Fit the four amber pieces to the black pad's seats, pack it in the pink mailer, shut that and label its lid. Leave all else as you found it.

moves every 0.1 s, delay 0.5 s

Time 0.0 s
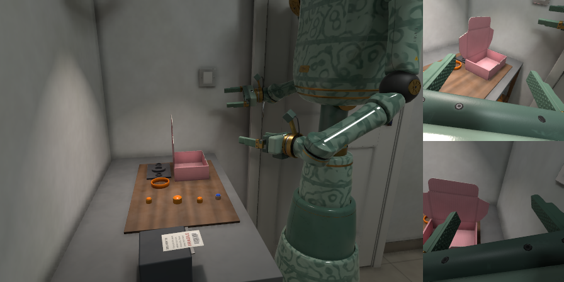C517 R515541557400508496493458590110e634508573 L532559454437507577577506563110e625519434

hold
B502503503
B507511512
B513522525
L499501496 B519532536
B524541545
B528548553
B529552558
B530554560
B530552558
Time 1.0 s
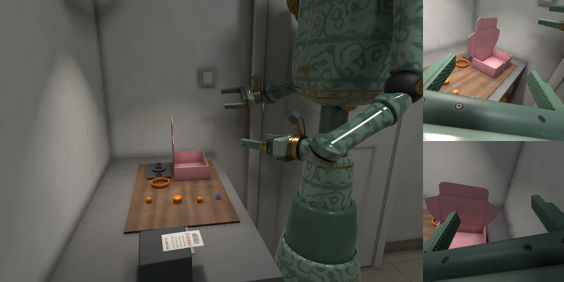C517 R510542546401508491488458590110e629508568 L532559443432507573574507567110e626519429

B529550555
B526545550
B522538542
B516527531
B511517520
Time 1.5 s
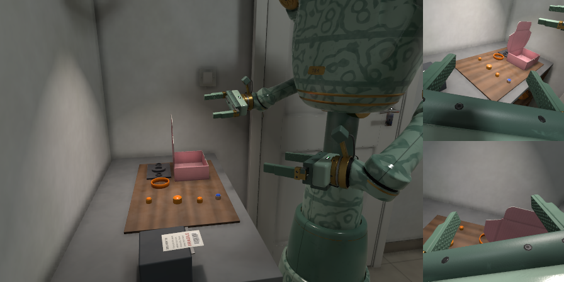C517 R495542485406508468468458585110e605508534 L540559391417507556556506583110e636519398

B504507508
hold
hold
hold
hold
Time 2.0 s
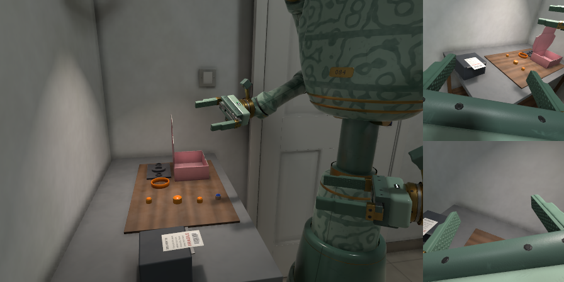C517 R493541448411508455456458579110e595508513 L551559361410507544544506589110e644519383

hold
hold
hold
hold
hold
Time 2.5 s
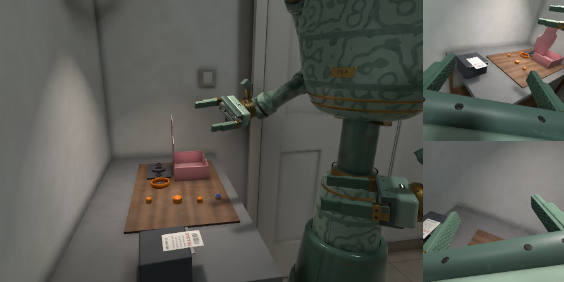C517 R493542447411508455456458579110e595508511 L552559361410507543544506590110e646519381

R500501498506498503500 L500500500494502501500
R501502498512496506494 L500501501486505502497
R501504497520494509500 L501502502478509503500
R502507496527493513496 L502503502471511504500
R502509495531491515500 L502503501467513506500
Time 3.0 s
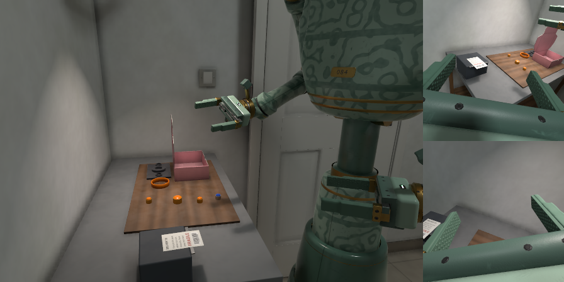C517 R493542447411508455456458579110e595508511 L552559361410507543544506590110e646519381

R502510495532490515495 L503503500466515507496
R502511496533490516500 L503503499466516508500
R501512497533490516496 L503503498467517509500
R501513498533490515500 L503502497467518509500e497500496
R501514499532490515495 L503502497468519510495
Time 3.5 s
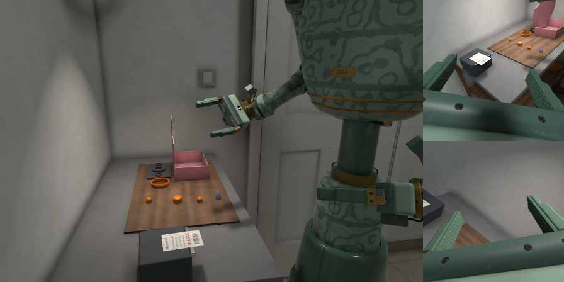C517 R494545445415511448460422549100e593508513 L552560361417523551556546569107e646518379

R500515501533490515500 L503502497469520510500
R499515503533491514496 L503502496469520510500
R499515504533491514500 L503501496470521511500
R498516506534491513495 L503501496471523511496
R496516508534492512500 L503501495472524511500e498499495
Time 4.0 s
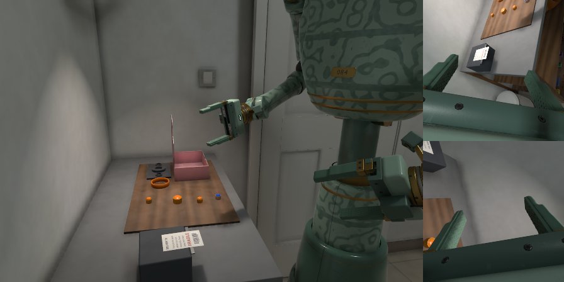C517 R495551444421520442482402491086e590508514 L554562360428543555558580513098e646518376

R495516510535493511496 L502501496472524511500
R494515513535494510500 L501501497474525511500
R493513516535495509496e498503494 L502501496474526511496
R493511518536496507500 L502501496475527511500
R493509519537497505495 L501501496475527510500
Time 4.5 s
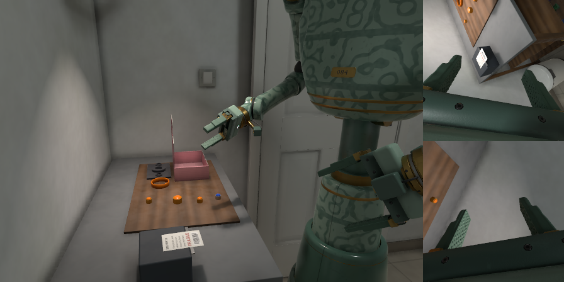C517 R494560447424537446517432429077e589510513 L556563358441563551528575440094e646517372

R493507520537499503500 L501502497476528510500
R494505521537499501496 L501503497477529509495e499499496
R498503518537498497500 L501503496477529509500
R500502514536496494495 L500503496477529509500
R503503508535491491500 L499504495478530508500
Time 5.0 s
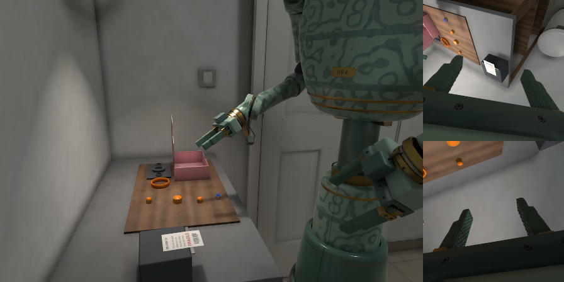C517 R490567454422553467532489406064e588511510 L556563356450575544481540410090e646517369

R505504503533487488496 L499505495478530508496
R505506500530483487500 L500506494478531507500e500498495
R505507499528480486495 L499506493477531507500
R504508499527478486500 L499507492477530506500
R503509500525476487496 L499508491477530505496
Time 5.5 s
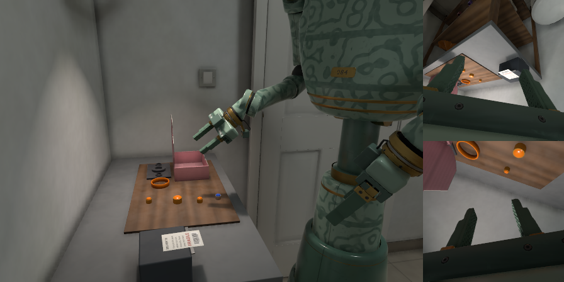C517 R488569464424565504540551424055e584514505 L556565354458584533431494428085e646516366

R503509502524474487500 L498510488477531504500
R502509505524474487495 L498510486476530504500
R501509508523474487500e474496513 L498510484475529503500
R500509511523474487496 L497509482475528503495
R499509515523473486500 L496508479474528503500
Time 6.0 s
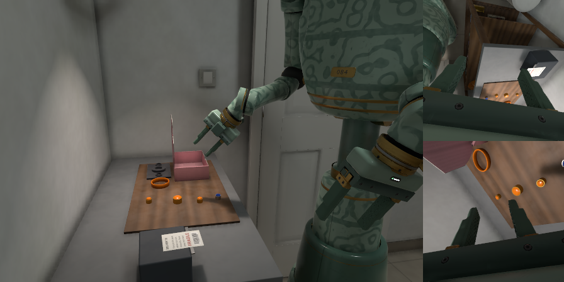C517 R491573464437576518573565481042e575516504 L556569350463591518407465487077e646514362

R498508517523474486496 L496508478473527502500e503496492
R497507519521476487500 L496506479475525502500e503497493
R497506520518479489500 L496503482478522502500
R498504516514485492500 L497501487483516502500
R498502510509491494500 L498500492490510502497
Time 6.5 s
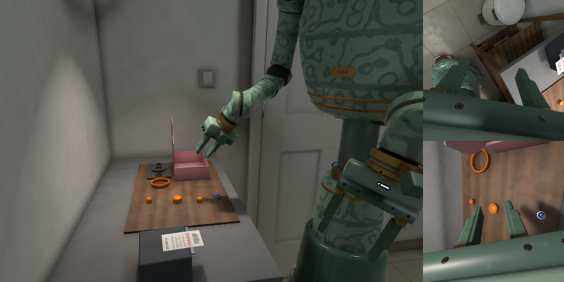C517 R492578468446581524579539546033e562514511 L554574341462592495422470555072e646512355

R499500505504496497500 L499500496496504501497
L500500499499501500497
L500500500
hold
hold
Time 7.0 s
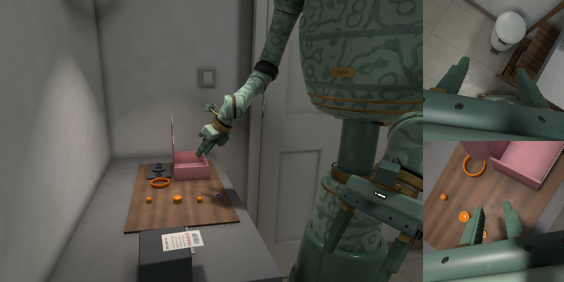C517 R490582478452582532559502581029e551510517 L552577332453585475451498587072e647509351

hold
Re505502498
Re517506492
Re526509487
Re528510484
R501500500e527510482
R501500501e519506486
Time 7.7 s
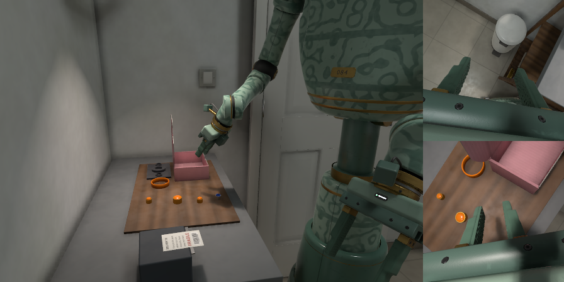C517 R490582479453582533557500582029e551510517 L552577331452584475453500588069e647509350

Re509502494
hold
hold
hold
hold
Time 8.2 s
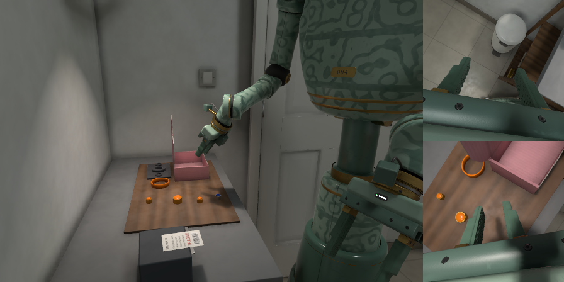C517 R490582479453582533557500582029e564515509 L552577331452584475453500588069e647509350

R500499500 L500499500
Re501504501 Le501504500
Re502507501 Le502507499
Re502509501 Le503508498
Re503510501 Le503509497
Re503512501 L500499500e503510497
R500499501e503513501 Le503512497
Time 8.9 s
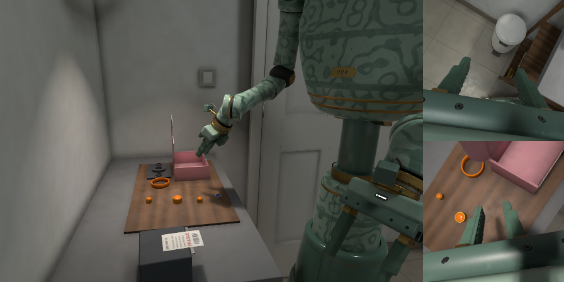C517 R490582479452582533557500582029e565515509 L552577331452584475453500588069e647509350

Re504515501 Le503513496
Re504517500 Le503514495
Re504519499 Le503516495
Re504520499 Le502517495
R501499501e504520498 Le502517495
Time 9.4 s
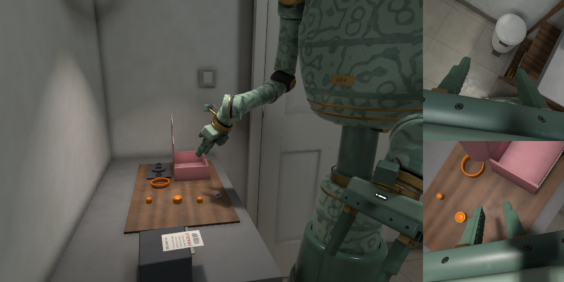C517 R490582479453582532557500582029e566521510 L552576331452584475453500588069e649515349

Re504520498 Le501517495
Re503521497 Le501517495
Re502522495 Le500518495
R500500501e502522495 Le500518495
Re502522494 Le499518494
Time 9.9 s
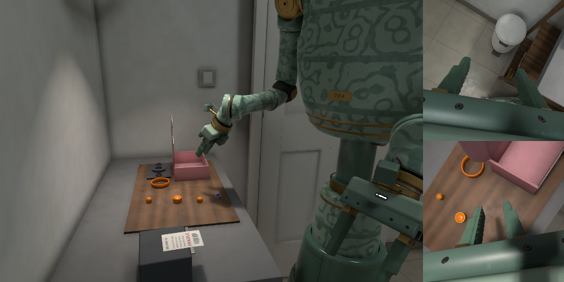C517 R490581479452582532557501582029e568529510 L552577331452584475453500588069e650522347

Re502523493 Le498518494
Re501524491 Le498518494
Re501523490 Le497518494
R500500501e500523490 L499500499e497518495
Re499523490 Le496518495
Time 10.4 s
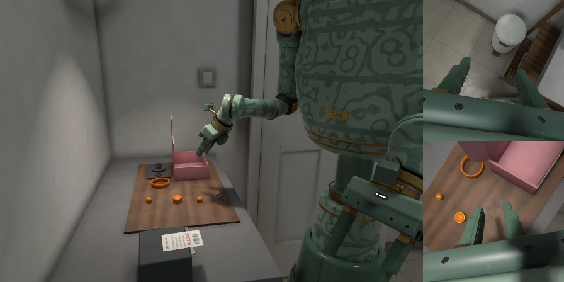C517 R490581479452582532557501582029e570541508 L552576331452584475453500588069e651531344

Re499520490 Le496515495
R500500500e499517490 Le497512496
R501501500500501499500e499514491 Le497511497
Re498512493 Le497509497
Re499510495 L500501500e498507497
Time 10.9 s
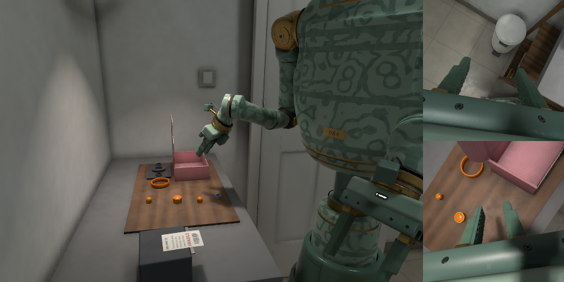C517 R490581479452582532556501583029e571554504 L552577331452584475453500588069e650541341

Re500508496 Le498506498
hold
hold
hold
hold
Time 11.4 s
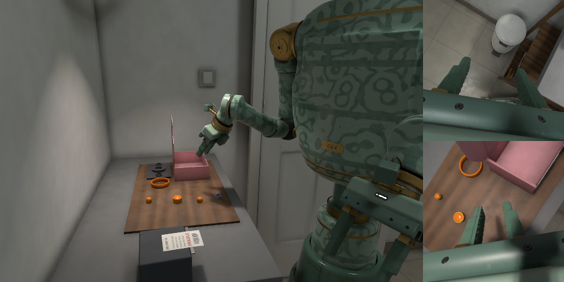C517 R490581479453582532557500582029e571564499 L552577331452584475453500588069e648549338

R492509497501497500500
R482518494501493500500
R472523495500488500500
R466520499499484500500
R472503514500480501500e478481549
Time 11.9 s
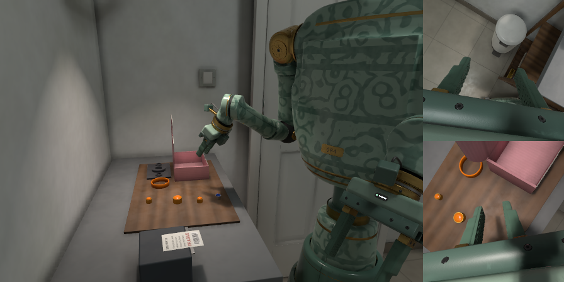C517 R490581479453582532557500582029e570565498 L552577331452584475453500588069e648550338

R483485530500477501500e490469562
R493484539500475500500e501453571
R497494541500475500500e510443567
R496512536500476500500e511449550
R495526528500478500500e507462531
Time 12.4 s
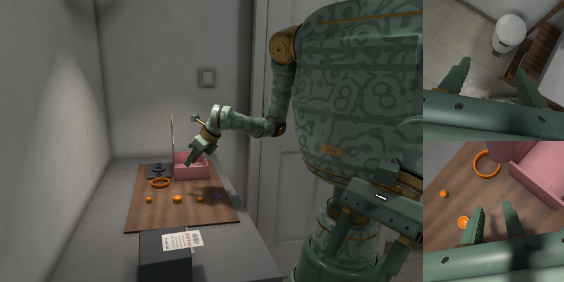C517 R478591478448582523539499592029e560562509 L552577331452584475453500588069e648550338

R495526519500483501500
R497519512500490501500
R500510506500495500500
hold
R500500500
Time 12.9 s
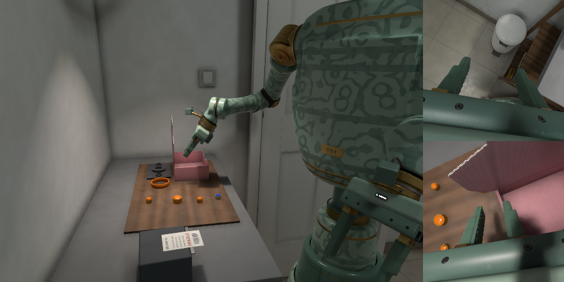C517 R474592498444582495491500600029e561535545 L552577331452584475453500588069e648550338

hold
R500501499
R500507498
R499514497500501500500
R500517497
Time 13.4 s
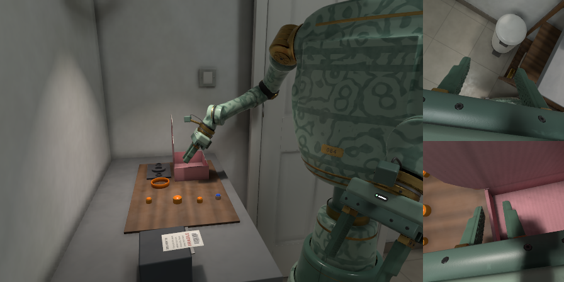C517 R473597502444582489481500598029e560530547 L552577331452584475453500588069e648550338

R500517498
R501516499
R501513499
R500507500e503506496
hold
hold
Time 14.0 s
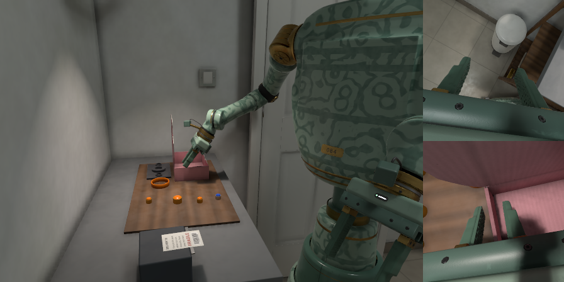C517 R472603501444582490482500598029e560535544 L552577331452584475453500588069e648550338

R501500500500500500471
hold
hold
hold
hold
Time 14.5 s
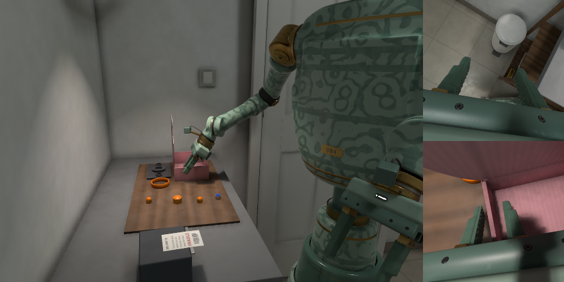C517 R472607501444582490482500598029e560537543 L552577331452584475453500588069e648550338

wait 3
R501499504500504500500
R501499509500509500500
R502499513500514500500
R503499516499517500500
R503500516499518500500
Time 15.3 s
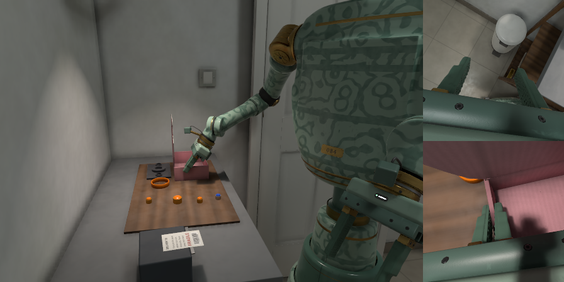C517 R473608501444582490482500598006e560537543 L552577331452584475453500588069e648550338

R503500517500519500500
R502500518500519500500e510518481
R500500519500518500500e507517481
R498500519500518499500
R495500520500518500500
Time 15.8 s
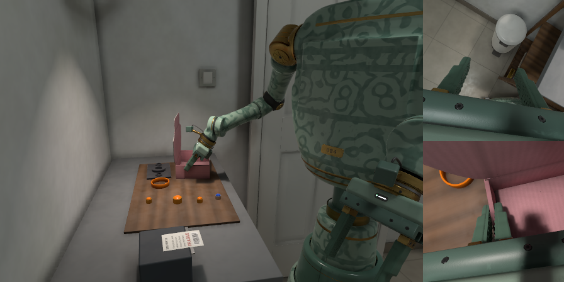C517 R474607507443582502505501600006e567543537 L552577331452584475453500588069e648550338

R493500521500518500500
R493500522500519500500
R494500522500519499500
R494500521500518499500
R493501521500518500500
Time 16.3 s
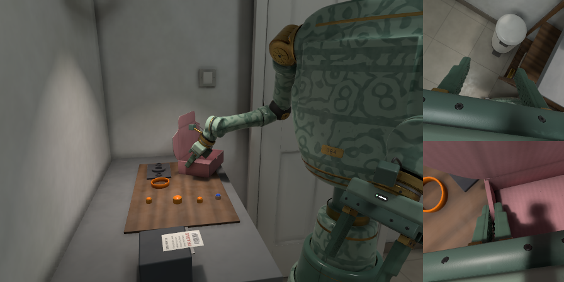C517 R473607516446582520536501593006e569550529 L552577331452584475453500588069e648550338

R494501521500518500500
R494501521500518500500
R494502521500518500500
R494502520500518499500
R494502521499518499500
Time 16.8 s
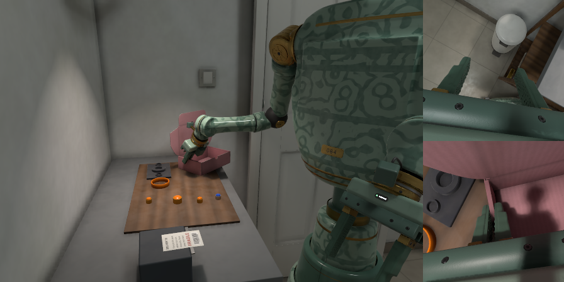C517 R469607528457582537566500575006e563557521 L552577331452584475453500588069e648550338

R494502521499518499500
R494502519500516499500
R496502515500513500500
R498502510499509500500
R499502506
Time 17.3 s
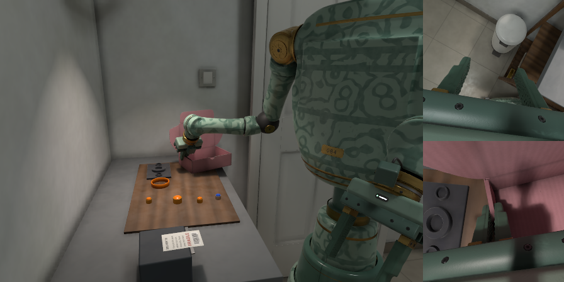C517 R465607540474582551589500545006e550560512 L552577331452584475453500588069e648550338

hold
R500502501500500500500
hold
hold
R500500500500500500500
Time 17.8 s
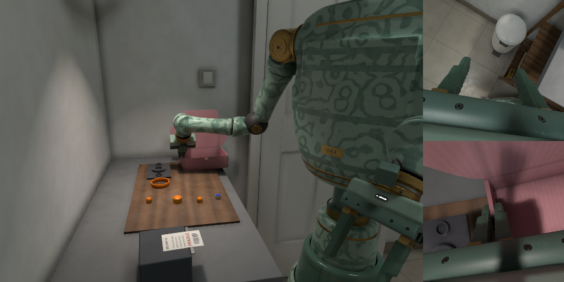C517 R463607548487582556597500522006e542560509 L552577331452584475453500588069e648550338

hold
hold
hold
R500500500500500500520
hold
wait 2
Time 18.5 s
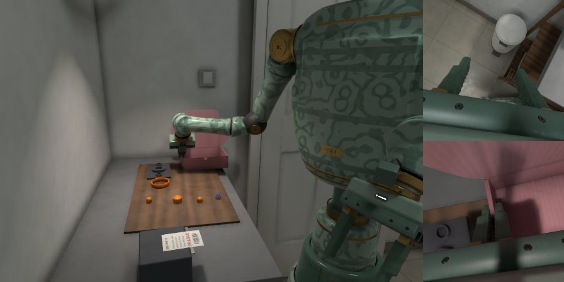C517 R463607549488582556598500521006e541560509 L552577331452584475453500588069e648550338

R500499501
R500490501499499500500
R500479500
R503473492500496500500
R506473481500490500504
R509483468500482500500
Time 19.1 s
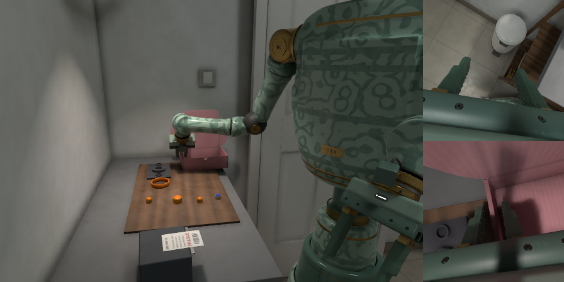C517 R463607549488582556598500521026e541560509 L552577331452584475453500588069e648550338

R513497457501476500504
R514505450501473500500
R514507448500472500503
R514508448500472500500
R514509447500472500503
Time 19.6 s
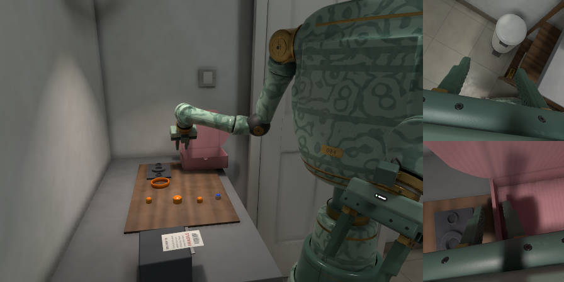C517 R464595543481582554595501532030e544561508 L552577331452584475453500588069e648550338

R513509447499472500500
R514509445499472500500
R514508445499472500500e510492512
R515508444500472500500
R515507445500473501500
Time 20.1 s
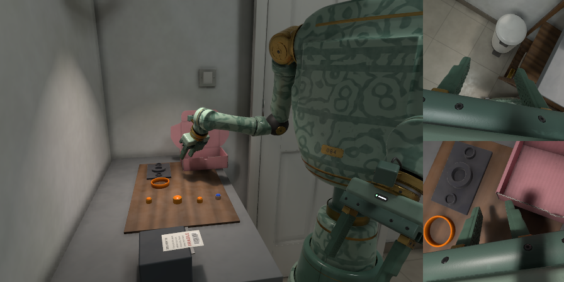C517 R473599512455582537563499578039e566560514 L552577331452584475453500588069e648550338

R515507445499473500500
R516506445499473500500
R516504447499475500500e489500503
R514502457500480500500
R510501470500485500500
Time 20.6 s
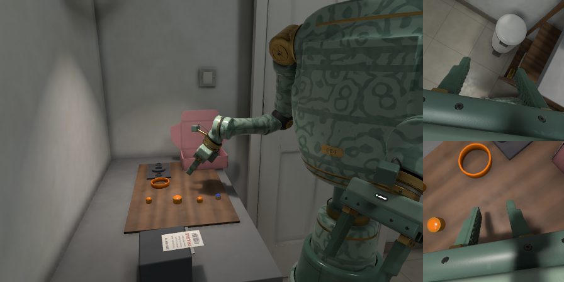C517 R480603485444582513521499598039e570557519 L552577331452584475453500588069e648550338

R506501483499491500500
hold
hold
hold
R500508499
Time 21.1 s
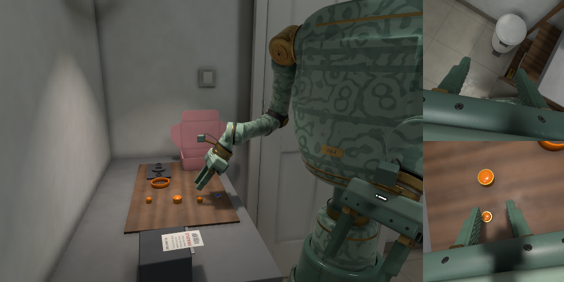C517 R489605458444582487476499597039e564556522 L552577331452584475453500588069e648550338

R500515498501500499500
R500516498
R500514499
R501513499
R501511500
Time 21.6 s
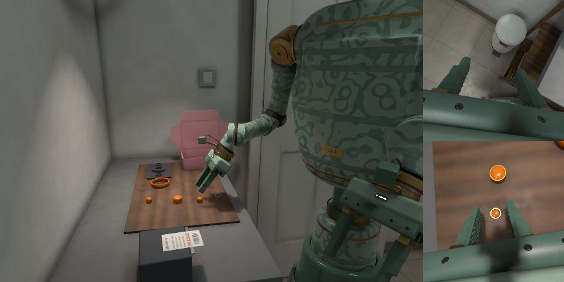C517 R489607457444582485474500596039e563556522 L552577331452584475453500588069e648550338

R500505500
R500501500
hold
R500500500500499500472
hold
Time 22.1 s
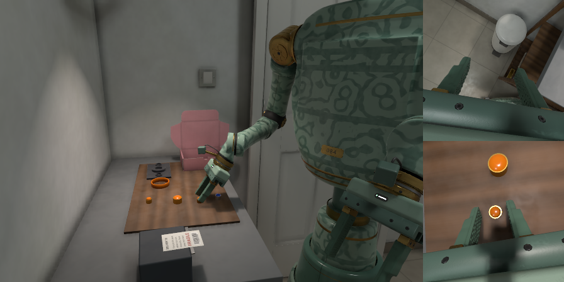C517 R489614456445582485474500596039e562557520 L552577331452584475453500588069e648550338

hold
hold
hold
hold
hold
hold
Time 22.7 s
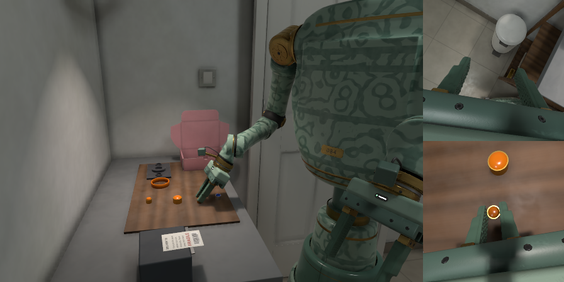C517 R489615456445582485473500596019e562557520 L552577331452584475453500588069e648550338

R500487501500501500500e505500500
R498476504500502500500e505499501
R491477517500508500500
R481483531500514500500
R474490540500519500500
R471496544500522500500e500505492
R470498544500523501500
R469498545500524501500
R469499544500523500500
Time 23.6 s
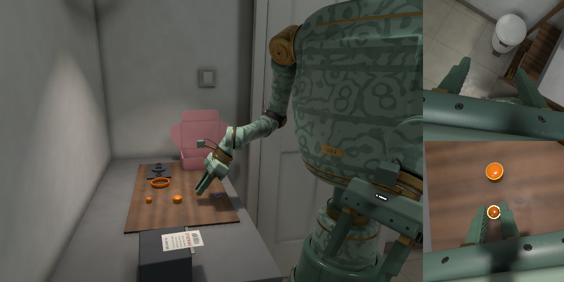C517 R487608459444582488478500598019e563557521 L552577331452584475453500588069e648550338

R470501544500523500500
R471502542501522500500e480507484
R472502538500520500500e477505484
R478502529500515500500e480502489
R485501521501510500500
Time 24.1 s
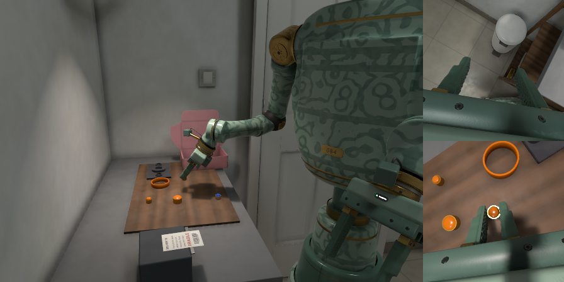C517 R469604485444582513523501597019e559559517 L552577331452584475453500588069e648550338

R492500511501505500500
hold
hold
hold
R490502504
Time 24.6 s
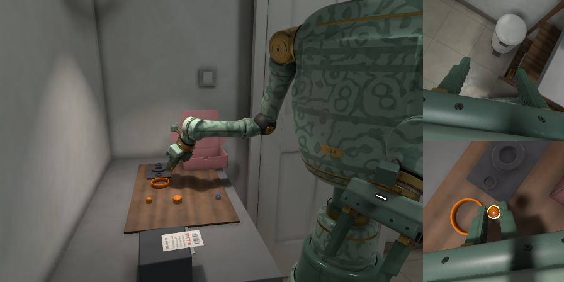C517 R456605503451582530553501585019e550561511 L552577331452584475453500588069e648550338

R479504508
R476506508
R479508507
R488510504
R497511501
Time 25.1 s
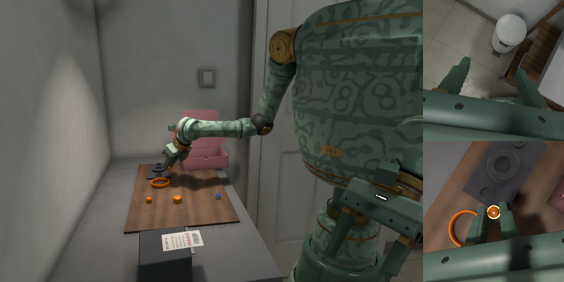C517 R452606507453582533557500582019e546560510 L552577331452584475453500588069e648550338

R501511499
R501509499
R500505500
R500504500499500500500
hold
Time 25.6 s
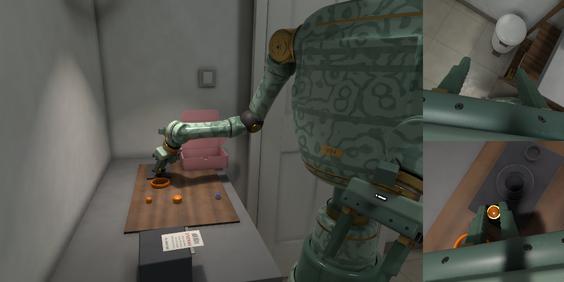C517 R443610510453582533557500582019e538558510 L552577331452584475453500588069e648550338

hold
R499500500500500500500
hold
hold
R501501500
R501501500500500500511
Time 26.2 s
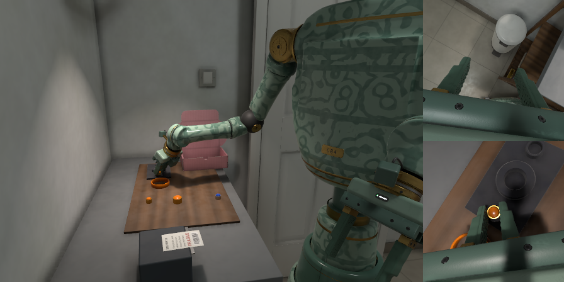C517 R443612510452581533557500582019e538558510 L552577331452584475453500588069e648550338

hold
hold
R501494501
R501485500499500499500
R500478491499496500500
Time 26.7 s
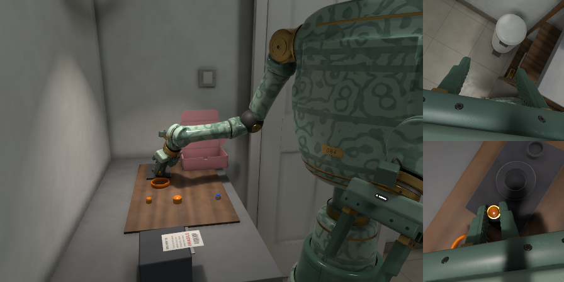C517 R443612510452581533557500582021e538558510 L552577331452584475453500588069e648550338

R500476479500490500505
R501482466500484500500
R500490456500479500503
R500497451500477500500
R501500449500477500500e496499498
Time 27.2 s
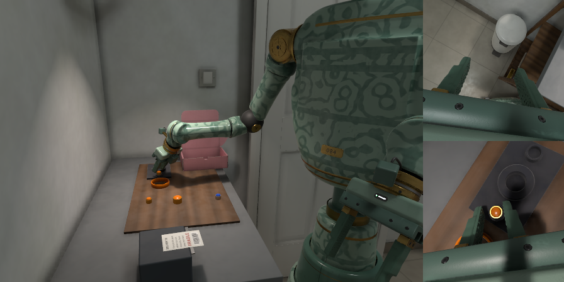C517 R443608509452582532556500583030e538558511 L552577331452584475453500588069e648550338

R501501449500477500500e494499496
R502502447500477501500e491498497
R502503450500477501500e489498497
R502503454499478500503e488497496
R502503461499482500500
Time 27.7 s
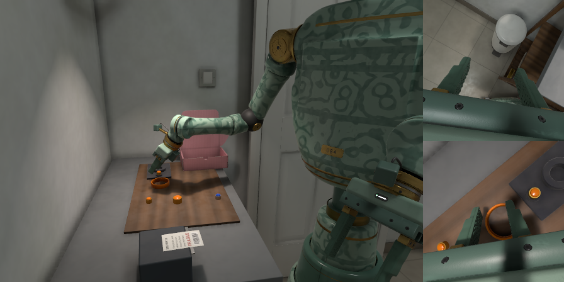C517 R444602485444582512520500598037e538557512 L552577331452584475453500588069e648550338

R502501473500487500500
R501500485500492500500
R500500495
hold
hold
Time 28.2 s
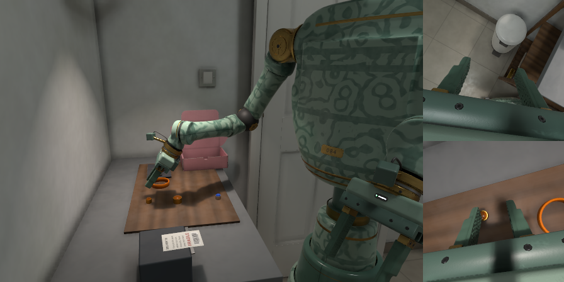C517 R445604459443582489480500598040e532556509 L552577331452584475453500588069e648550338

R501508501
R501516501499500500500
R501518501
R500516501
R500514500
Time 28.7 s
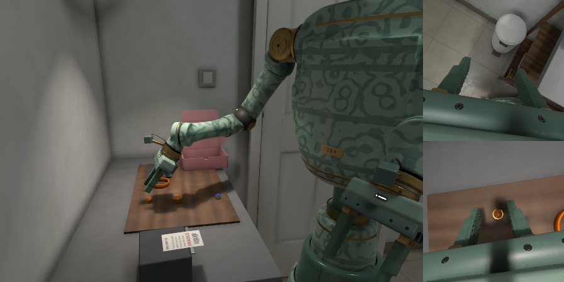C517 R445604455444582485473500596040e531555509 L552577331452584475453500588069e648550338

R501511500
R501506500
hold
R500500500500500499500
R500500500500500499471
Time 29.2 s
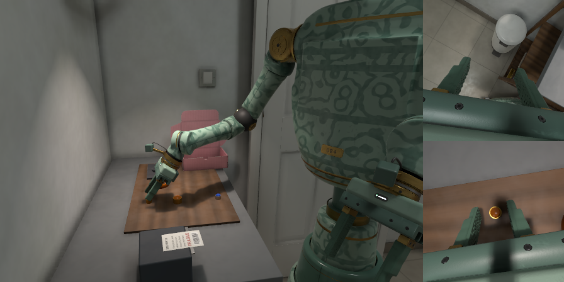C517 R445612456444582484474501596040e531556508 L552577331452584475453500588069e648550338

hold
hold
hold
hold
R500499500
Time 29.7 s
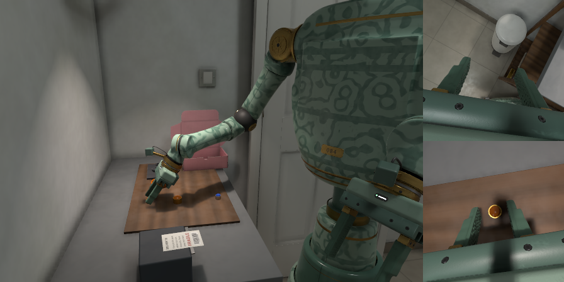C517 R446615455445582484474501596040e531556508 L552577331452584475453500588069e648550338

R500499500500500500490
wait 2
R500487502e502501502
R500476506500502500500
R499477521500509500500
R497483539500516500500
R498489550500520500500
R500492554500523500500e515502507
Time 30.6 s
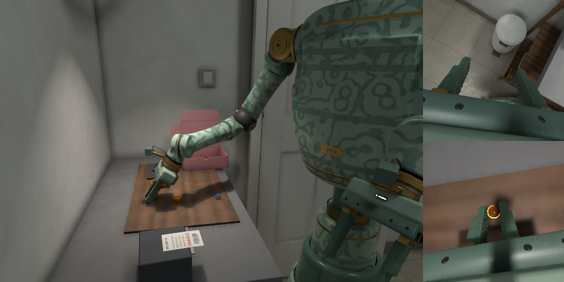C517 R445613456445582484474501596019e531556508 L552577331452584475453500588069e648550338

R501492556500525500500e515504502
R502492556501526500500
R502493557501526500500
R502495557501526500500
R502499557501526499500
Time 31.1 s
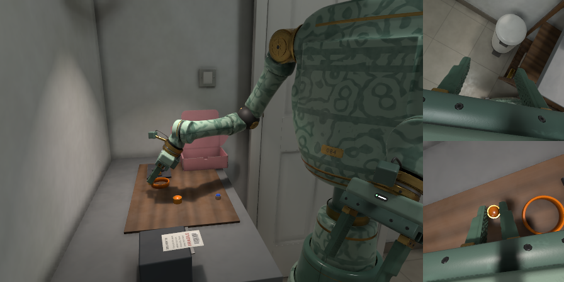C517 R445603476443582501503501600019e537556514 L552577331452584475453500588069e648550338

R501504556500525499500
R500509552500523500500e495501495
R500512548501521500500
R500511537501516500500
R499508525500511500500
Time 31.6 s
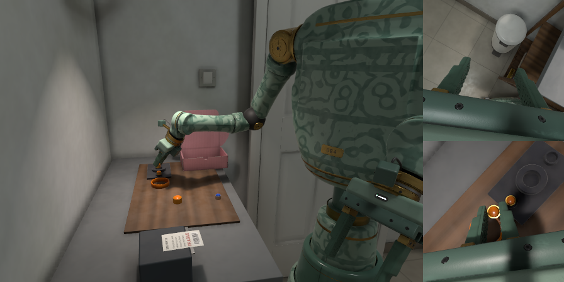C517 R445600504448582525545501589019e541557515 L552577331452584475453500588069e648550338

R499505512
R500501504
hold
hold
R493501509
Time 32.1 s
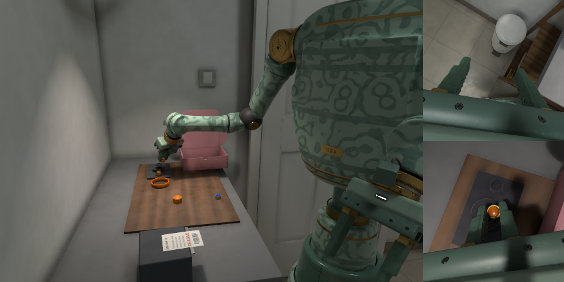C517 R444605530462582543575501566019e537556514 L552577331452584475453500588069e648550338

R486503518
R485506519
R488508515500500500500
R493510508
R498511502
R500510500
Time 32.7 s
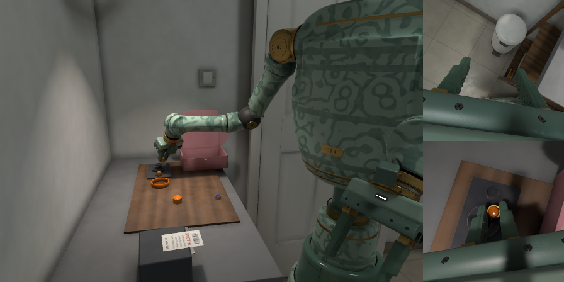C517 R443605533462582544576500565019e535555515 L552577331452584475453500588069e648550338

R501509500
R501506500
hold
hold
R500501501500500500500
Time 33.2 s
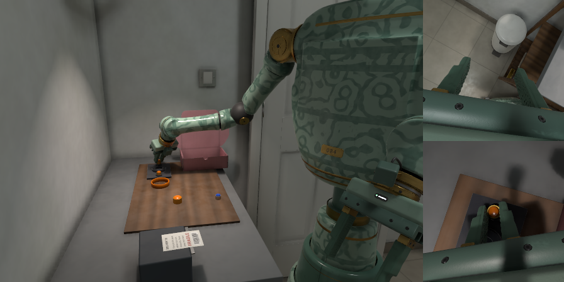C517 R438610539463582544576500565019e529551516 L552577331452584475453500588069e648550338

hold
hold
hold
R500500500
hold
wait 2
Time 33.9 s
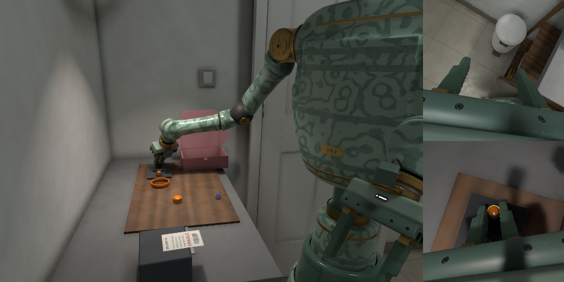C517 R438612539462581544576500565019e529551516 L552577331452584475453500588069e648550338

R500500500500500500511
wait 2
R501492500
R501481500499500499505
R505477490500496499500
R510480473500489500505
R515487460500484500500
R518495452500481500505
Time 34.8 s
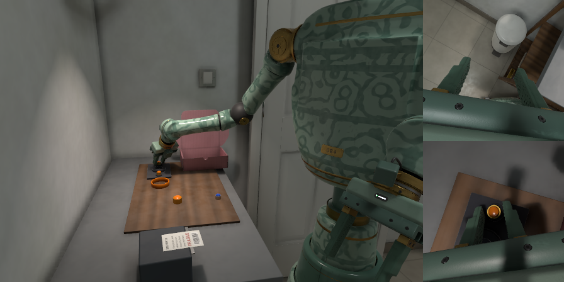C517 R438612539462581544576500565030e529551515 L552577331452584475453500588069e648550338

R519499448500480500500
R519501447500479500504e521506501
R519501446500479500500e518505500
R519500446500479500500e514502502
R520500446500479500500e511501502
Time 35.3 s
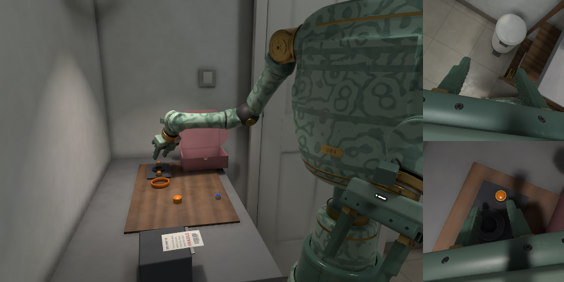C517 R442602529457582538566500575040e537553518 L552577331452584475453500588069e648550338

R520501446499479500500e508501501
R520501445499479500500e505501500
R520500446500479500503e501501499
R520500447500479500500e499501498
R520500449500480500500e497501496
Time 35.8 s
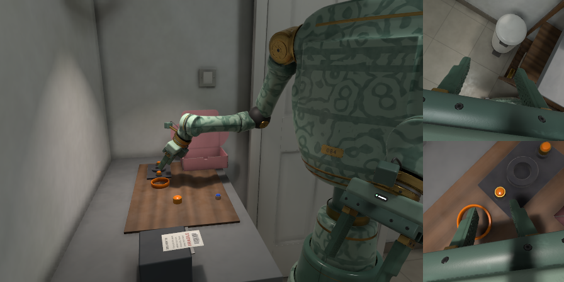C517 R453602497445582517529499596049e548556520 L552577331452584475453500588069e648550338

R517500456499483500500e495501496
R513500467499487499500e495501496
R508500481500492499500
R503500492
hold
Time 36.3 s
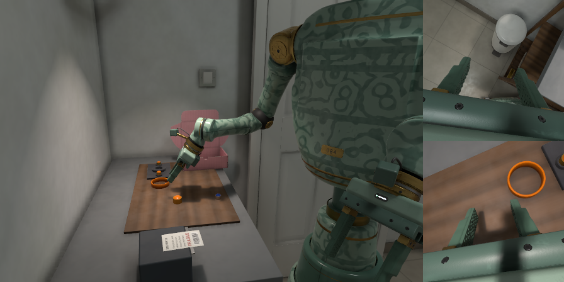C517 R465603468443582495490499599052e549557518 L552577331452584475453500588069e648550338

R500500500499500500500
hold
hold
R501505501
R501513501
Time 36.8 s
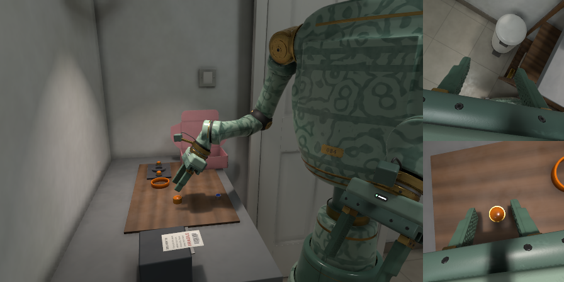C517 R470603456445582486474499597052e548557517 L552577331452584475453500588069e648550338

R501516501
R501516500500499501500
R501514500
R500512500
R500508500
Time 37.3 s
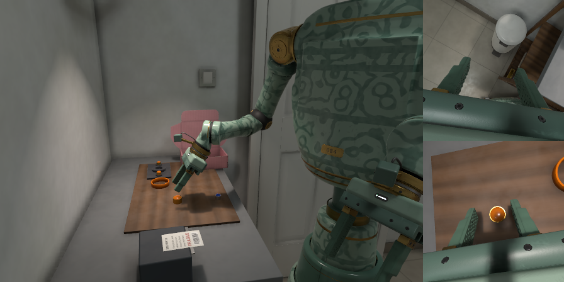C517 R470604456445582485474500597052e548557517 L552577331452584475453500588069e648550338

hold
hold
R501500500500500500471
hold
hold
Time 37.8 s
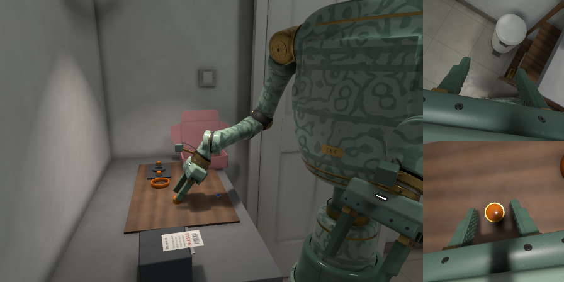C517 R470612456444582485473500596052e548558517 L552577331452584475453500588069e648550338

hold
hold
R500500500500500500492
hold
hold
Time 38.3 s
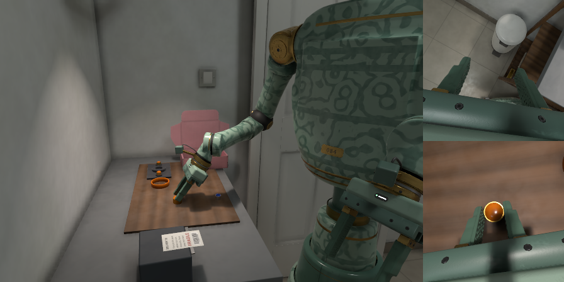C517 R470613456444582485473500596029e549558517 L552577331452584475453500588069e648550338

R499489501e501501500
R498478503500502500500
R493474513500508500500
R487475525500514500500
R482482536500520499500
R480489543500524500500e503504492
R481492546500525500500e503505489
R483495547500525500500e499505489
R484498548500525500500e496505489
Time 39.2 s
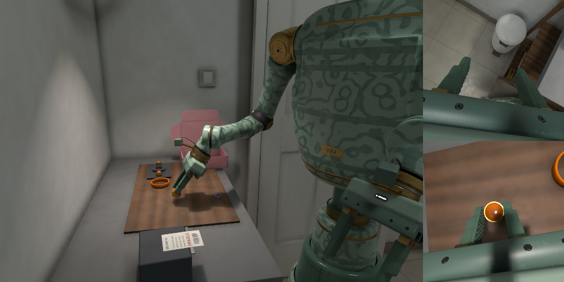C517 R469606458444582488478500598029e549558517 L552577331452584475453500588069e648550338

R485500548501525500500
R486503548501525499500
R488505546500525499500
R489508544500524500500
R489510540501522500500
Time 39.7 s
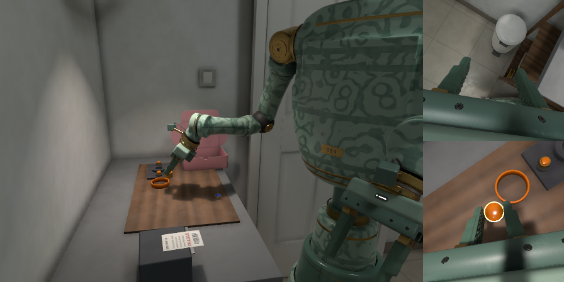C517 R457599484444582514525501597029e549560513 L552577331452584475453500588069e648550338

R491509532501517500500
R495507521500512500500
R498503510500506500500
hold
R500500500
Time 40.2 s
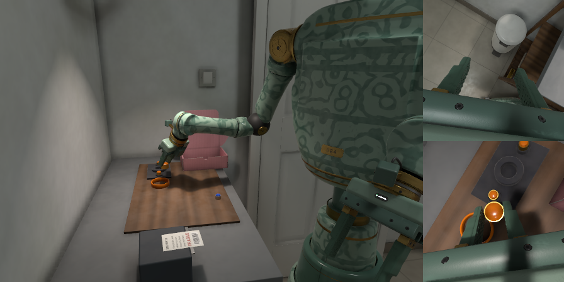C517 R450601507455582535562500578029e543560508 L552577331452584475453500588069e648550338

R500500500
R499500502
R494500508
R488500514
R485502517
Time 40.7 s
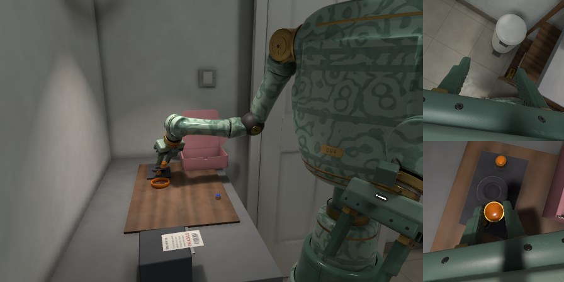C517 R447604517463582543576500565029e538560506 L552577331452584475453500588069e648550338

R486505516
R491508510
R497510504
R500510501
R500509500
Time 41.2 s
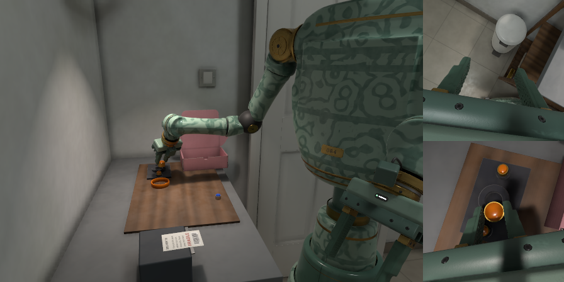C517 R444604521463582544576500565029e536558508 L552577331452584475453500588069e648550338

R500508500
R500507500
R501505500
hold
hold
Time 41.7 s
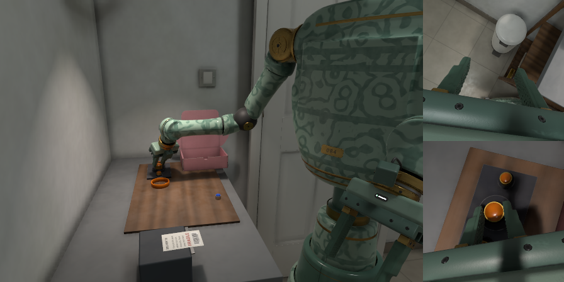C517 R440610525463582544576500565029e532556510 L552577331452584475453500588069e648550338

R499501501500500500500
hold
hold
hold
R500500500
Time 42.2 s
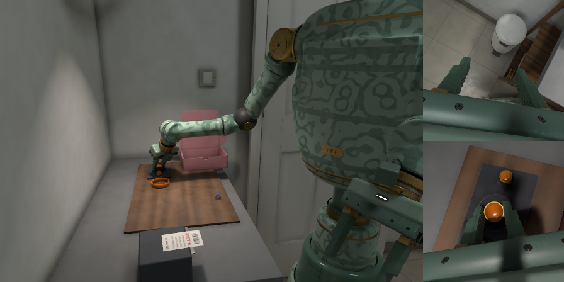C517 R440611525462582544576500565029e532556510 L552577331452584475453500588069e648550338

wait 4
R500500500500500500510
R500500500500500500509
hold
hold
R501494500
R502486500499500499500
R504482492499501499522
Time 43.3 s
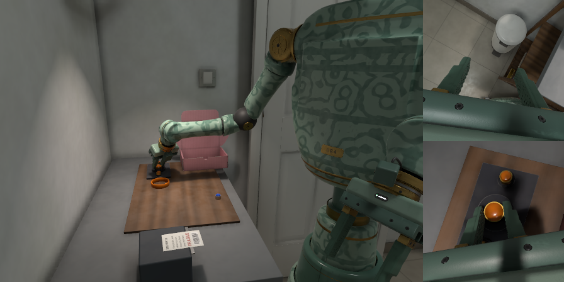C517 R440611525462581544576500565039e531556510 L552577331452584475453500588069e648550338

R507481479500502500500
R509487466501503500538
R511497457501503500500
R512503454500503500506
R512504456500504500500
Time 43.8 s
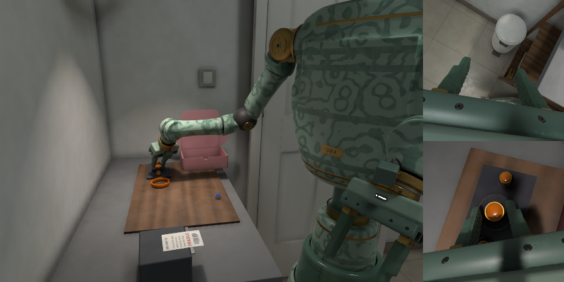C517 R440608525463582544576500565038e532556510 L552577331452584475453500588069e648550338

R510504462500503500503
R508503472500502500500
R505502483
hold
hold
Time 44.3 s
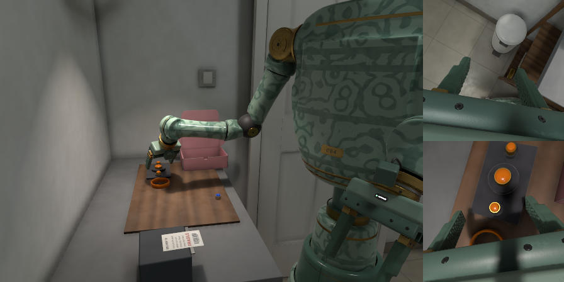C517 R446603506465582546579500561093e535561498 L552577331452584475453500588069e648550338

hold
hold
R499508498
R498516496
R498517497
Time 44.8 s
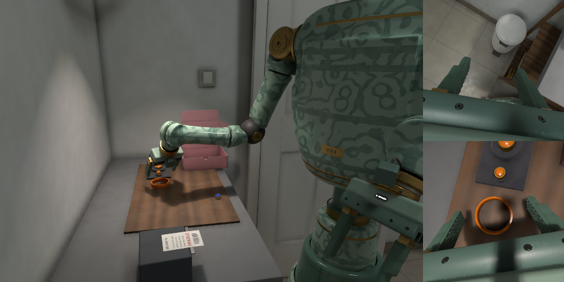C517 R449605493467582547581500558096e536563489 L552577331452584475453500588069e648550338

R498515497
R499513498
R500511499
hold
hold
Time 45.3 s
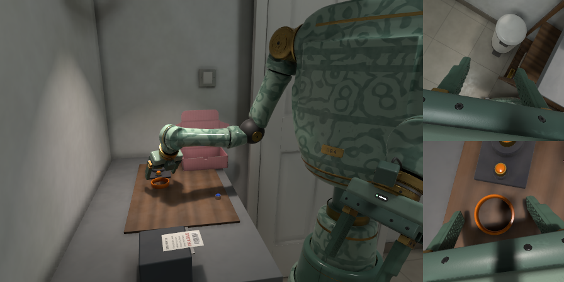C517 R449609492467582547581500558096e535563489 L552577331452584475453500588069e648550338

R501500500499501500467
hold
R500500500500500500500
hold
hold
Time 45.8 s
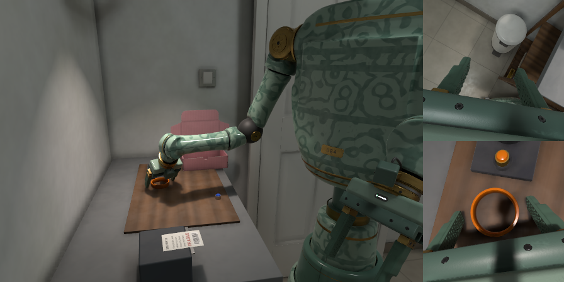C517 R448615492467582547581500558096e534562489 L552577331452584475453500588069e648550338

hold
R500500501500500500490
hold
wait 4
R500489500
R500477501
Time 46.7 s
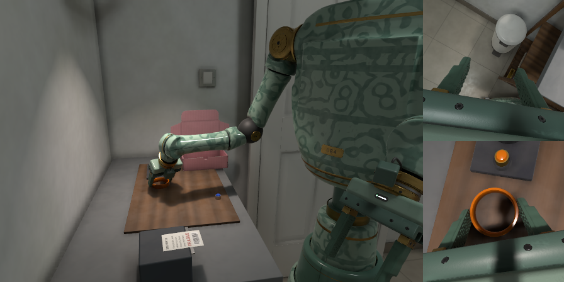C517 R448615492467582547582500558071e534562489 L552577331452584475453500588069e648550338

R499469509500499500500
R497469520500498500500
R495479533501497500500
R493493542501496500500
R493504544500496500500
R495510540500496500500
R498510532
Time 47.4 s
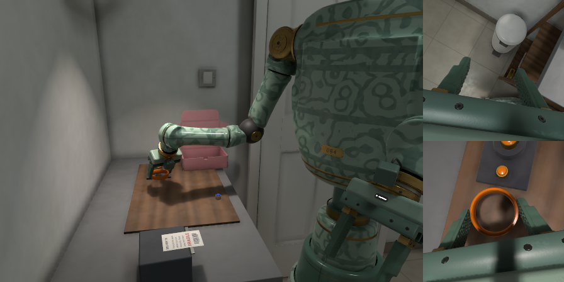C517 R448605494466582546581500559071e535563489 L552577331452584475453500588069e648550338

R499507522
R500504511500499500500
hold
hold
hold
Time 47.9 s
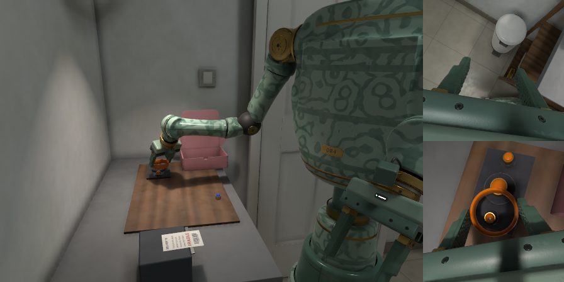C517 R444605517463582544577500564071e535558507 L552577331452584475453500589069e648550338

R494500507
R489502515
R490507513
R494512506
R498511502
R500510500
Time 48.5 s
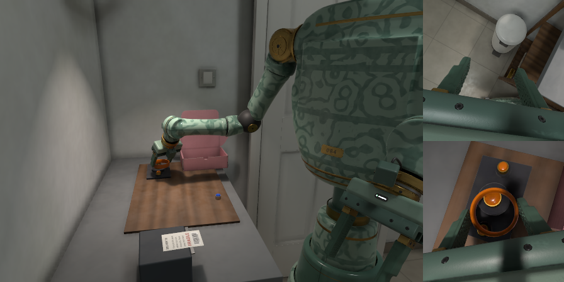C517 R444606520463582544576500565071e536558509 L552577331452584475453500588069e648550338

R501509500
R501508500
hold
hold
hold
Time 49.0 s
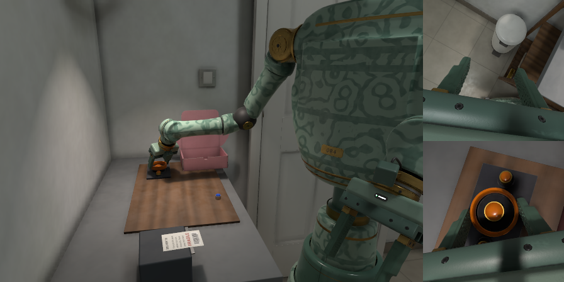C517 R440610525463582544576499565071e531555510 L552577331452584475453500588069e648550338

R500502500500500500514
hold
hold
hold
R501493500
R501482500e503502499
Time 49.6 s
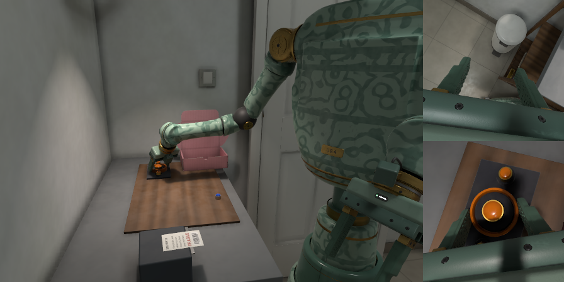C517 R440613525462582544576500565071e531555510 L552577331452584475453500588069e648550338

R501477501497503498507
R501478500492507496500
R501485500488511494518
R501494500484514492500
R502499499482515491505
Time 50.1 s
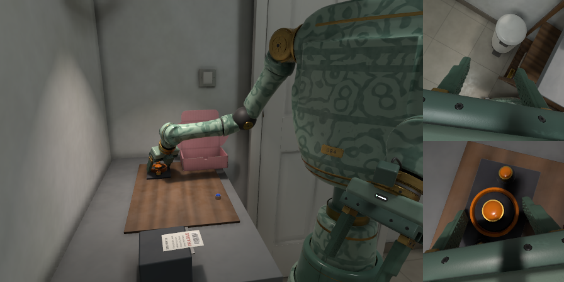C517 R440611525462582544576500565085e532556510 L552577331452584475453500588069e648550338

R502501498482515491500
R501500497482515491500
R501499497483514491500
R501499497485512493500
R501499498489509495500
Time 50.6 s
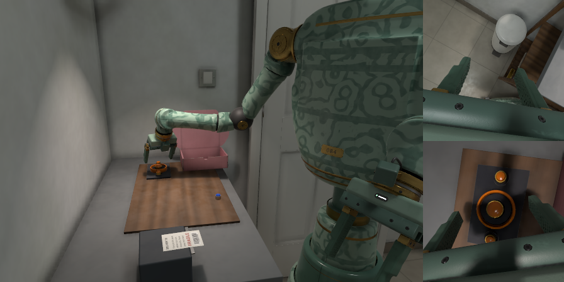C517 R441603525478593531587504549108e524554505 L552577331452584475453500588069e648550338

R500499499494506497500
R500499500498502499500
hold
R500500500500500500500
hold
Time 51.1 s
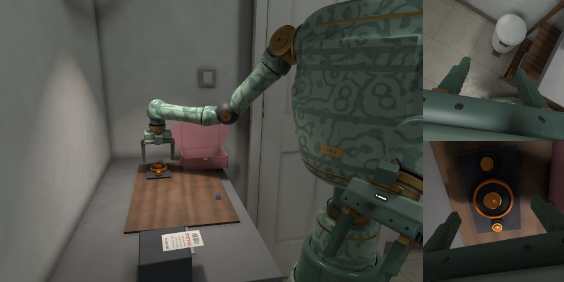C517 R441603524498600503597502524108e512546502 L552577331452584475453500588069e648550338

hold
R499511501
R498522501
R499523502
R499520501
R499517500501500500500
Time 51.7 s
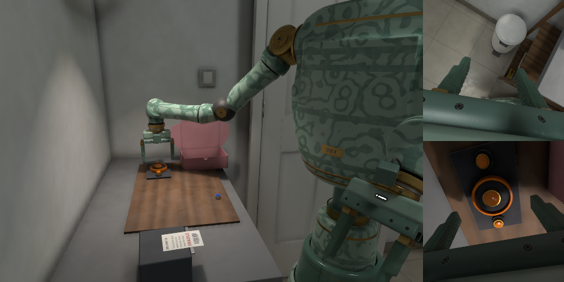C517 R441603524500600500598500521108e511545502 L552577331452584475453500588069e648550338

R500514500
R500508500
hold
R501501500500500500503
R501501500500500500481
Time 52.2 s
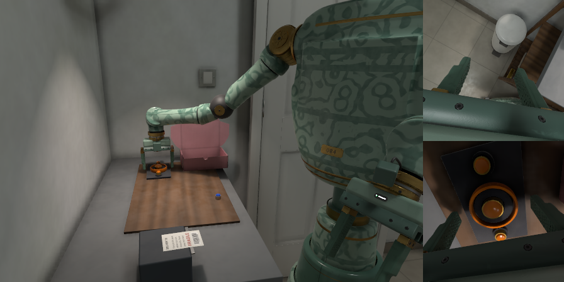C517 R441614524500600500598500520108e507541504 L552577331452584475453500588069e648550338

hold
hold
hold
hold
hold
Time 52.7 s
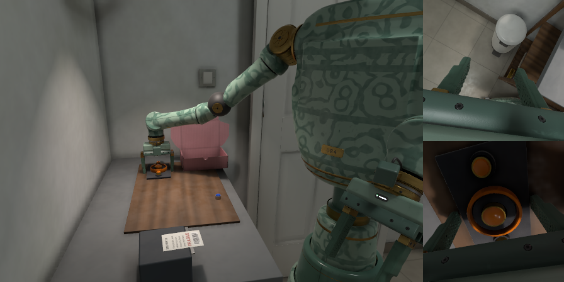C517 R440617524500600501598500520110e507540503 L552577331452584475453500588069e648550338

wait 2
R501489500
R502476500499502500500
R505468500499506500500
R511466500500511499500
R516471501500515499500
R518477502500517499500
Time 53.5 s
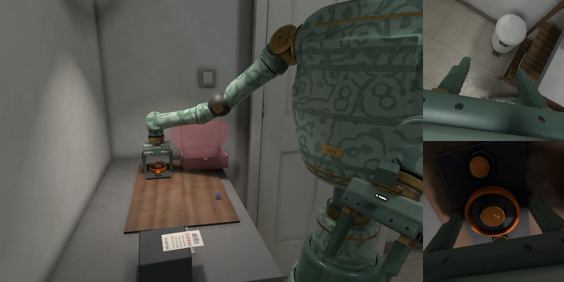C517 R441617524500600501598500520099e507540503 L552577331452584475453500588069e648550338

R520483502500518499500e509512482
R521486502500519499500
R522490503500519499500
R522493504500519499500
R522496505500519499500
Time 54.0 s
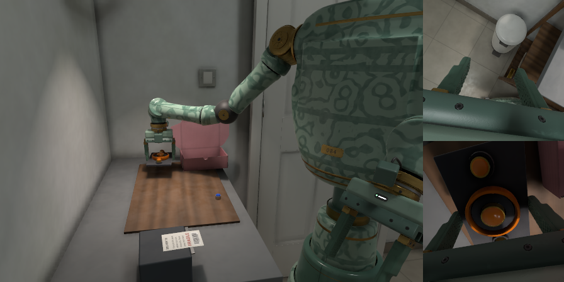C517 R445602524499600500600501505099e514548501 L552577331452584475453500588069e648550338

R521498505500518499500
R522500504500518499500
R522501504500518499500
R522502505500518499500
R522502506500519499500
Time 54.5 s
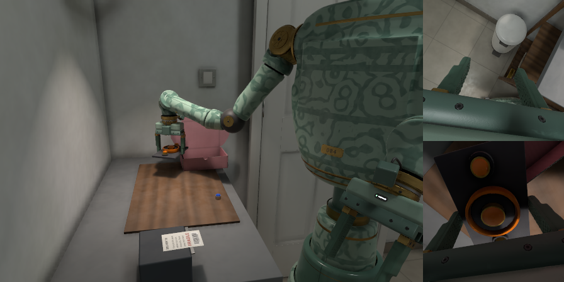C517 R456595526499600500596501471099e519554492 L552577331452584475453500588069e648550338

R522502506500518499500
R522503505500518499500
R522503506501518499500
R522502506501518500500
R521501505500518500500
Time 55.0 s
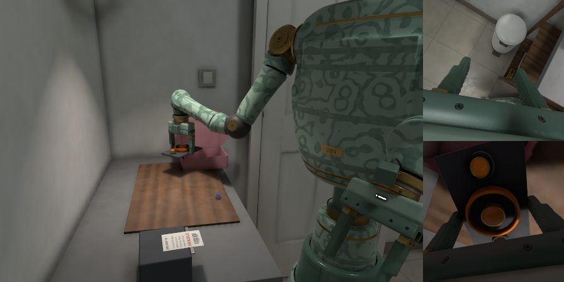C517 R469595529500600500577500437099e524558483 L552577331452584475453500588069e648550338

R521501505500518499500
R521501505500517499500
R519500505500516500500
R515500503500513499500
R510500502500509499500
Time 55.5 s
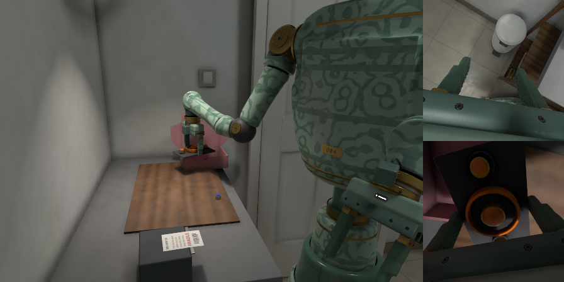C517 R480597532500600500554501416099e527559479 L552577331452584475453500588069e648550338

R505500501
R502499501500501500500
hold
hold
R497500510500501500500
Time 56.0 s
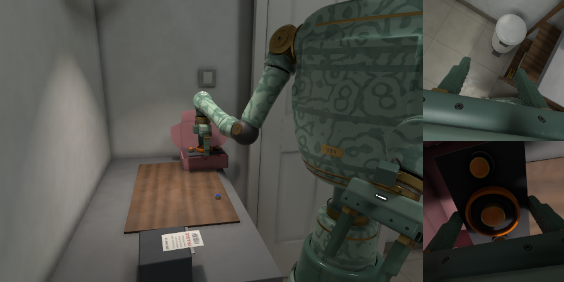C517 R490597534500600500525500403099e528560474 L552577331452584475453500588069e648550338

R493500520
R491501526500502500500
R491502527
R494508521500501501500
R496516513501501501500
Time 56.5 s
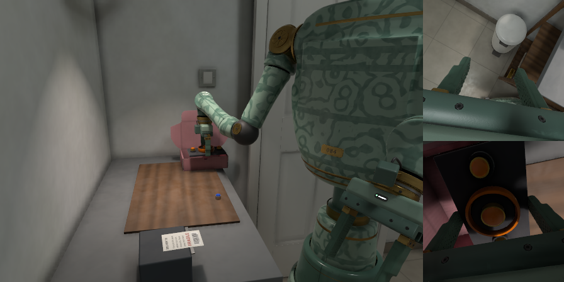C517 R491597535500600500522500402099e528560474 L552577331452584475453500588069e648550338

R498521506
R499523502
R500522500e515506509
R501519500
R501516500
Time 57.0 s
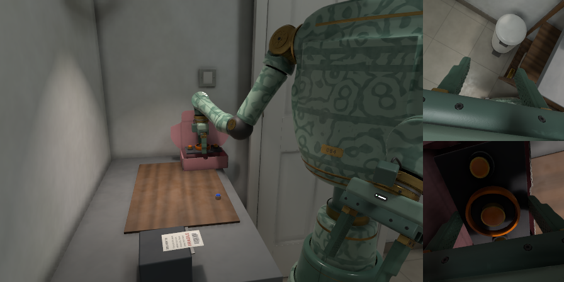C517 R487600548500600500519500402099e526559488 L552577331452584475453500589069e648550338

R500514499
R500508499
hold
hold
hold
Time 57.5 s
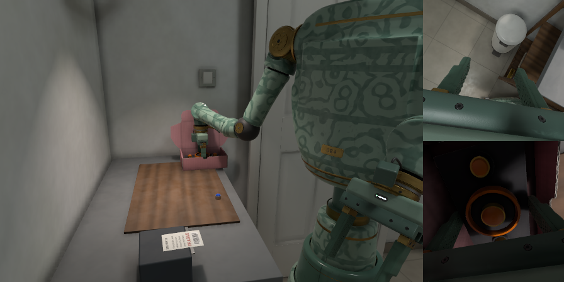C517 R487612549500600500518500402099e533561492 L552577331452584475453500588069e648550338

hold
R494499491500497500500
R487499482500493500500
R484499478500491500500
R484498478499491500500
R484498478499491501500
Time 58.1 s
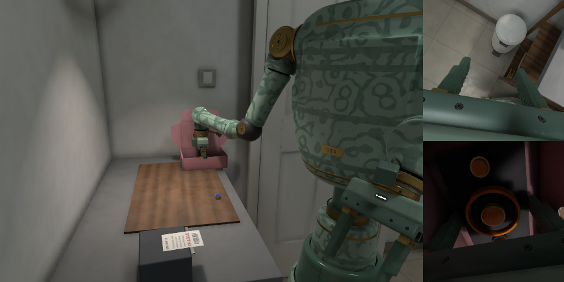C517 R487615549500600500519500402099e534562493 L552577331452584475453500588069e648550338

R484499477500490501500
R484499476500490500500
R484499476500491500500
R484499477499491501500
R484499477499490501500
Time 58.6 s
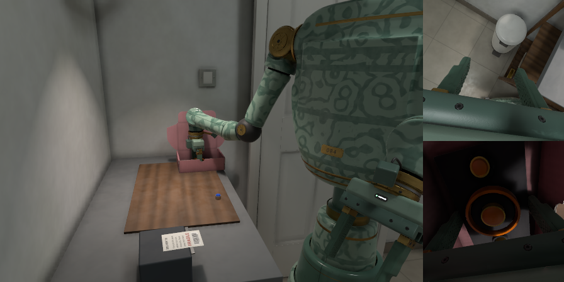C517 R479615538500600500532500405099e532562488 L552577331452584475453500588069e648550338

R485499476500490500500
R487499475500490500500
R490499472500488500500
R494498470500487501500
R499498470500486501500
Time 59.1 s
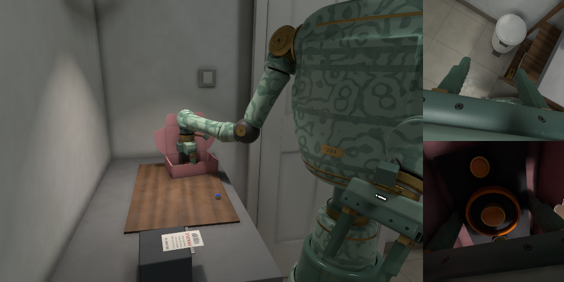C517 R471615527500600500547500412099e530561484 L552577331452584475453500588069e648550338

R503499468499485500500
R505499468499485500500
R505499468500485500500
R505499468500485500500
R505499469500485500500
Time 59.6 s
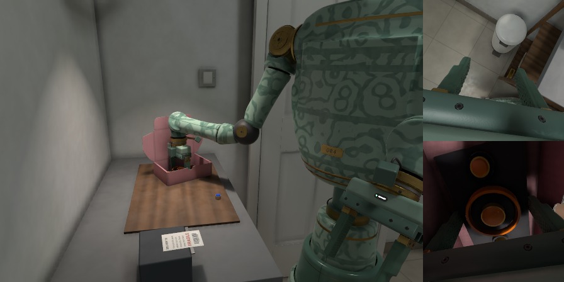C517 R465615510499600500567500426099e531561477 L552577331452584475453500588069e648550338

R506499468500485500500
R506499468500485500500
R505499468500485500500
R505499468499486500500
R505499468499486500500
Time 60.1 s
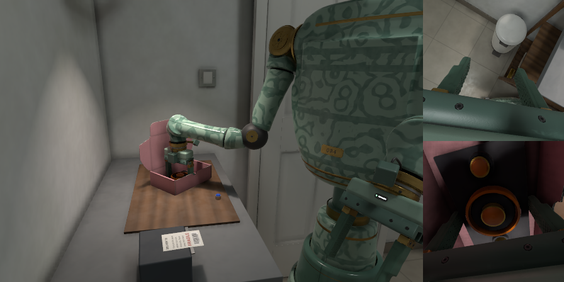C517 R467615494500600500584500446099e536563470 L552577331452584475453500588069e648550338

R505499468500485501500
R505499468500484501500
R505499469500485500500
R505499468500485500500
R505499469499486500500
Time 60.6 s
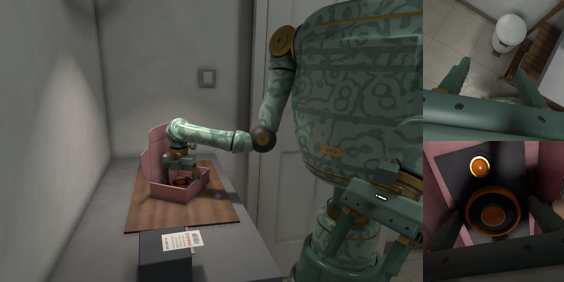C517 R470615474500600499597500475099e542563463 L552577331452584475453500588069e648550338

R504499476499489500500
R503499483500492500500
R501500496500495500500
R499500507
R499501510
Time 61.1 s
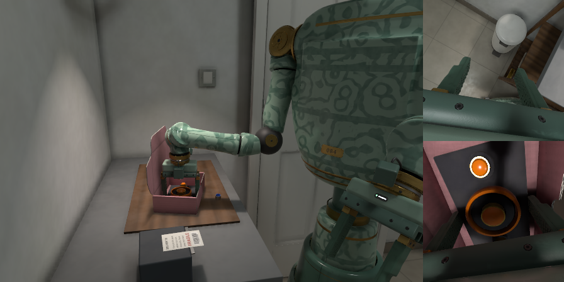C517 R473615458499600500600501501099e545563460 L552577331452584475453500588069e648550338

R499503507
hold
R500500501
hold
hold
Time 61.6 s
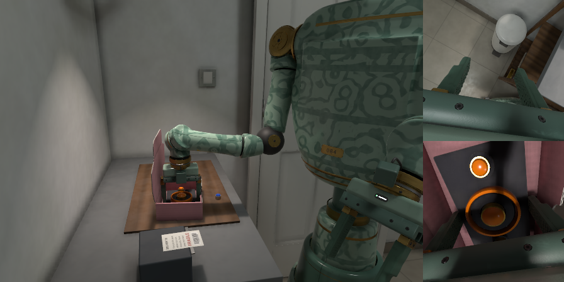C517 R474615453500600499599500515099e546563460 L552577331452584475453500588069e648550338

R500500500
R500501500500500500510
R500501500500500500503
R500499500
R500490502
R500480506
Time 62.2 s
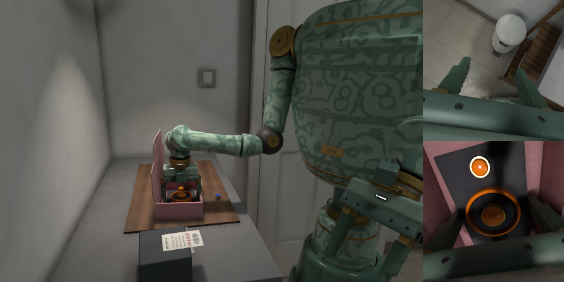C517 R474616454500600499599500515099e546563461 L552577331452584475453500588069e648550338

R499473515
R498470523
R500469528
R502470530501499500500
R503477528502493502500
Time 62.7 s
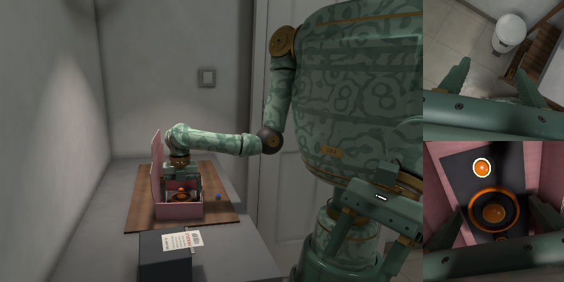C517 R474613454500600499599501515102e546563460 L552577331452584475453500588069e648550338

R503487525504486504500
R501495520506480506500
R499499513507477508500
R499500507507476509500
R499499503506476509500
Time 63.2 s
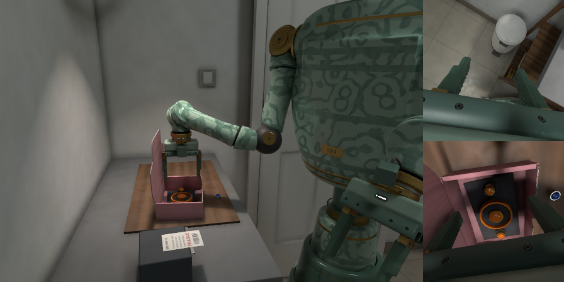C517 R473596469497600500598502519102e543561456 L552577331452584475453500588069e648550338

R499498497506475508500
R499497491506476508500
R501495484506476508500
R503493478506476508500
R505492471506476509500
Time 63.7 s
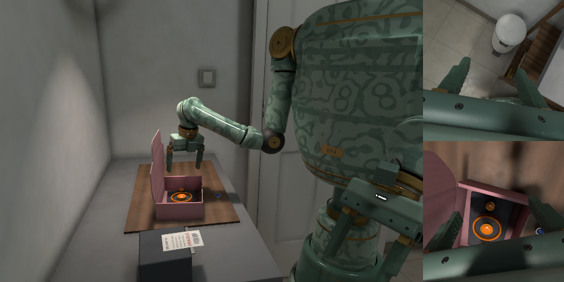C517 R474595475481598508580510559102e551567474 L552577331452584475453500588069e648550338

R507492464506476509500
R509491459505476508500
R511491456505476508500
R512492456505477508500
R513492459505478507500
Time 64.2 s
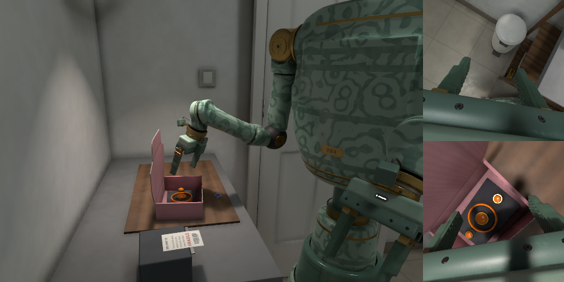C517 R475592466465593507547511588102e555567487 L552577331452584475453500588069e648550338

R511493467504483506500
R507496478503489504500
R504498489501494502500
R501499497
hold
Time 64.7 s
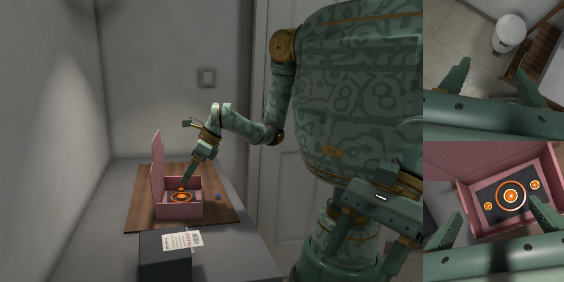C517 R481589443450586498502504600102e555566494 L552577331452584475453500588069e648550338

hold
R500500500500500500500 B500499497
B499497487
B498493474
B497489461
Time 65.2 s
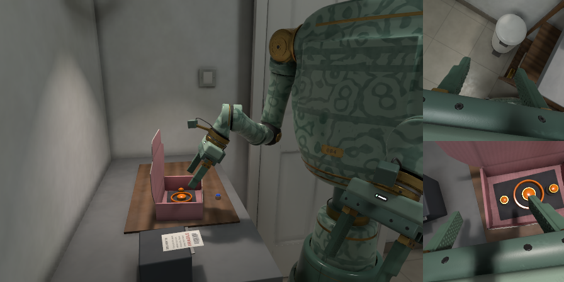C517 R484587435446584493487500599102e552566494 L552577331452584475453500588069e648550338

B496486449
B495484440
B494482434
B494480430
B494480428
B494480428
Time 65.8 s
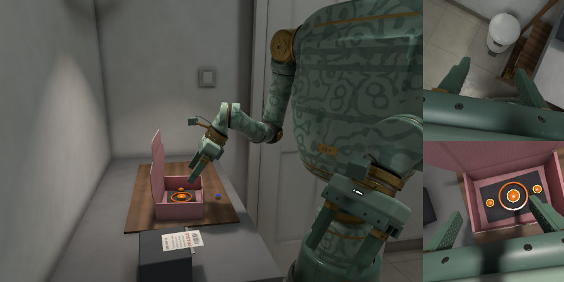C517 R483587450446584498496500600102e557566504 L541577340450584480462500593069e634550338

B494482432
B495483438
B496486447
B497489459
B498492471
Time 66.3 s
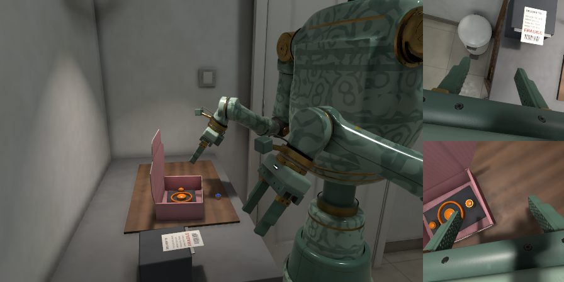C517 R486587489447584511520500598102e569566522 L516577368446584492485500599069e609550343

B499496485
hold
hold
hold
hold
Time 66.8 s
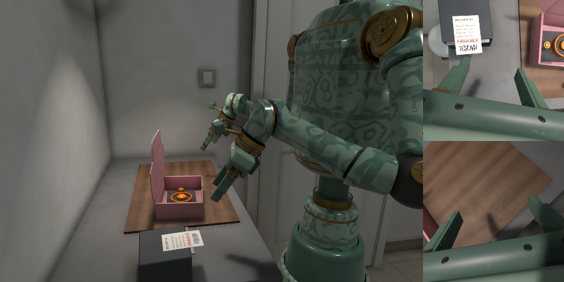C517 R497587524451584522541500591102e587566538 L499577400446584504508500600069e583550354

hold
R492496490500494499500 L491498506500502498508
R483491479500487497500 L481496513499505496521
R474488470500482495500 L471495520498507495500
R469485463500478494500 L466494524498509494507
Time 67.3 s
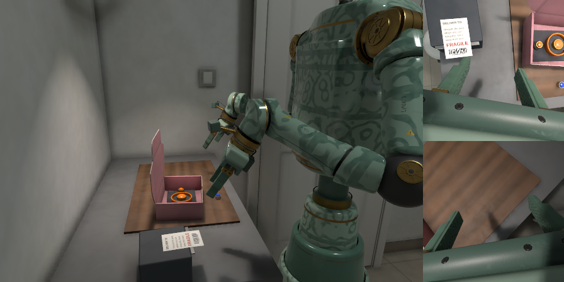C517 R498587526451584524543500590102e587566538 L498577401446584505509500600069e582550355

R467483459500475494500 L463492526498510493500
R468483459500475494500 L463492526498510493500e454489531
R468483459500475494500 L464492525499509493500e458486532
R469483460500475494500 L468492523499508493503e463483530
R470483460499476494500 L475493518499507495500
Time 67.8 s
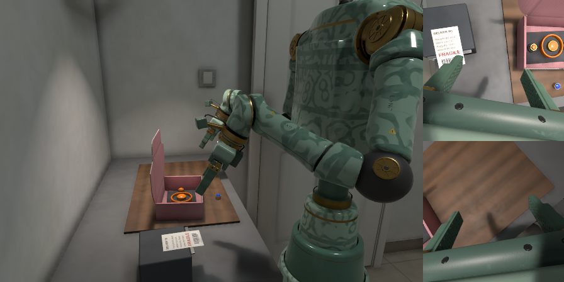C517 R492584518451586516527498596102e578566536 L491576407451587507516501599090e572550360

R472484463499477495500 L483496512499505497500
R479487471500482496500e470480485 L492498505
R486491480500488497500e480485487
R493495490499494499500 L501499500
R498498497
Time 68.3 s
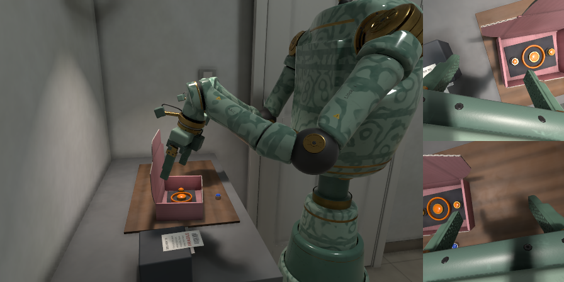C517 R472575494461592493476497597102e547556525 L470571422467593512534500594100e545541378

hold
hold
R498504499 L494503499
R495508498500499500496 L488507498500500500497
R489511497 L483510501
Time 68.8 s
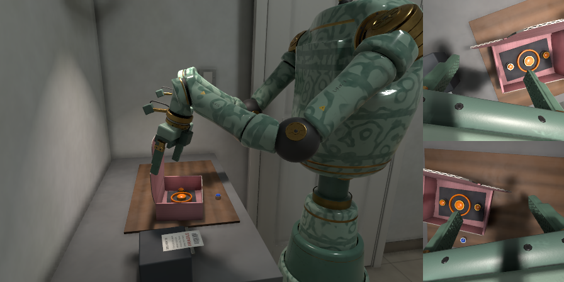C517 R463570482470594484453500588102e537549520 L466571424469594512537500593100e543540380

R484512495500500500490 L482512504500500501495
R486510493 L486510506
R492506492500500501486 L491506507500500501486
R497502492 L496503507
R500500493500500500482 L499500506500500500482
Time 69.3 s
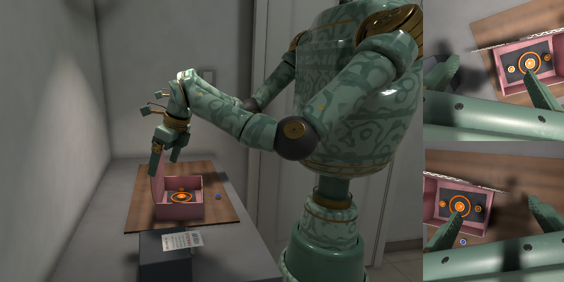C517 R462572482470594484453500588102e537549520 L464572423469594512537500593097e542539382

R502500498 L502499502
R503499503500500500482 L504499498500500500482
R504499506 L505499495
R505500506500500501481 L506500494500500500482
R506500505 L506500496
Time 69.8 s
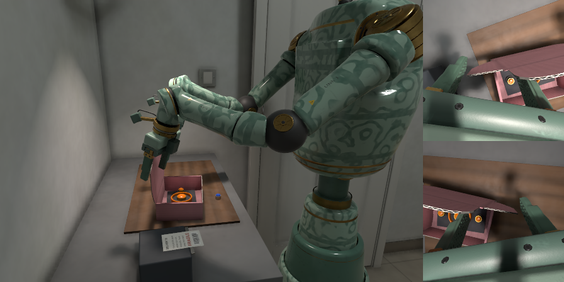C517 R456577478470594484453500588064e533545518 L457577427468594512537500593064e538537388

R506500502500500500486 L506500500501500500487
R505499501 L506499501
R505499498500501500486 L506499502500500500489
R506500496500499500500 L505499504500502500500
R506500497500497500500 L505500503500503500500
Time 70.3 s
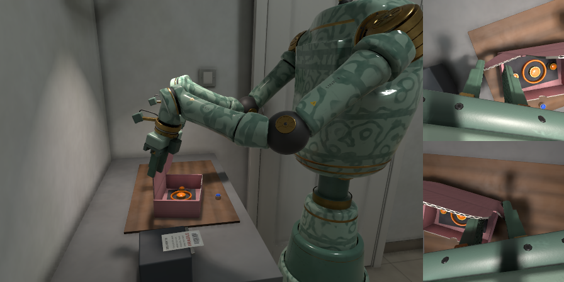C517 R458577480469594484452500588025e535547520 L459577425468594512537500593024e540538385

L503500503500502500500
hold
L501499502500501500500
hold
L501499502500500500500
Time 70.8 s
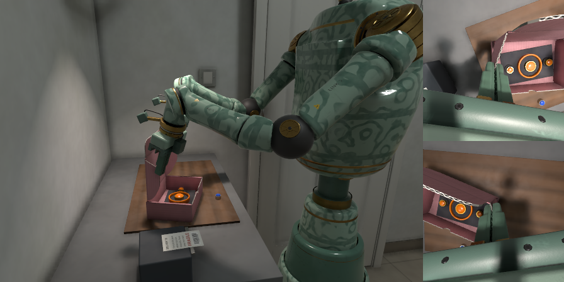C517 R460577479470594484452500587001e537548520 L461577426468594513539500592001e541539384

R500500498500503500500 L502499502500496500500
R500500498500508500500 L504500501501492500500
R499500497499512500500e503502489 L506500502501488500500
R499500496499514500500 L507499503500484500500
R499500496500516500500 L507499504500483500500
R499500496500517500500 L506500504500483500500
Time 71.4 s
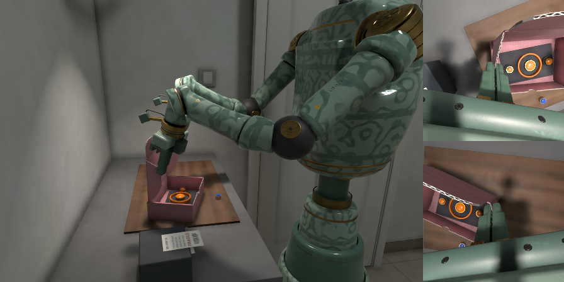C517 R461577479470594483450500587001e537549520 L462577426468594513540500592001e541540384

R499500496500516500500 L506499504500484500500e503506512
R499500496499515500500 L506499503500485500500
R499500497499512500500 L504499503500487500500
R499500498500509500500 L503499502500491500500
L502499499500498500500
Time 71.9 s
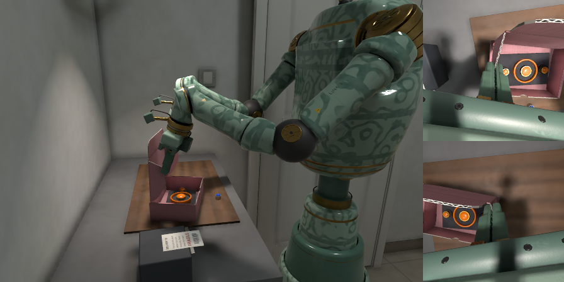C517 R461577477467594490471500596001e538549515 L465577427466594506516500599001e543542386

R500500500500501500500 L500500498500504501515
R500500500 L499502497499505503500
L499504498499505506500
L497508499500504510500
L496512499500503514500
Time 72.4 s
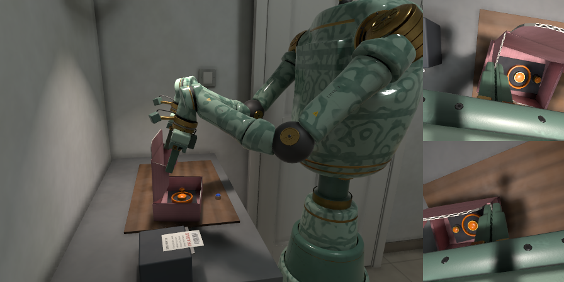C517 R460577476466594499496500600001e538548509 L468577429466594497490500600001e544544391

L495513499500502517500
L495513500500502517490
L496510501501502515500
L497507501501501511485
L498505500500499506500
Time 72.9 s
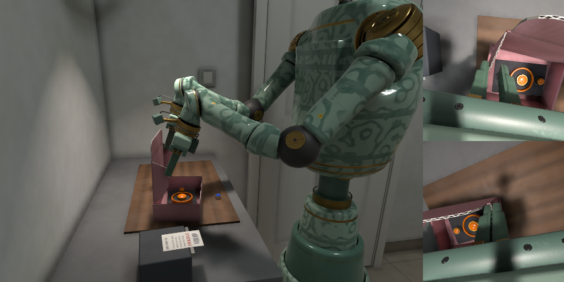C517 R460577476466594499497500600001e538548509 L467579428458591499498500600016e547546387

L499504499500498502500
hold
hold
R500499500
hold
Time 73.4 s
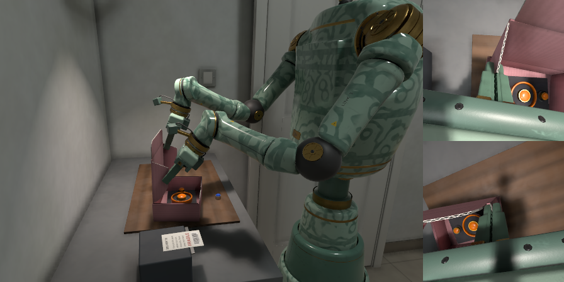C517 R460577476465594499496500600001e538548509 L464585428434575501501500600002e555550380

R500498500 L499503499499499499500
hold
hold
hold
R500499500500503500500 L501502500500496501500
R502499500499506501500 L501501501500493502500
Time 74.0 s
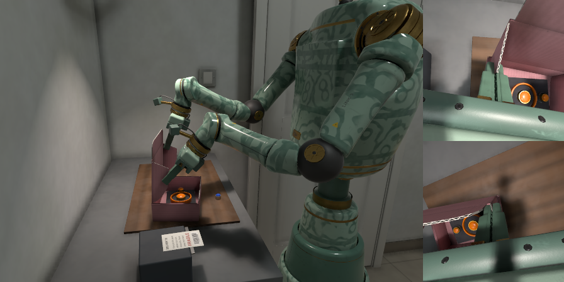C517 R460577476465594499496500600001e538548509 L464585428432574500500499600001e555551380

R505500500499507504500 L503502502500493505500
R508501500499506508500 L505503501500494509500
R512502501499504512500 L508505500500496513500
R514503501500502515500 L509507499500498516500
R514505501500501517500 L509509499500499517500
R514506501500500518500 L509509499499499518500
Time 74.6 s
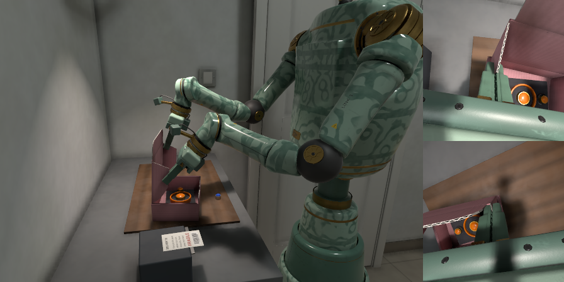C517 R460577475464593500501500600001e539549508 L464585429432573497495499600001e556552382

R514507501500500518500 L509510499499499518500
R514508501500500518500 L508510499500499517500
R513508501500500517500 L507510498500499517500
R511508501500500516500 L506510499499500516500
R508508501501500513500 L505508499498501513500
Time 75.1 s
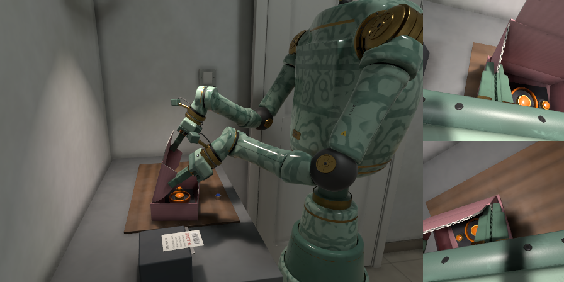C517 R467579475439580502507502600001e552559520 L469588429414551494490495599001e566557380

R506506500501499510500 L503506498498502509500
R504503500 L502503498498503505500
R501501500500500502519 L501501498497503502500
L501500498497503500500
R502499500 L500500498498502500500
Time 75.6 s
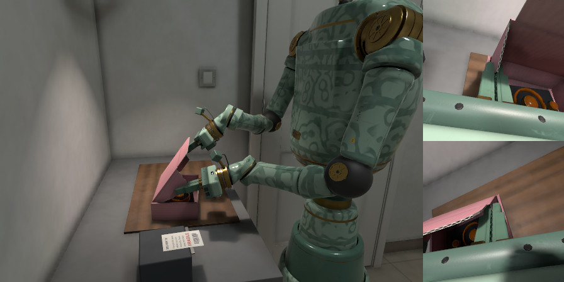C517 R474583475418557502505504600001e562563531 L472594429402521494493494600001e573561381

R512496501501499498500 L500499499
R524493501503497497500
R534487499505495495500
R538480497506493493500
R532474492508491491500
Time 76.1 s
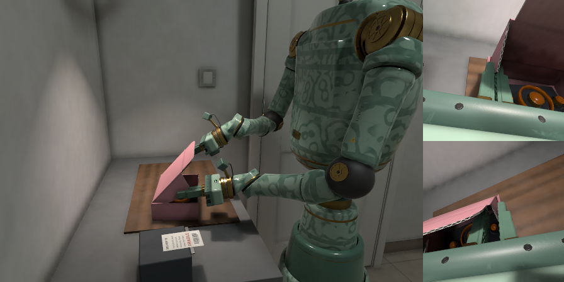C517 R475585475414551501504504600020e563563533 L473595428401515499499499600001e572560379

R521472487509490490511
R509472484510489489500
R499473485510489489522
R489475486510489489500
R481477486510489489522
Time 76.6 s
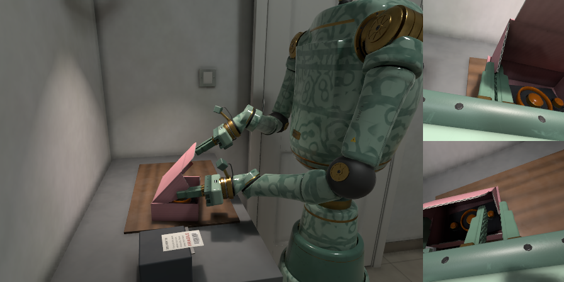C517 R489578475418557498496498600020e570564535 L473595428401514499499500600001e572560379

R477480486509489489500
R477485486509489489500
R477499488509490490500
R478513490508491492500
R481516493506492493500e482489498
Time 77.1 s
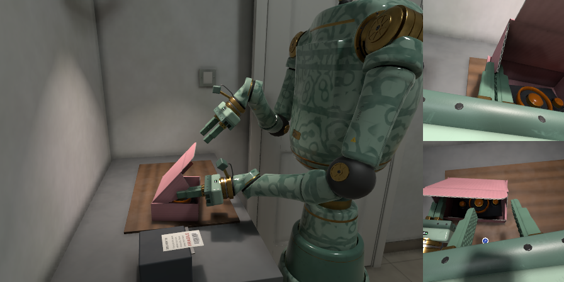C517 R492564467431573494473483595053e565564518 L473595428401514499499500600001e572560379

R488515496504494495500
R500514498502497497500
R510514499499498497500
R513517500498498496500
R510519500498498495500
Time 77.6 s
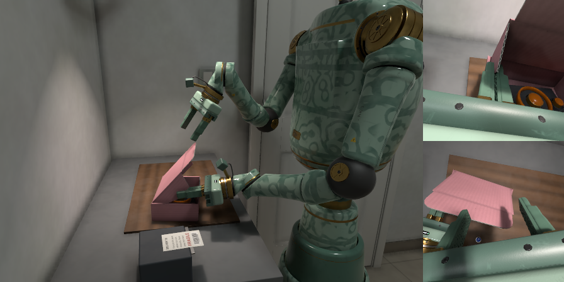C517 R479561460448585496451474583075e549555503 L473595428401514499499500600001e572560379

R505523500498498494500
R500525500498498494500
R496522500498499495500
R494517500499499496500
R492512500500499498500
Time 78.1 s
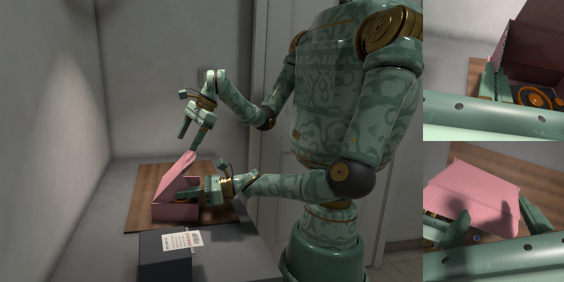C517 R480570459457590494443478579075e550556505 L473595428401514499499500600001e572560379

R491509500
R492507501
R494505501
R498501500
R503498500
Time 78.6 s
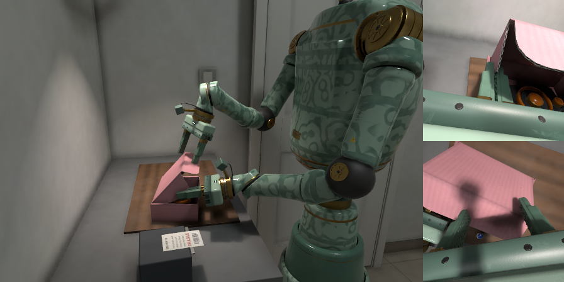C517 R479580459466594490439486578075e548555508 L473595428401515499499500600001e572560379

R506494500
R507493500
R506492500
R505493500500501501500
R503496500
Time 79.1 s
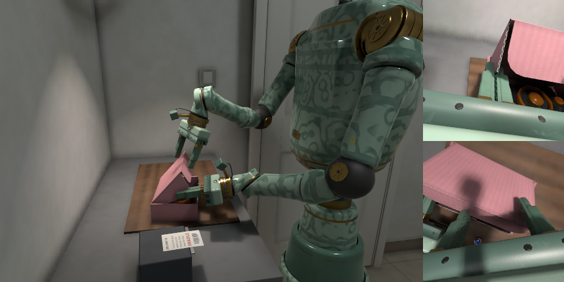C517 R476584459467594489438487577076e546554509 L473595428401515498498500600001e572560379

hold
hold
hold
hold
hold
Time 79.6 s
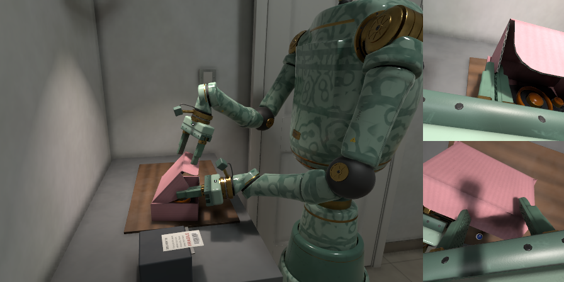C517 R479580459466593490439486578075e548555508 L473595428401514499499500600001e572560379

R501500500 L501499500
hold
R501500500
hold
hold
L500499500500501500513
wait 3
L508499500
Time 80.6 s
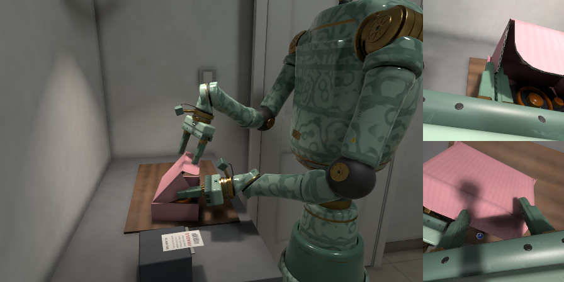C517 R480580459466593490439486578075e548556508 L473595428401514499499500600001e572560379

L520497500
L525496499500501497497
L521498496499504492500
L513500495499506488500
L504501494499508485500
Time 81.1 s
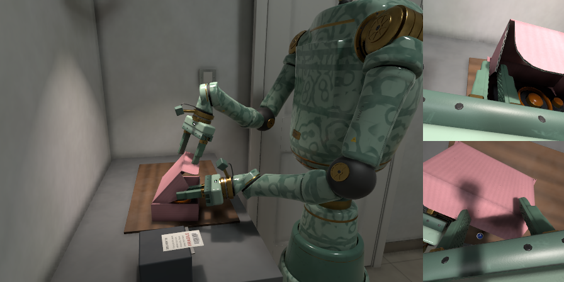C517 R480580459466593490439486578075e548556508 L473595428401514500500500600014e572560379

L500501494498509484496
L500502494498509484500
L500502494498508484495
L500502494498507485500
L496506498498506488500
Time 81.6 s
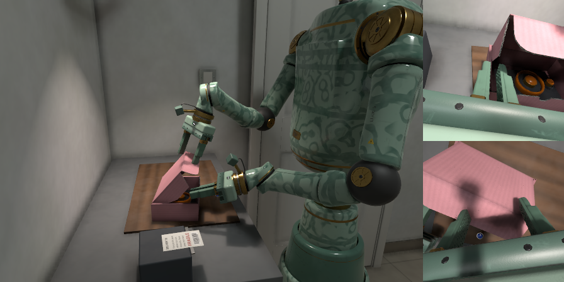C517 R480580459466593490439486578075e548556508 L483594427404528506506501600011e579558370

L490511503499504493500
L489514505
L494513503
L499510501
hold
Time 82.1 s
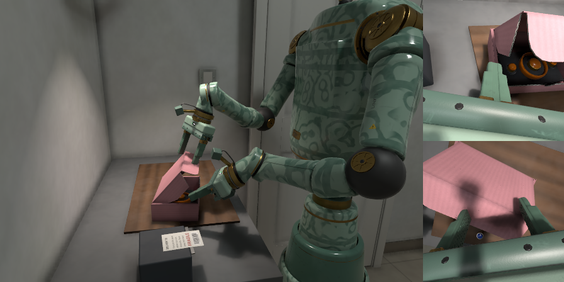C517 R480580459466593490439486578075e548556508 L483595423418554518522500598000e571548358

hold
hold
hold
hold
R499505501502500501504
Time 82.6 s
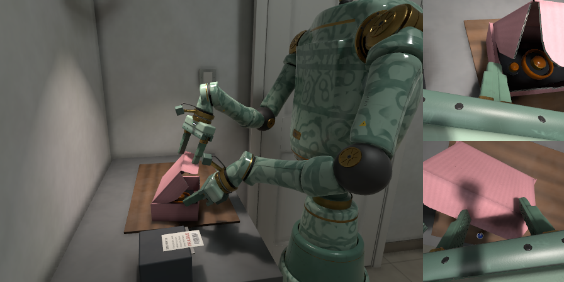C517 R480580459466593490439486578075e548555508 L479600425420556520524500597000e566548360

R498511502503499502500
R498517501504500502500e503502503
R499521501505502503497
R501520500505502504500
R502519499504502504500
R503517500503502504500
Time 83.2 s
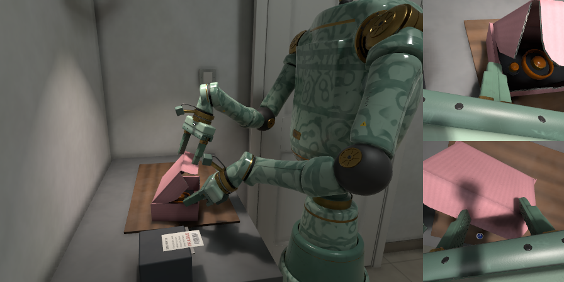C517 R480581459465593491439485578079e548556508 L479600425420556520524500597000e566548360

R504515500502502504503
R504513501500501503500
R505510502498500500500
R506507501494498496500
R506506501491496493500
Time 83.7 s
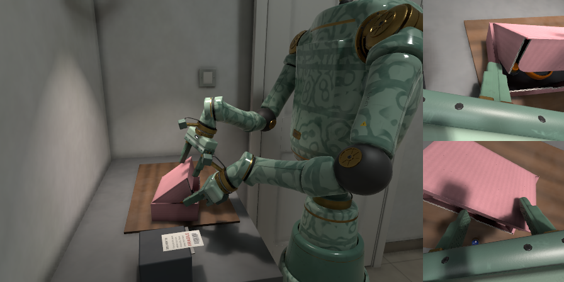C517 R481592459459591500442474577077e551557511 L479600425420556520524500597000e566548360

R506506501489495491500
R505507501488495490500
R504507501488495491500
R504508501490496493500
R503507501491496495500
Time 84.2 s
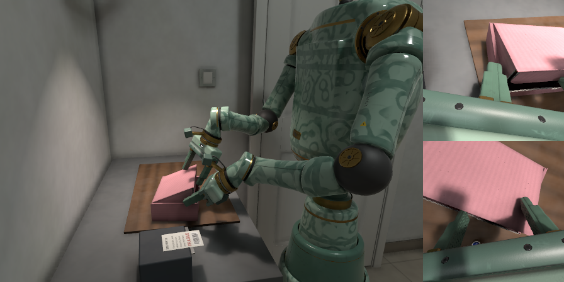C517 R484597460458591497442475577081e553559514 L479600425420556520524500597000e566548360

R502506501493497497500
hold
hold
hold
R500502500
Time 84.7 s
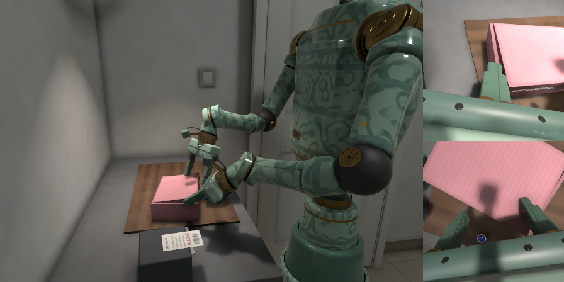C517 R487601460475593473432503574080e553559522 L479600425420556520524500597000e566548360

R500504500
R500504500
R500503500
R500502500
hold
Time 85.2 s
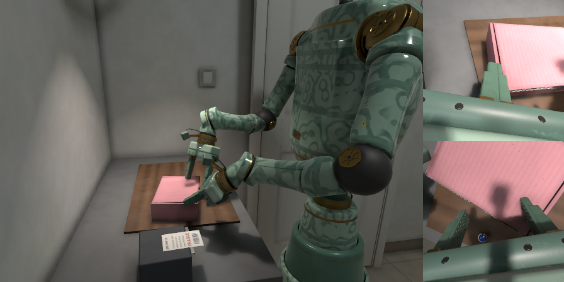C517 R487602460477592469431507572080e554560523 L479600425420556520524500597000e566548360

hold
R500491500e501501497 L504494499
R499482502499501500460 L506483498501499499510
R491477508499507503460 L507479494507494500507
R483479516499513506460 L508484490513488500510
R480484520499516507460 L507491488517484501500
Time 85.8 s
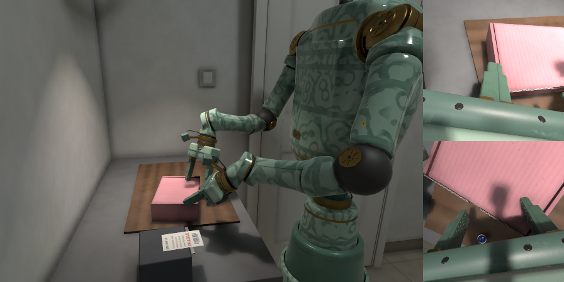C517 R487603460477592469431507572080e554560523 L479600425420556520524500597000e566548360

R480489521499517507461 L506497486518482501506
R483493517500514506500 L506499486519482501500
R489496512500509505500 L506499485520482501507
R494498506500504503500 L507498485520482501500
L508499485519482501508
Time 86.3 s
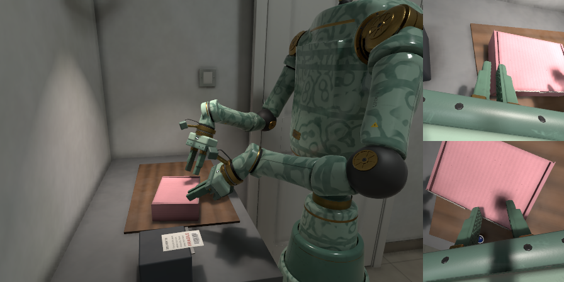C517 R482594465467590471441504581024e554560524 L482593422418554518512486598010e571547357

R500499501500501500500 L508499483519482501500
L508499482519482502508
L509500481519482502500
L509500480519481501503
L509500478519481501500
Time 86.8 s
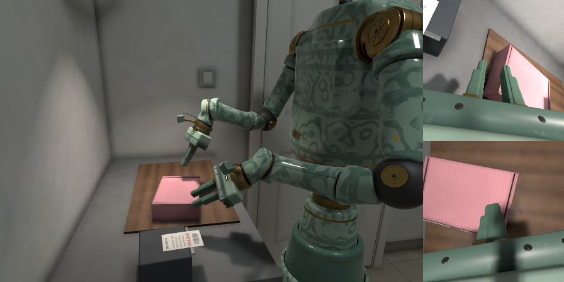C517 R475591472455587478456500590000e555560526 L486592414413548508481451585031e584554359

L510500477519482501500
L510501476519483501500
L509502475519482501500
L508502475518482501500
L507502476517484501500
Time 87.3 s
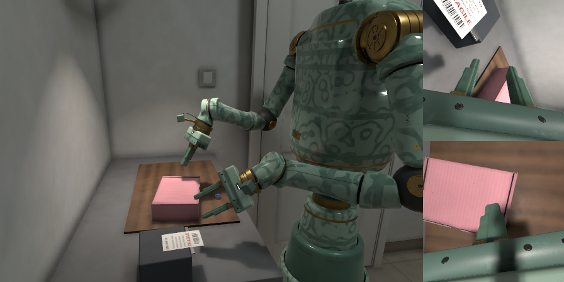C517 R475591472455587478457500590000e555560526 L491592403411546495458424550042e597558364

L506502480514488500500
L504502486509491500500
L502501493504495500500
hold
L500499501500500500500
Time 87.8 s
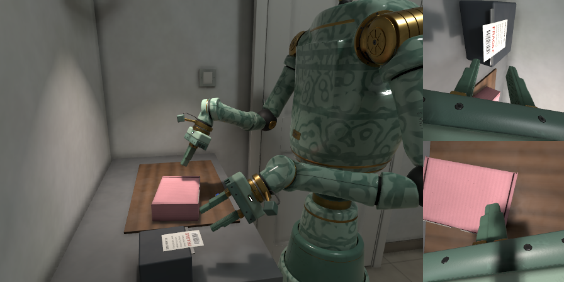C517 R475591472455587478457500590000e555560526 L496593388414549482451413499042e610560370

hold
L499500500
L493503499
L488505499
L486507498
L487507497
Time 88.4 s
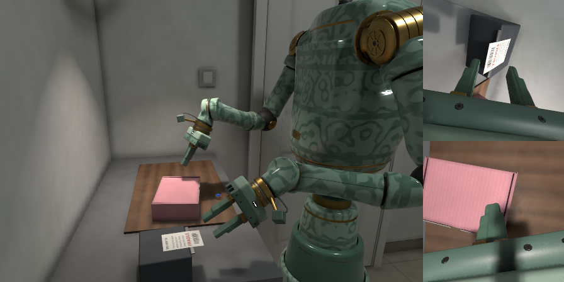C517 R475591472455587478457500590000e555560526 L497593384416550479451414488042e611561371

L488506497500500501500
L490505497
L495503498
hold
hold
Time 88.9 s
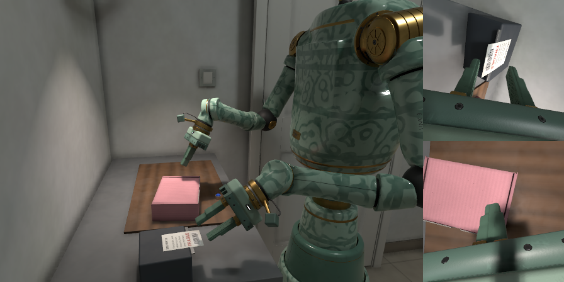C517 R475591472455587478457500590000e555560526 L493596383416550479451414488042e607561372

L500499500500500500467
hold
L500500500
hold
hold
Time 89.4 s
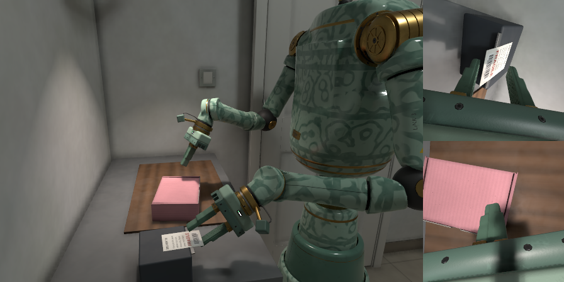C517 R475591472455587478457500590000e555560526 L488598382416550479452413488042e604562372

L500500500500500500492
hold
hold
hold
L499489500
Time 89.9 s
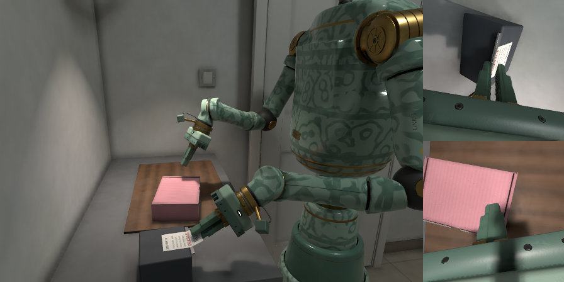C517 R475591472455587478457500590000e555560526 L488598382416550479452413488009e603562372

L498479500
L497473500
L495470500500501500500
L492471506499507499500
L490474514499513499500
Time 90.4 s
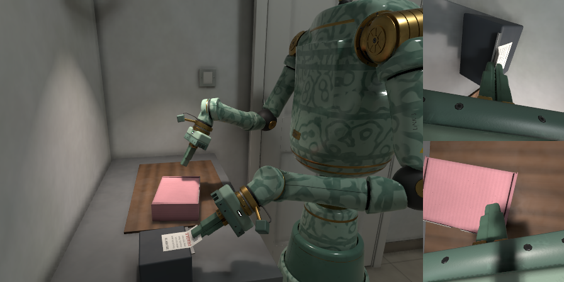C517 R475591472455587478457500590000e555560526 L488597382416550479452413488000e603562372

L490484522499519499500
L491493529499525498500
L492499533499527498500
L492501535499527498500
L491501538499527498500
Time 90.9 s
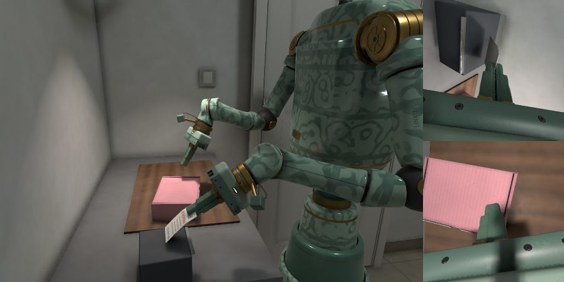C517 R475591472455587478457500590000e555560526 L485581385415550487450414493000e599559365

L491502540499527498500
L491503543499527498500
L491504545499527497500
L491505546499527497500
L491506545499527498500e449474512
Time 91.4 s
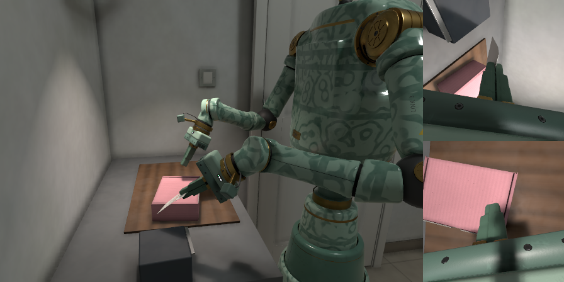C517 R475591472455587478457500590000e555560526 L480580401418553523450415518000e588549352

Re502501497 L491507541498527498500e453479520
R501500500 L492506537498527498500e461490528
L494505533499527498500
L497504530499527498500
L499504524499525498500
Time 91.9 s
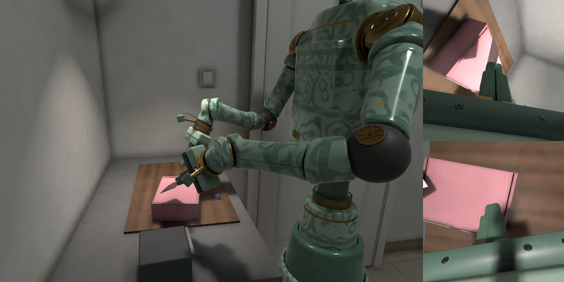C517 R475591472455587478457500590000e555560526 L475582426441557557462418543000e564536349

L499503519499523498500
L500502513499519498500
L501501508499513499500
L501501503500506500500
L501500500500502500500
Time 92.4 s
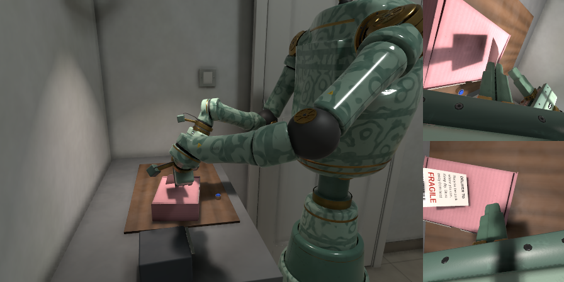C517 R475591472455587478457500590000e555560525 L471586444478561576485421559000e545533365

hold
L500500500
hold
R500500498 L500501499
R497501490 L501509497500499500500
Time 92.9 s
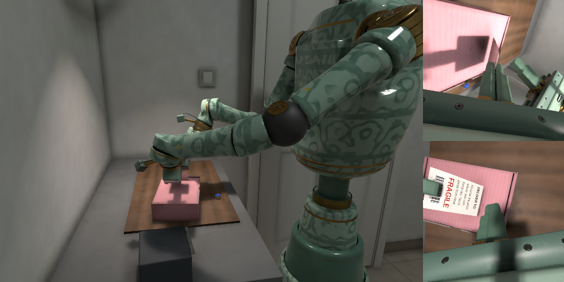C517 R475591472455587478457500590000e555560525 L471587449499561579499421561000e536532381

R494502481 L501518495
R492503477500499500500 L500522492
R492505477 L499521492
R495511479500500501500 L500518493
R497516484 L500513495
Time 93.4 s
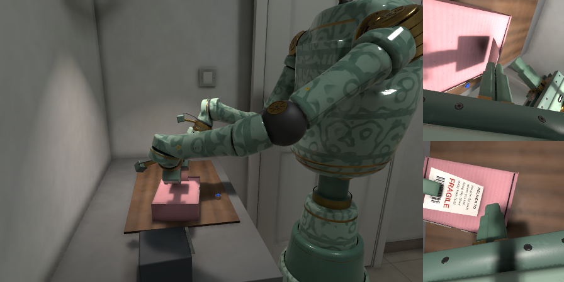C517 R475591471455587478457500590000e555560525 L471587449499562579499421562000e536532382

R499518490 L501508497
R500517494
R501514498
R500511500 L501500500500500500512
R501507500 L501497500
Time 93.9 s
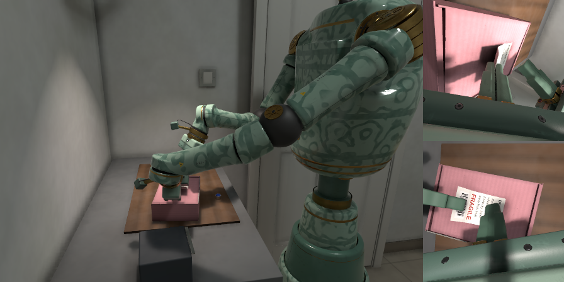C517 R471597459455587478457500590000e550557516 L471599445499562579499421562000e536534390

L501497497499500499508
L500496495
L500497491
L500496487
L500496482500500500504
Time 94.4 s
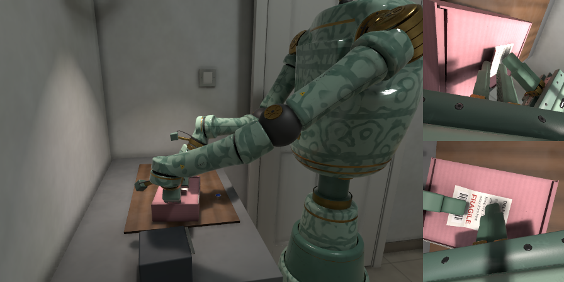C517 R471603457455586478457500590000e550557516 L471599445498561579500421561012e536535390

L500495476
R500501500e502501497 L501491473500500500512
R500493500 L501487472
R501484497 L500484474500500500505
R501480487 L500485480
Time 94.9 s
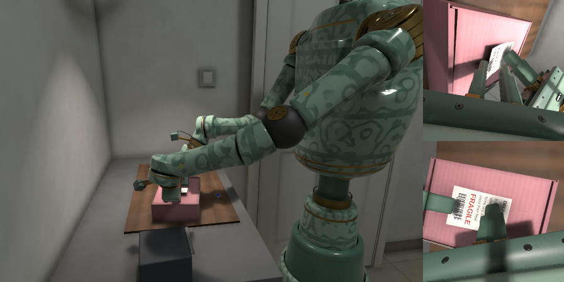C517 R471603457454586478457500590000e550557516 L471597439499562579499421562023e537534384

R501484478 L501490486
R501494474 L501495493
R501505477
R500512486 L500499500
R500515495
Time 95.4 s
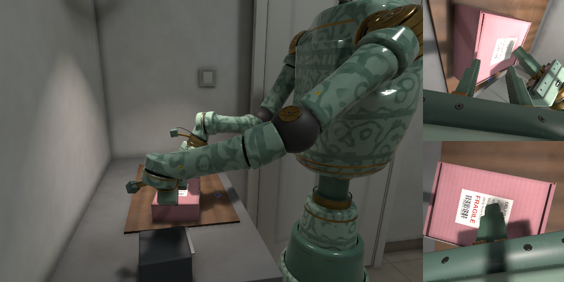C517 R471598455455586478456500590000e550557513 L471590425499562578499422562040e540532373

R500514500
R501511501
R501506501
hold
hold
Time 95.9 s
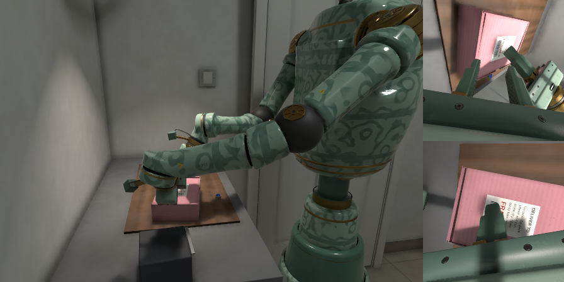C517 R471600445455587479457500590000e547555506 L471589423499562579499421562040e540532372

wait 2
R501492501 L509496498495499503508
R504481502500499499534 L518492496489498507531
R512474507500498501500e511508506 L528488494486498511500
R520475514499498502540 L534486493484498513526
R527476519499497502540 L539485493482497514500e531486460
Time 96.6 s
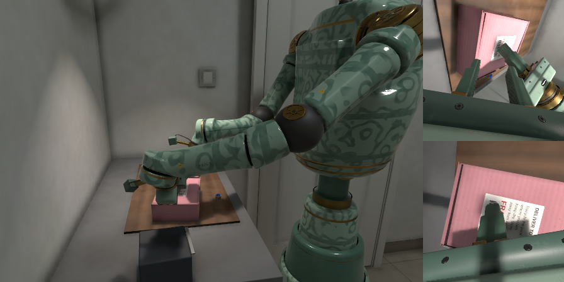C517 R471603445454586478457500590000e547555507 L471589423499562579499421562040e540532372

R531477521499496502540 L541485493480497514500
R534478522499496502522 L541485492480498515500
R535478523499496502517 L538486491481498514500
R533479522499497502500 L530489492484498512500
R531481521499497502503e525508515 L520492494488498509503
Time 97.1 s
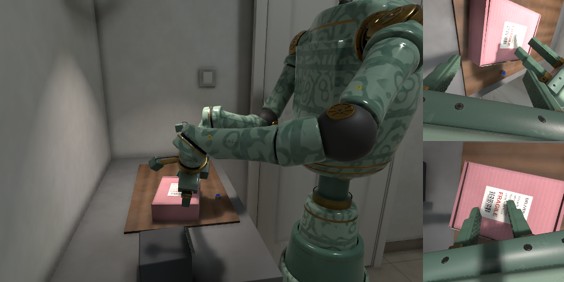C517 R477593449454585476454500589054e552558510 L484584420483578561508440579098e552529352

R525484517500497501500 L510495497493499505500
R518488512500498501500 L504498499
R510494506
R504498502
hold
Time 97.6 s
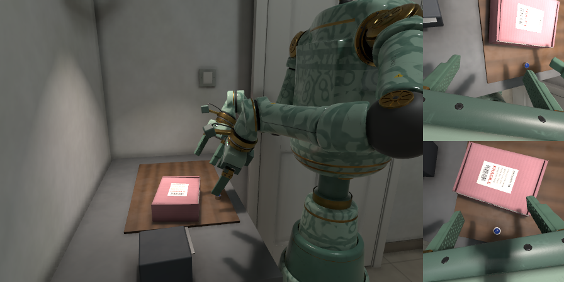C517 R496580461452583470447500585100e566564522 L504577415459586531514473595098e565523339

hold
hold
hold
hold
hold
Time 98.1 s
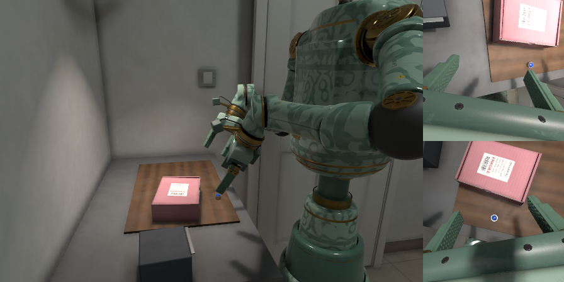C517 R502576465452582469445500584100e572566526 L505576415457586527515477596101e566523338

hold
hold
hold
hold
hold
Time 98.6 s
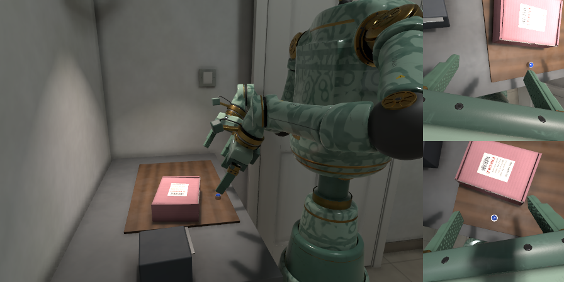C517 R502576465452582469445500584100e572566526 L505576415457586527515477596101e566523338

hold
hold
hold
hold
hold
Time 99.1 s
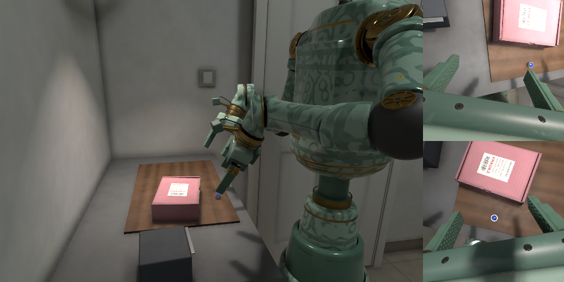C517 R502576465452582469445500584100e572566526 L505576415457586527515477596101e566523338

done
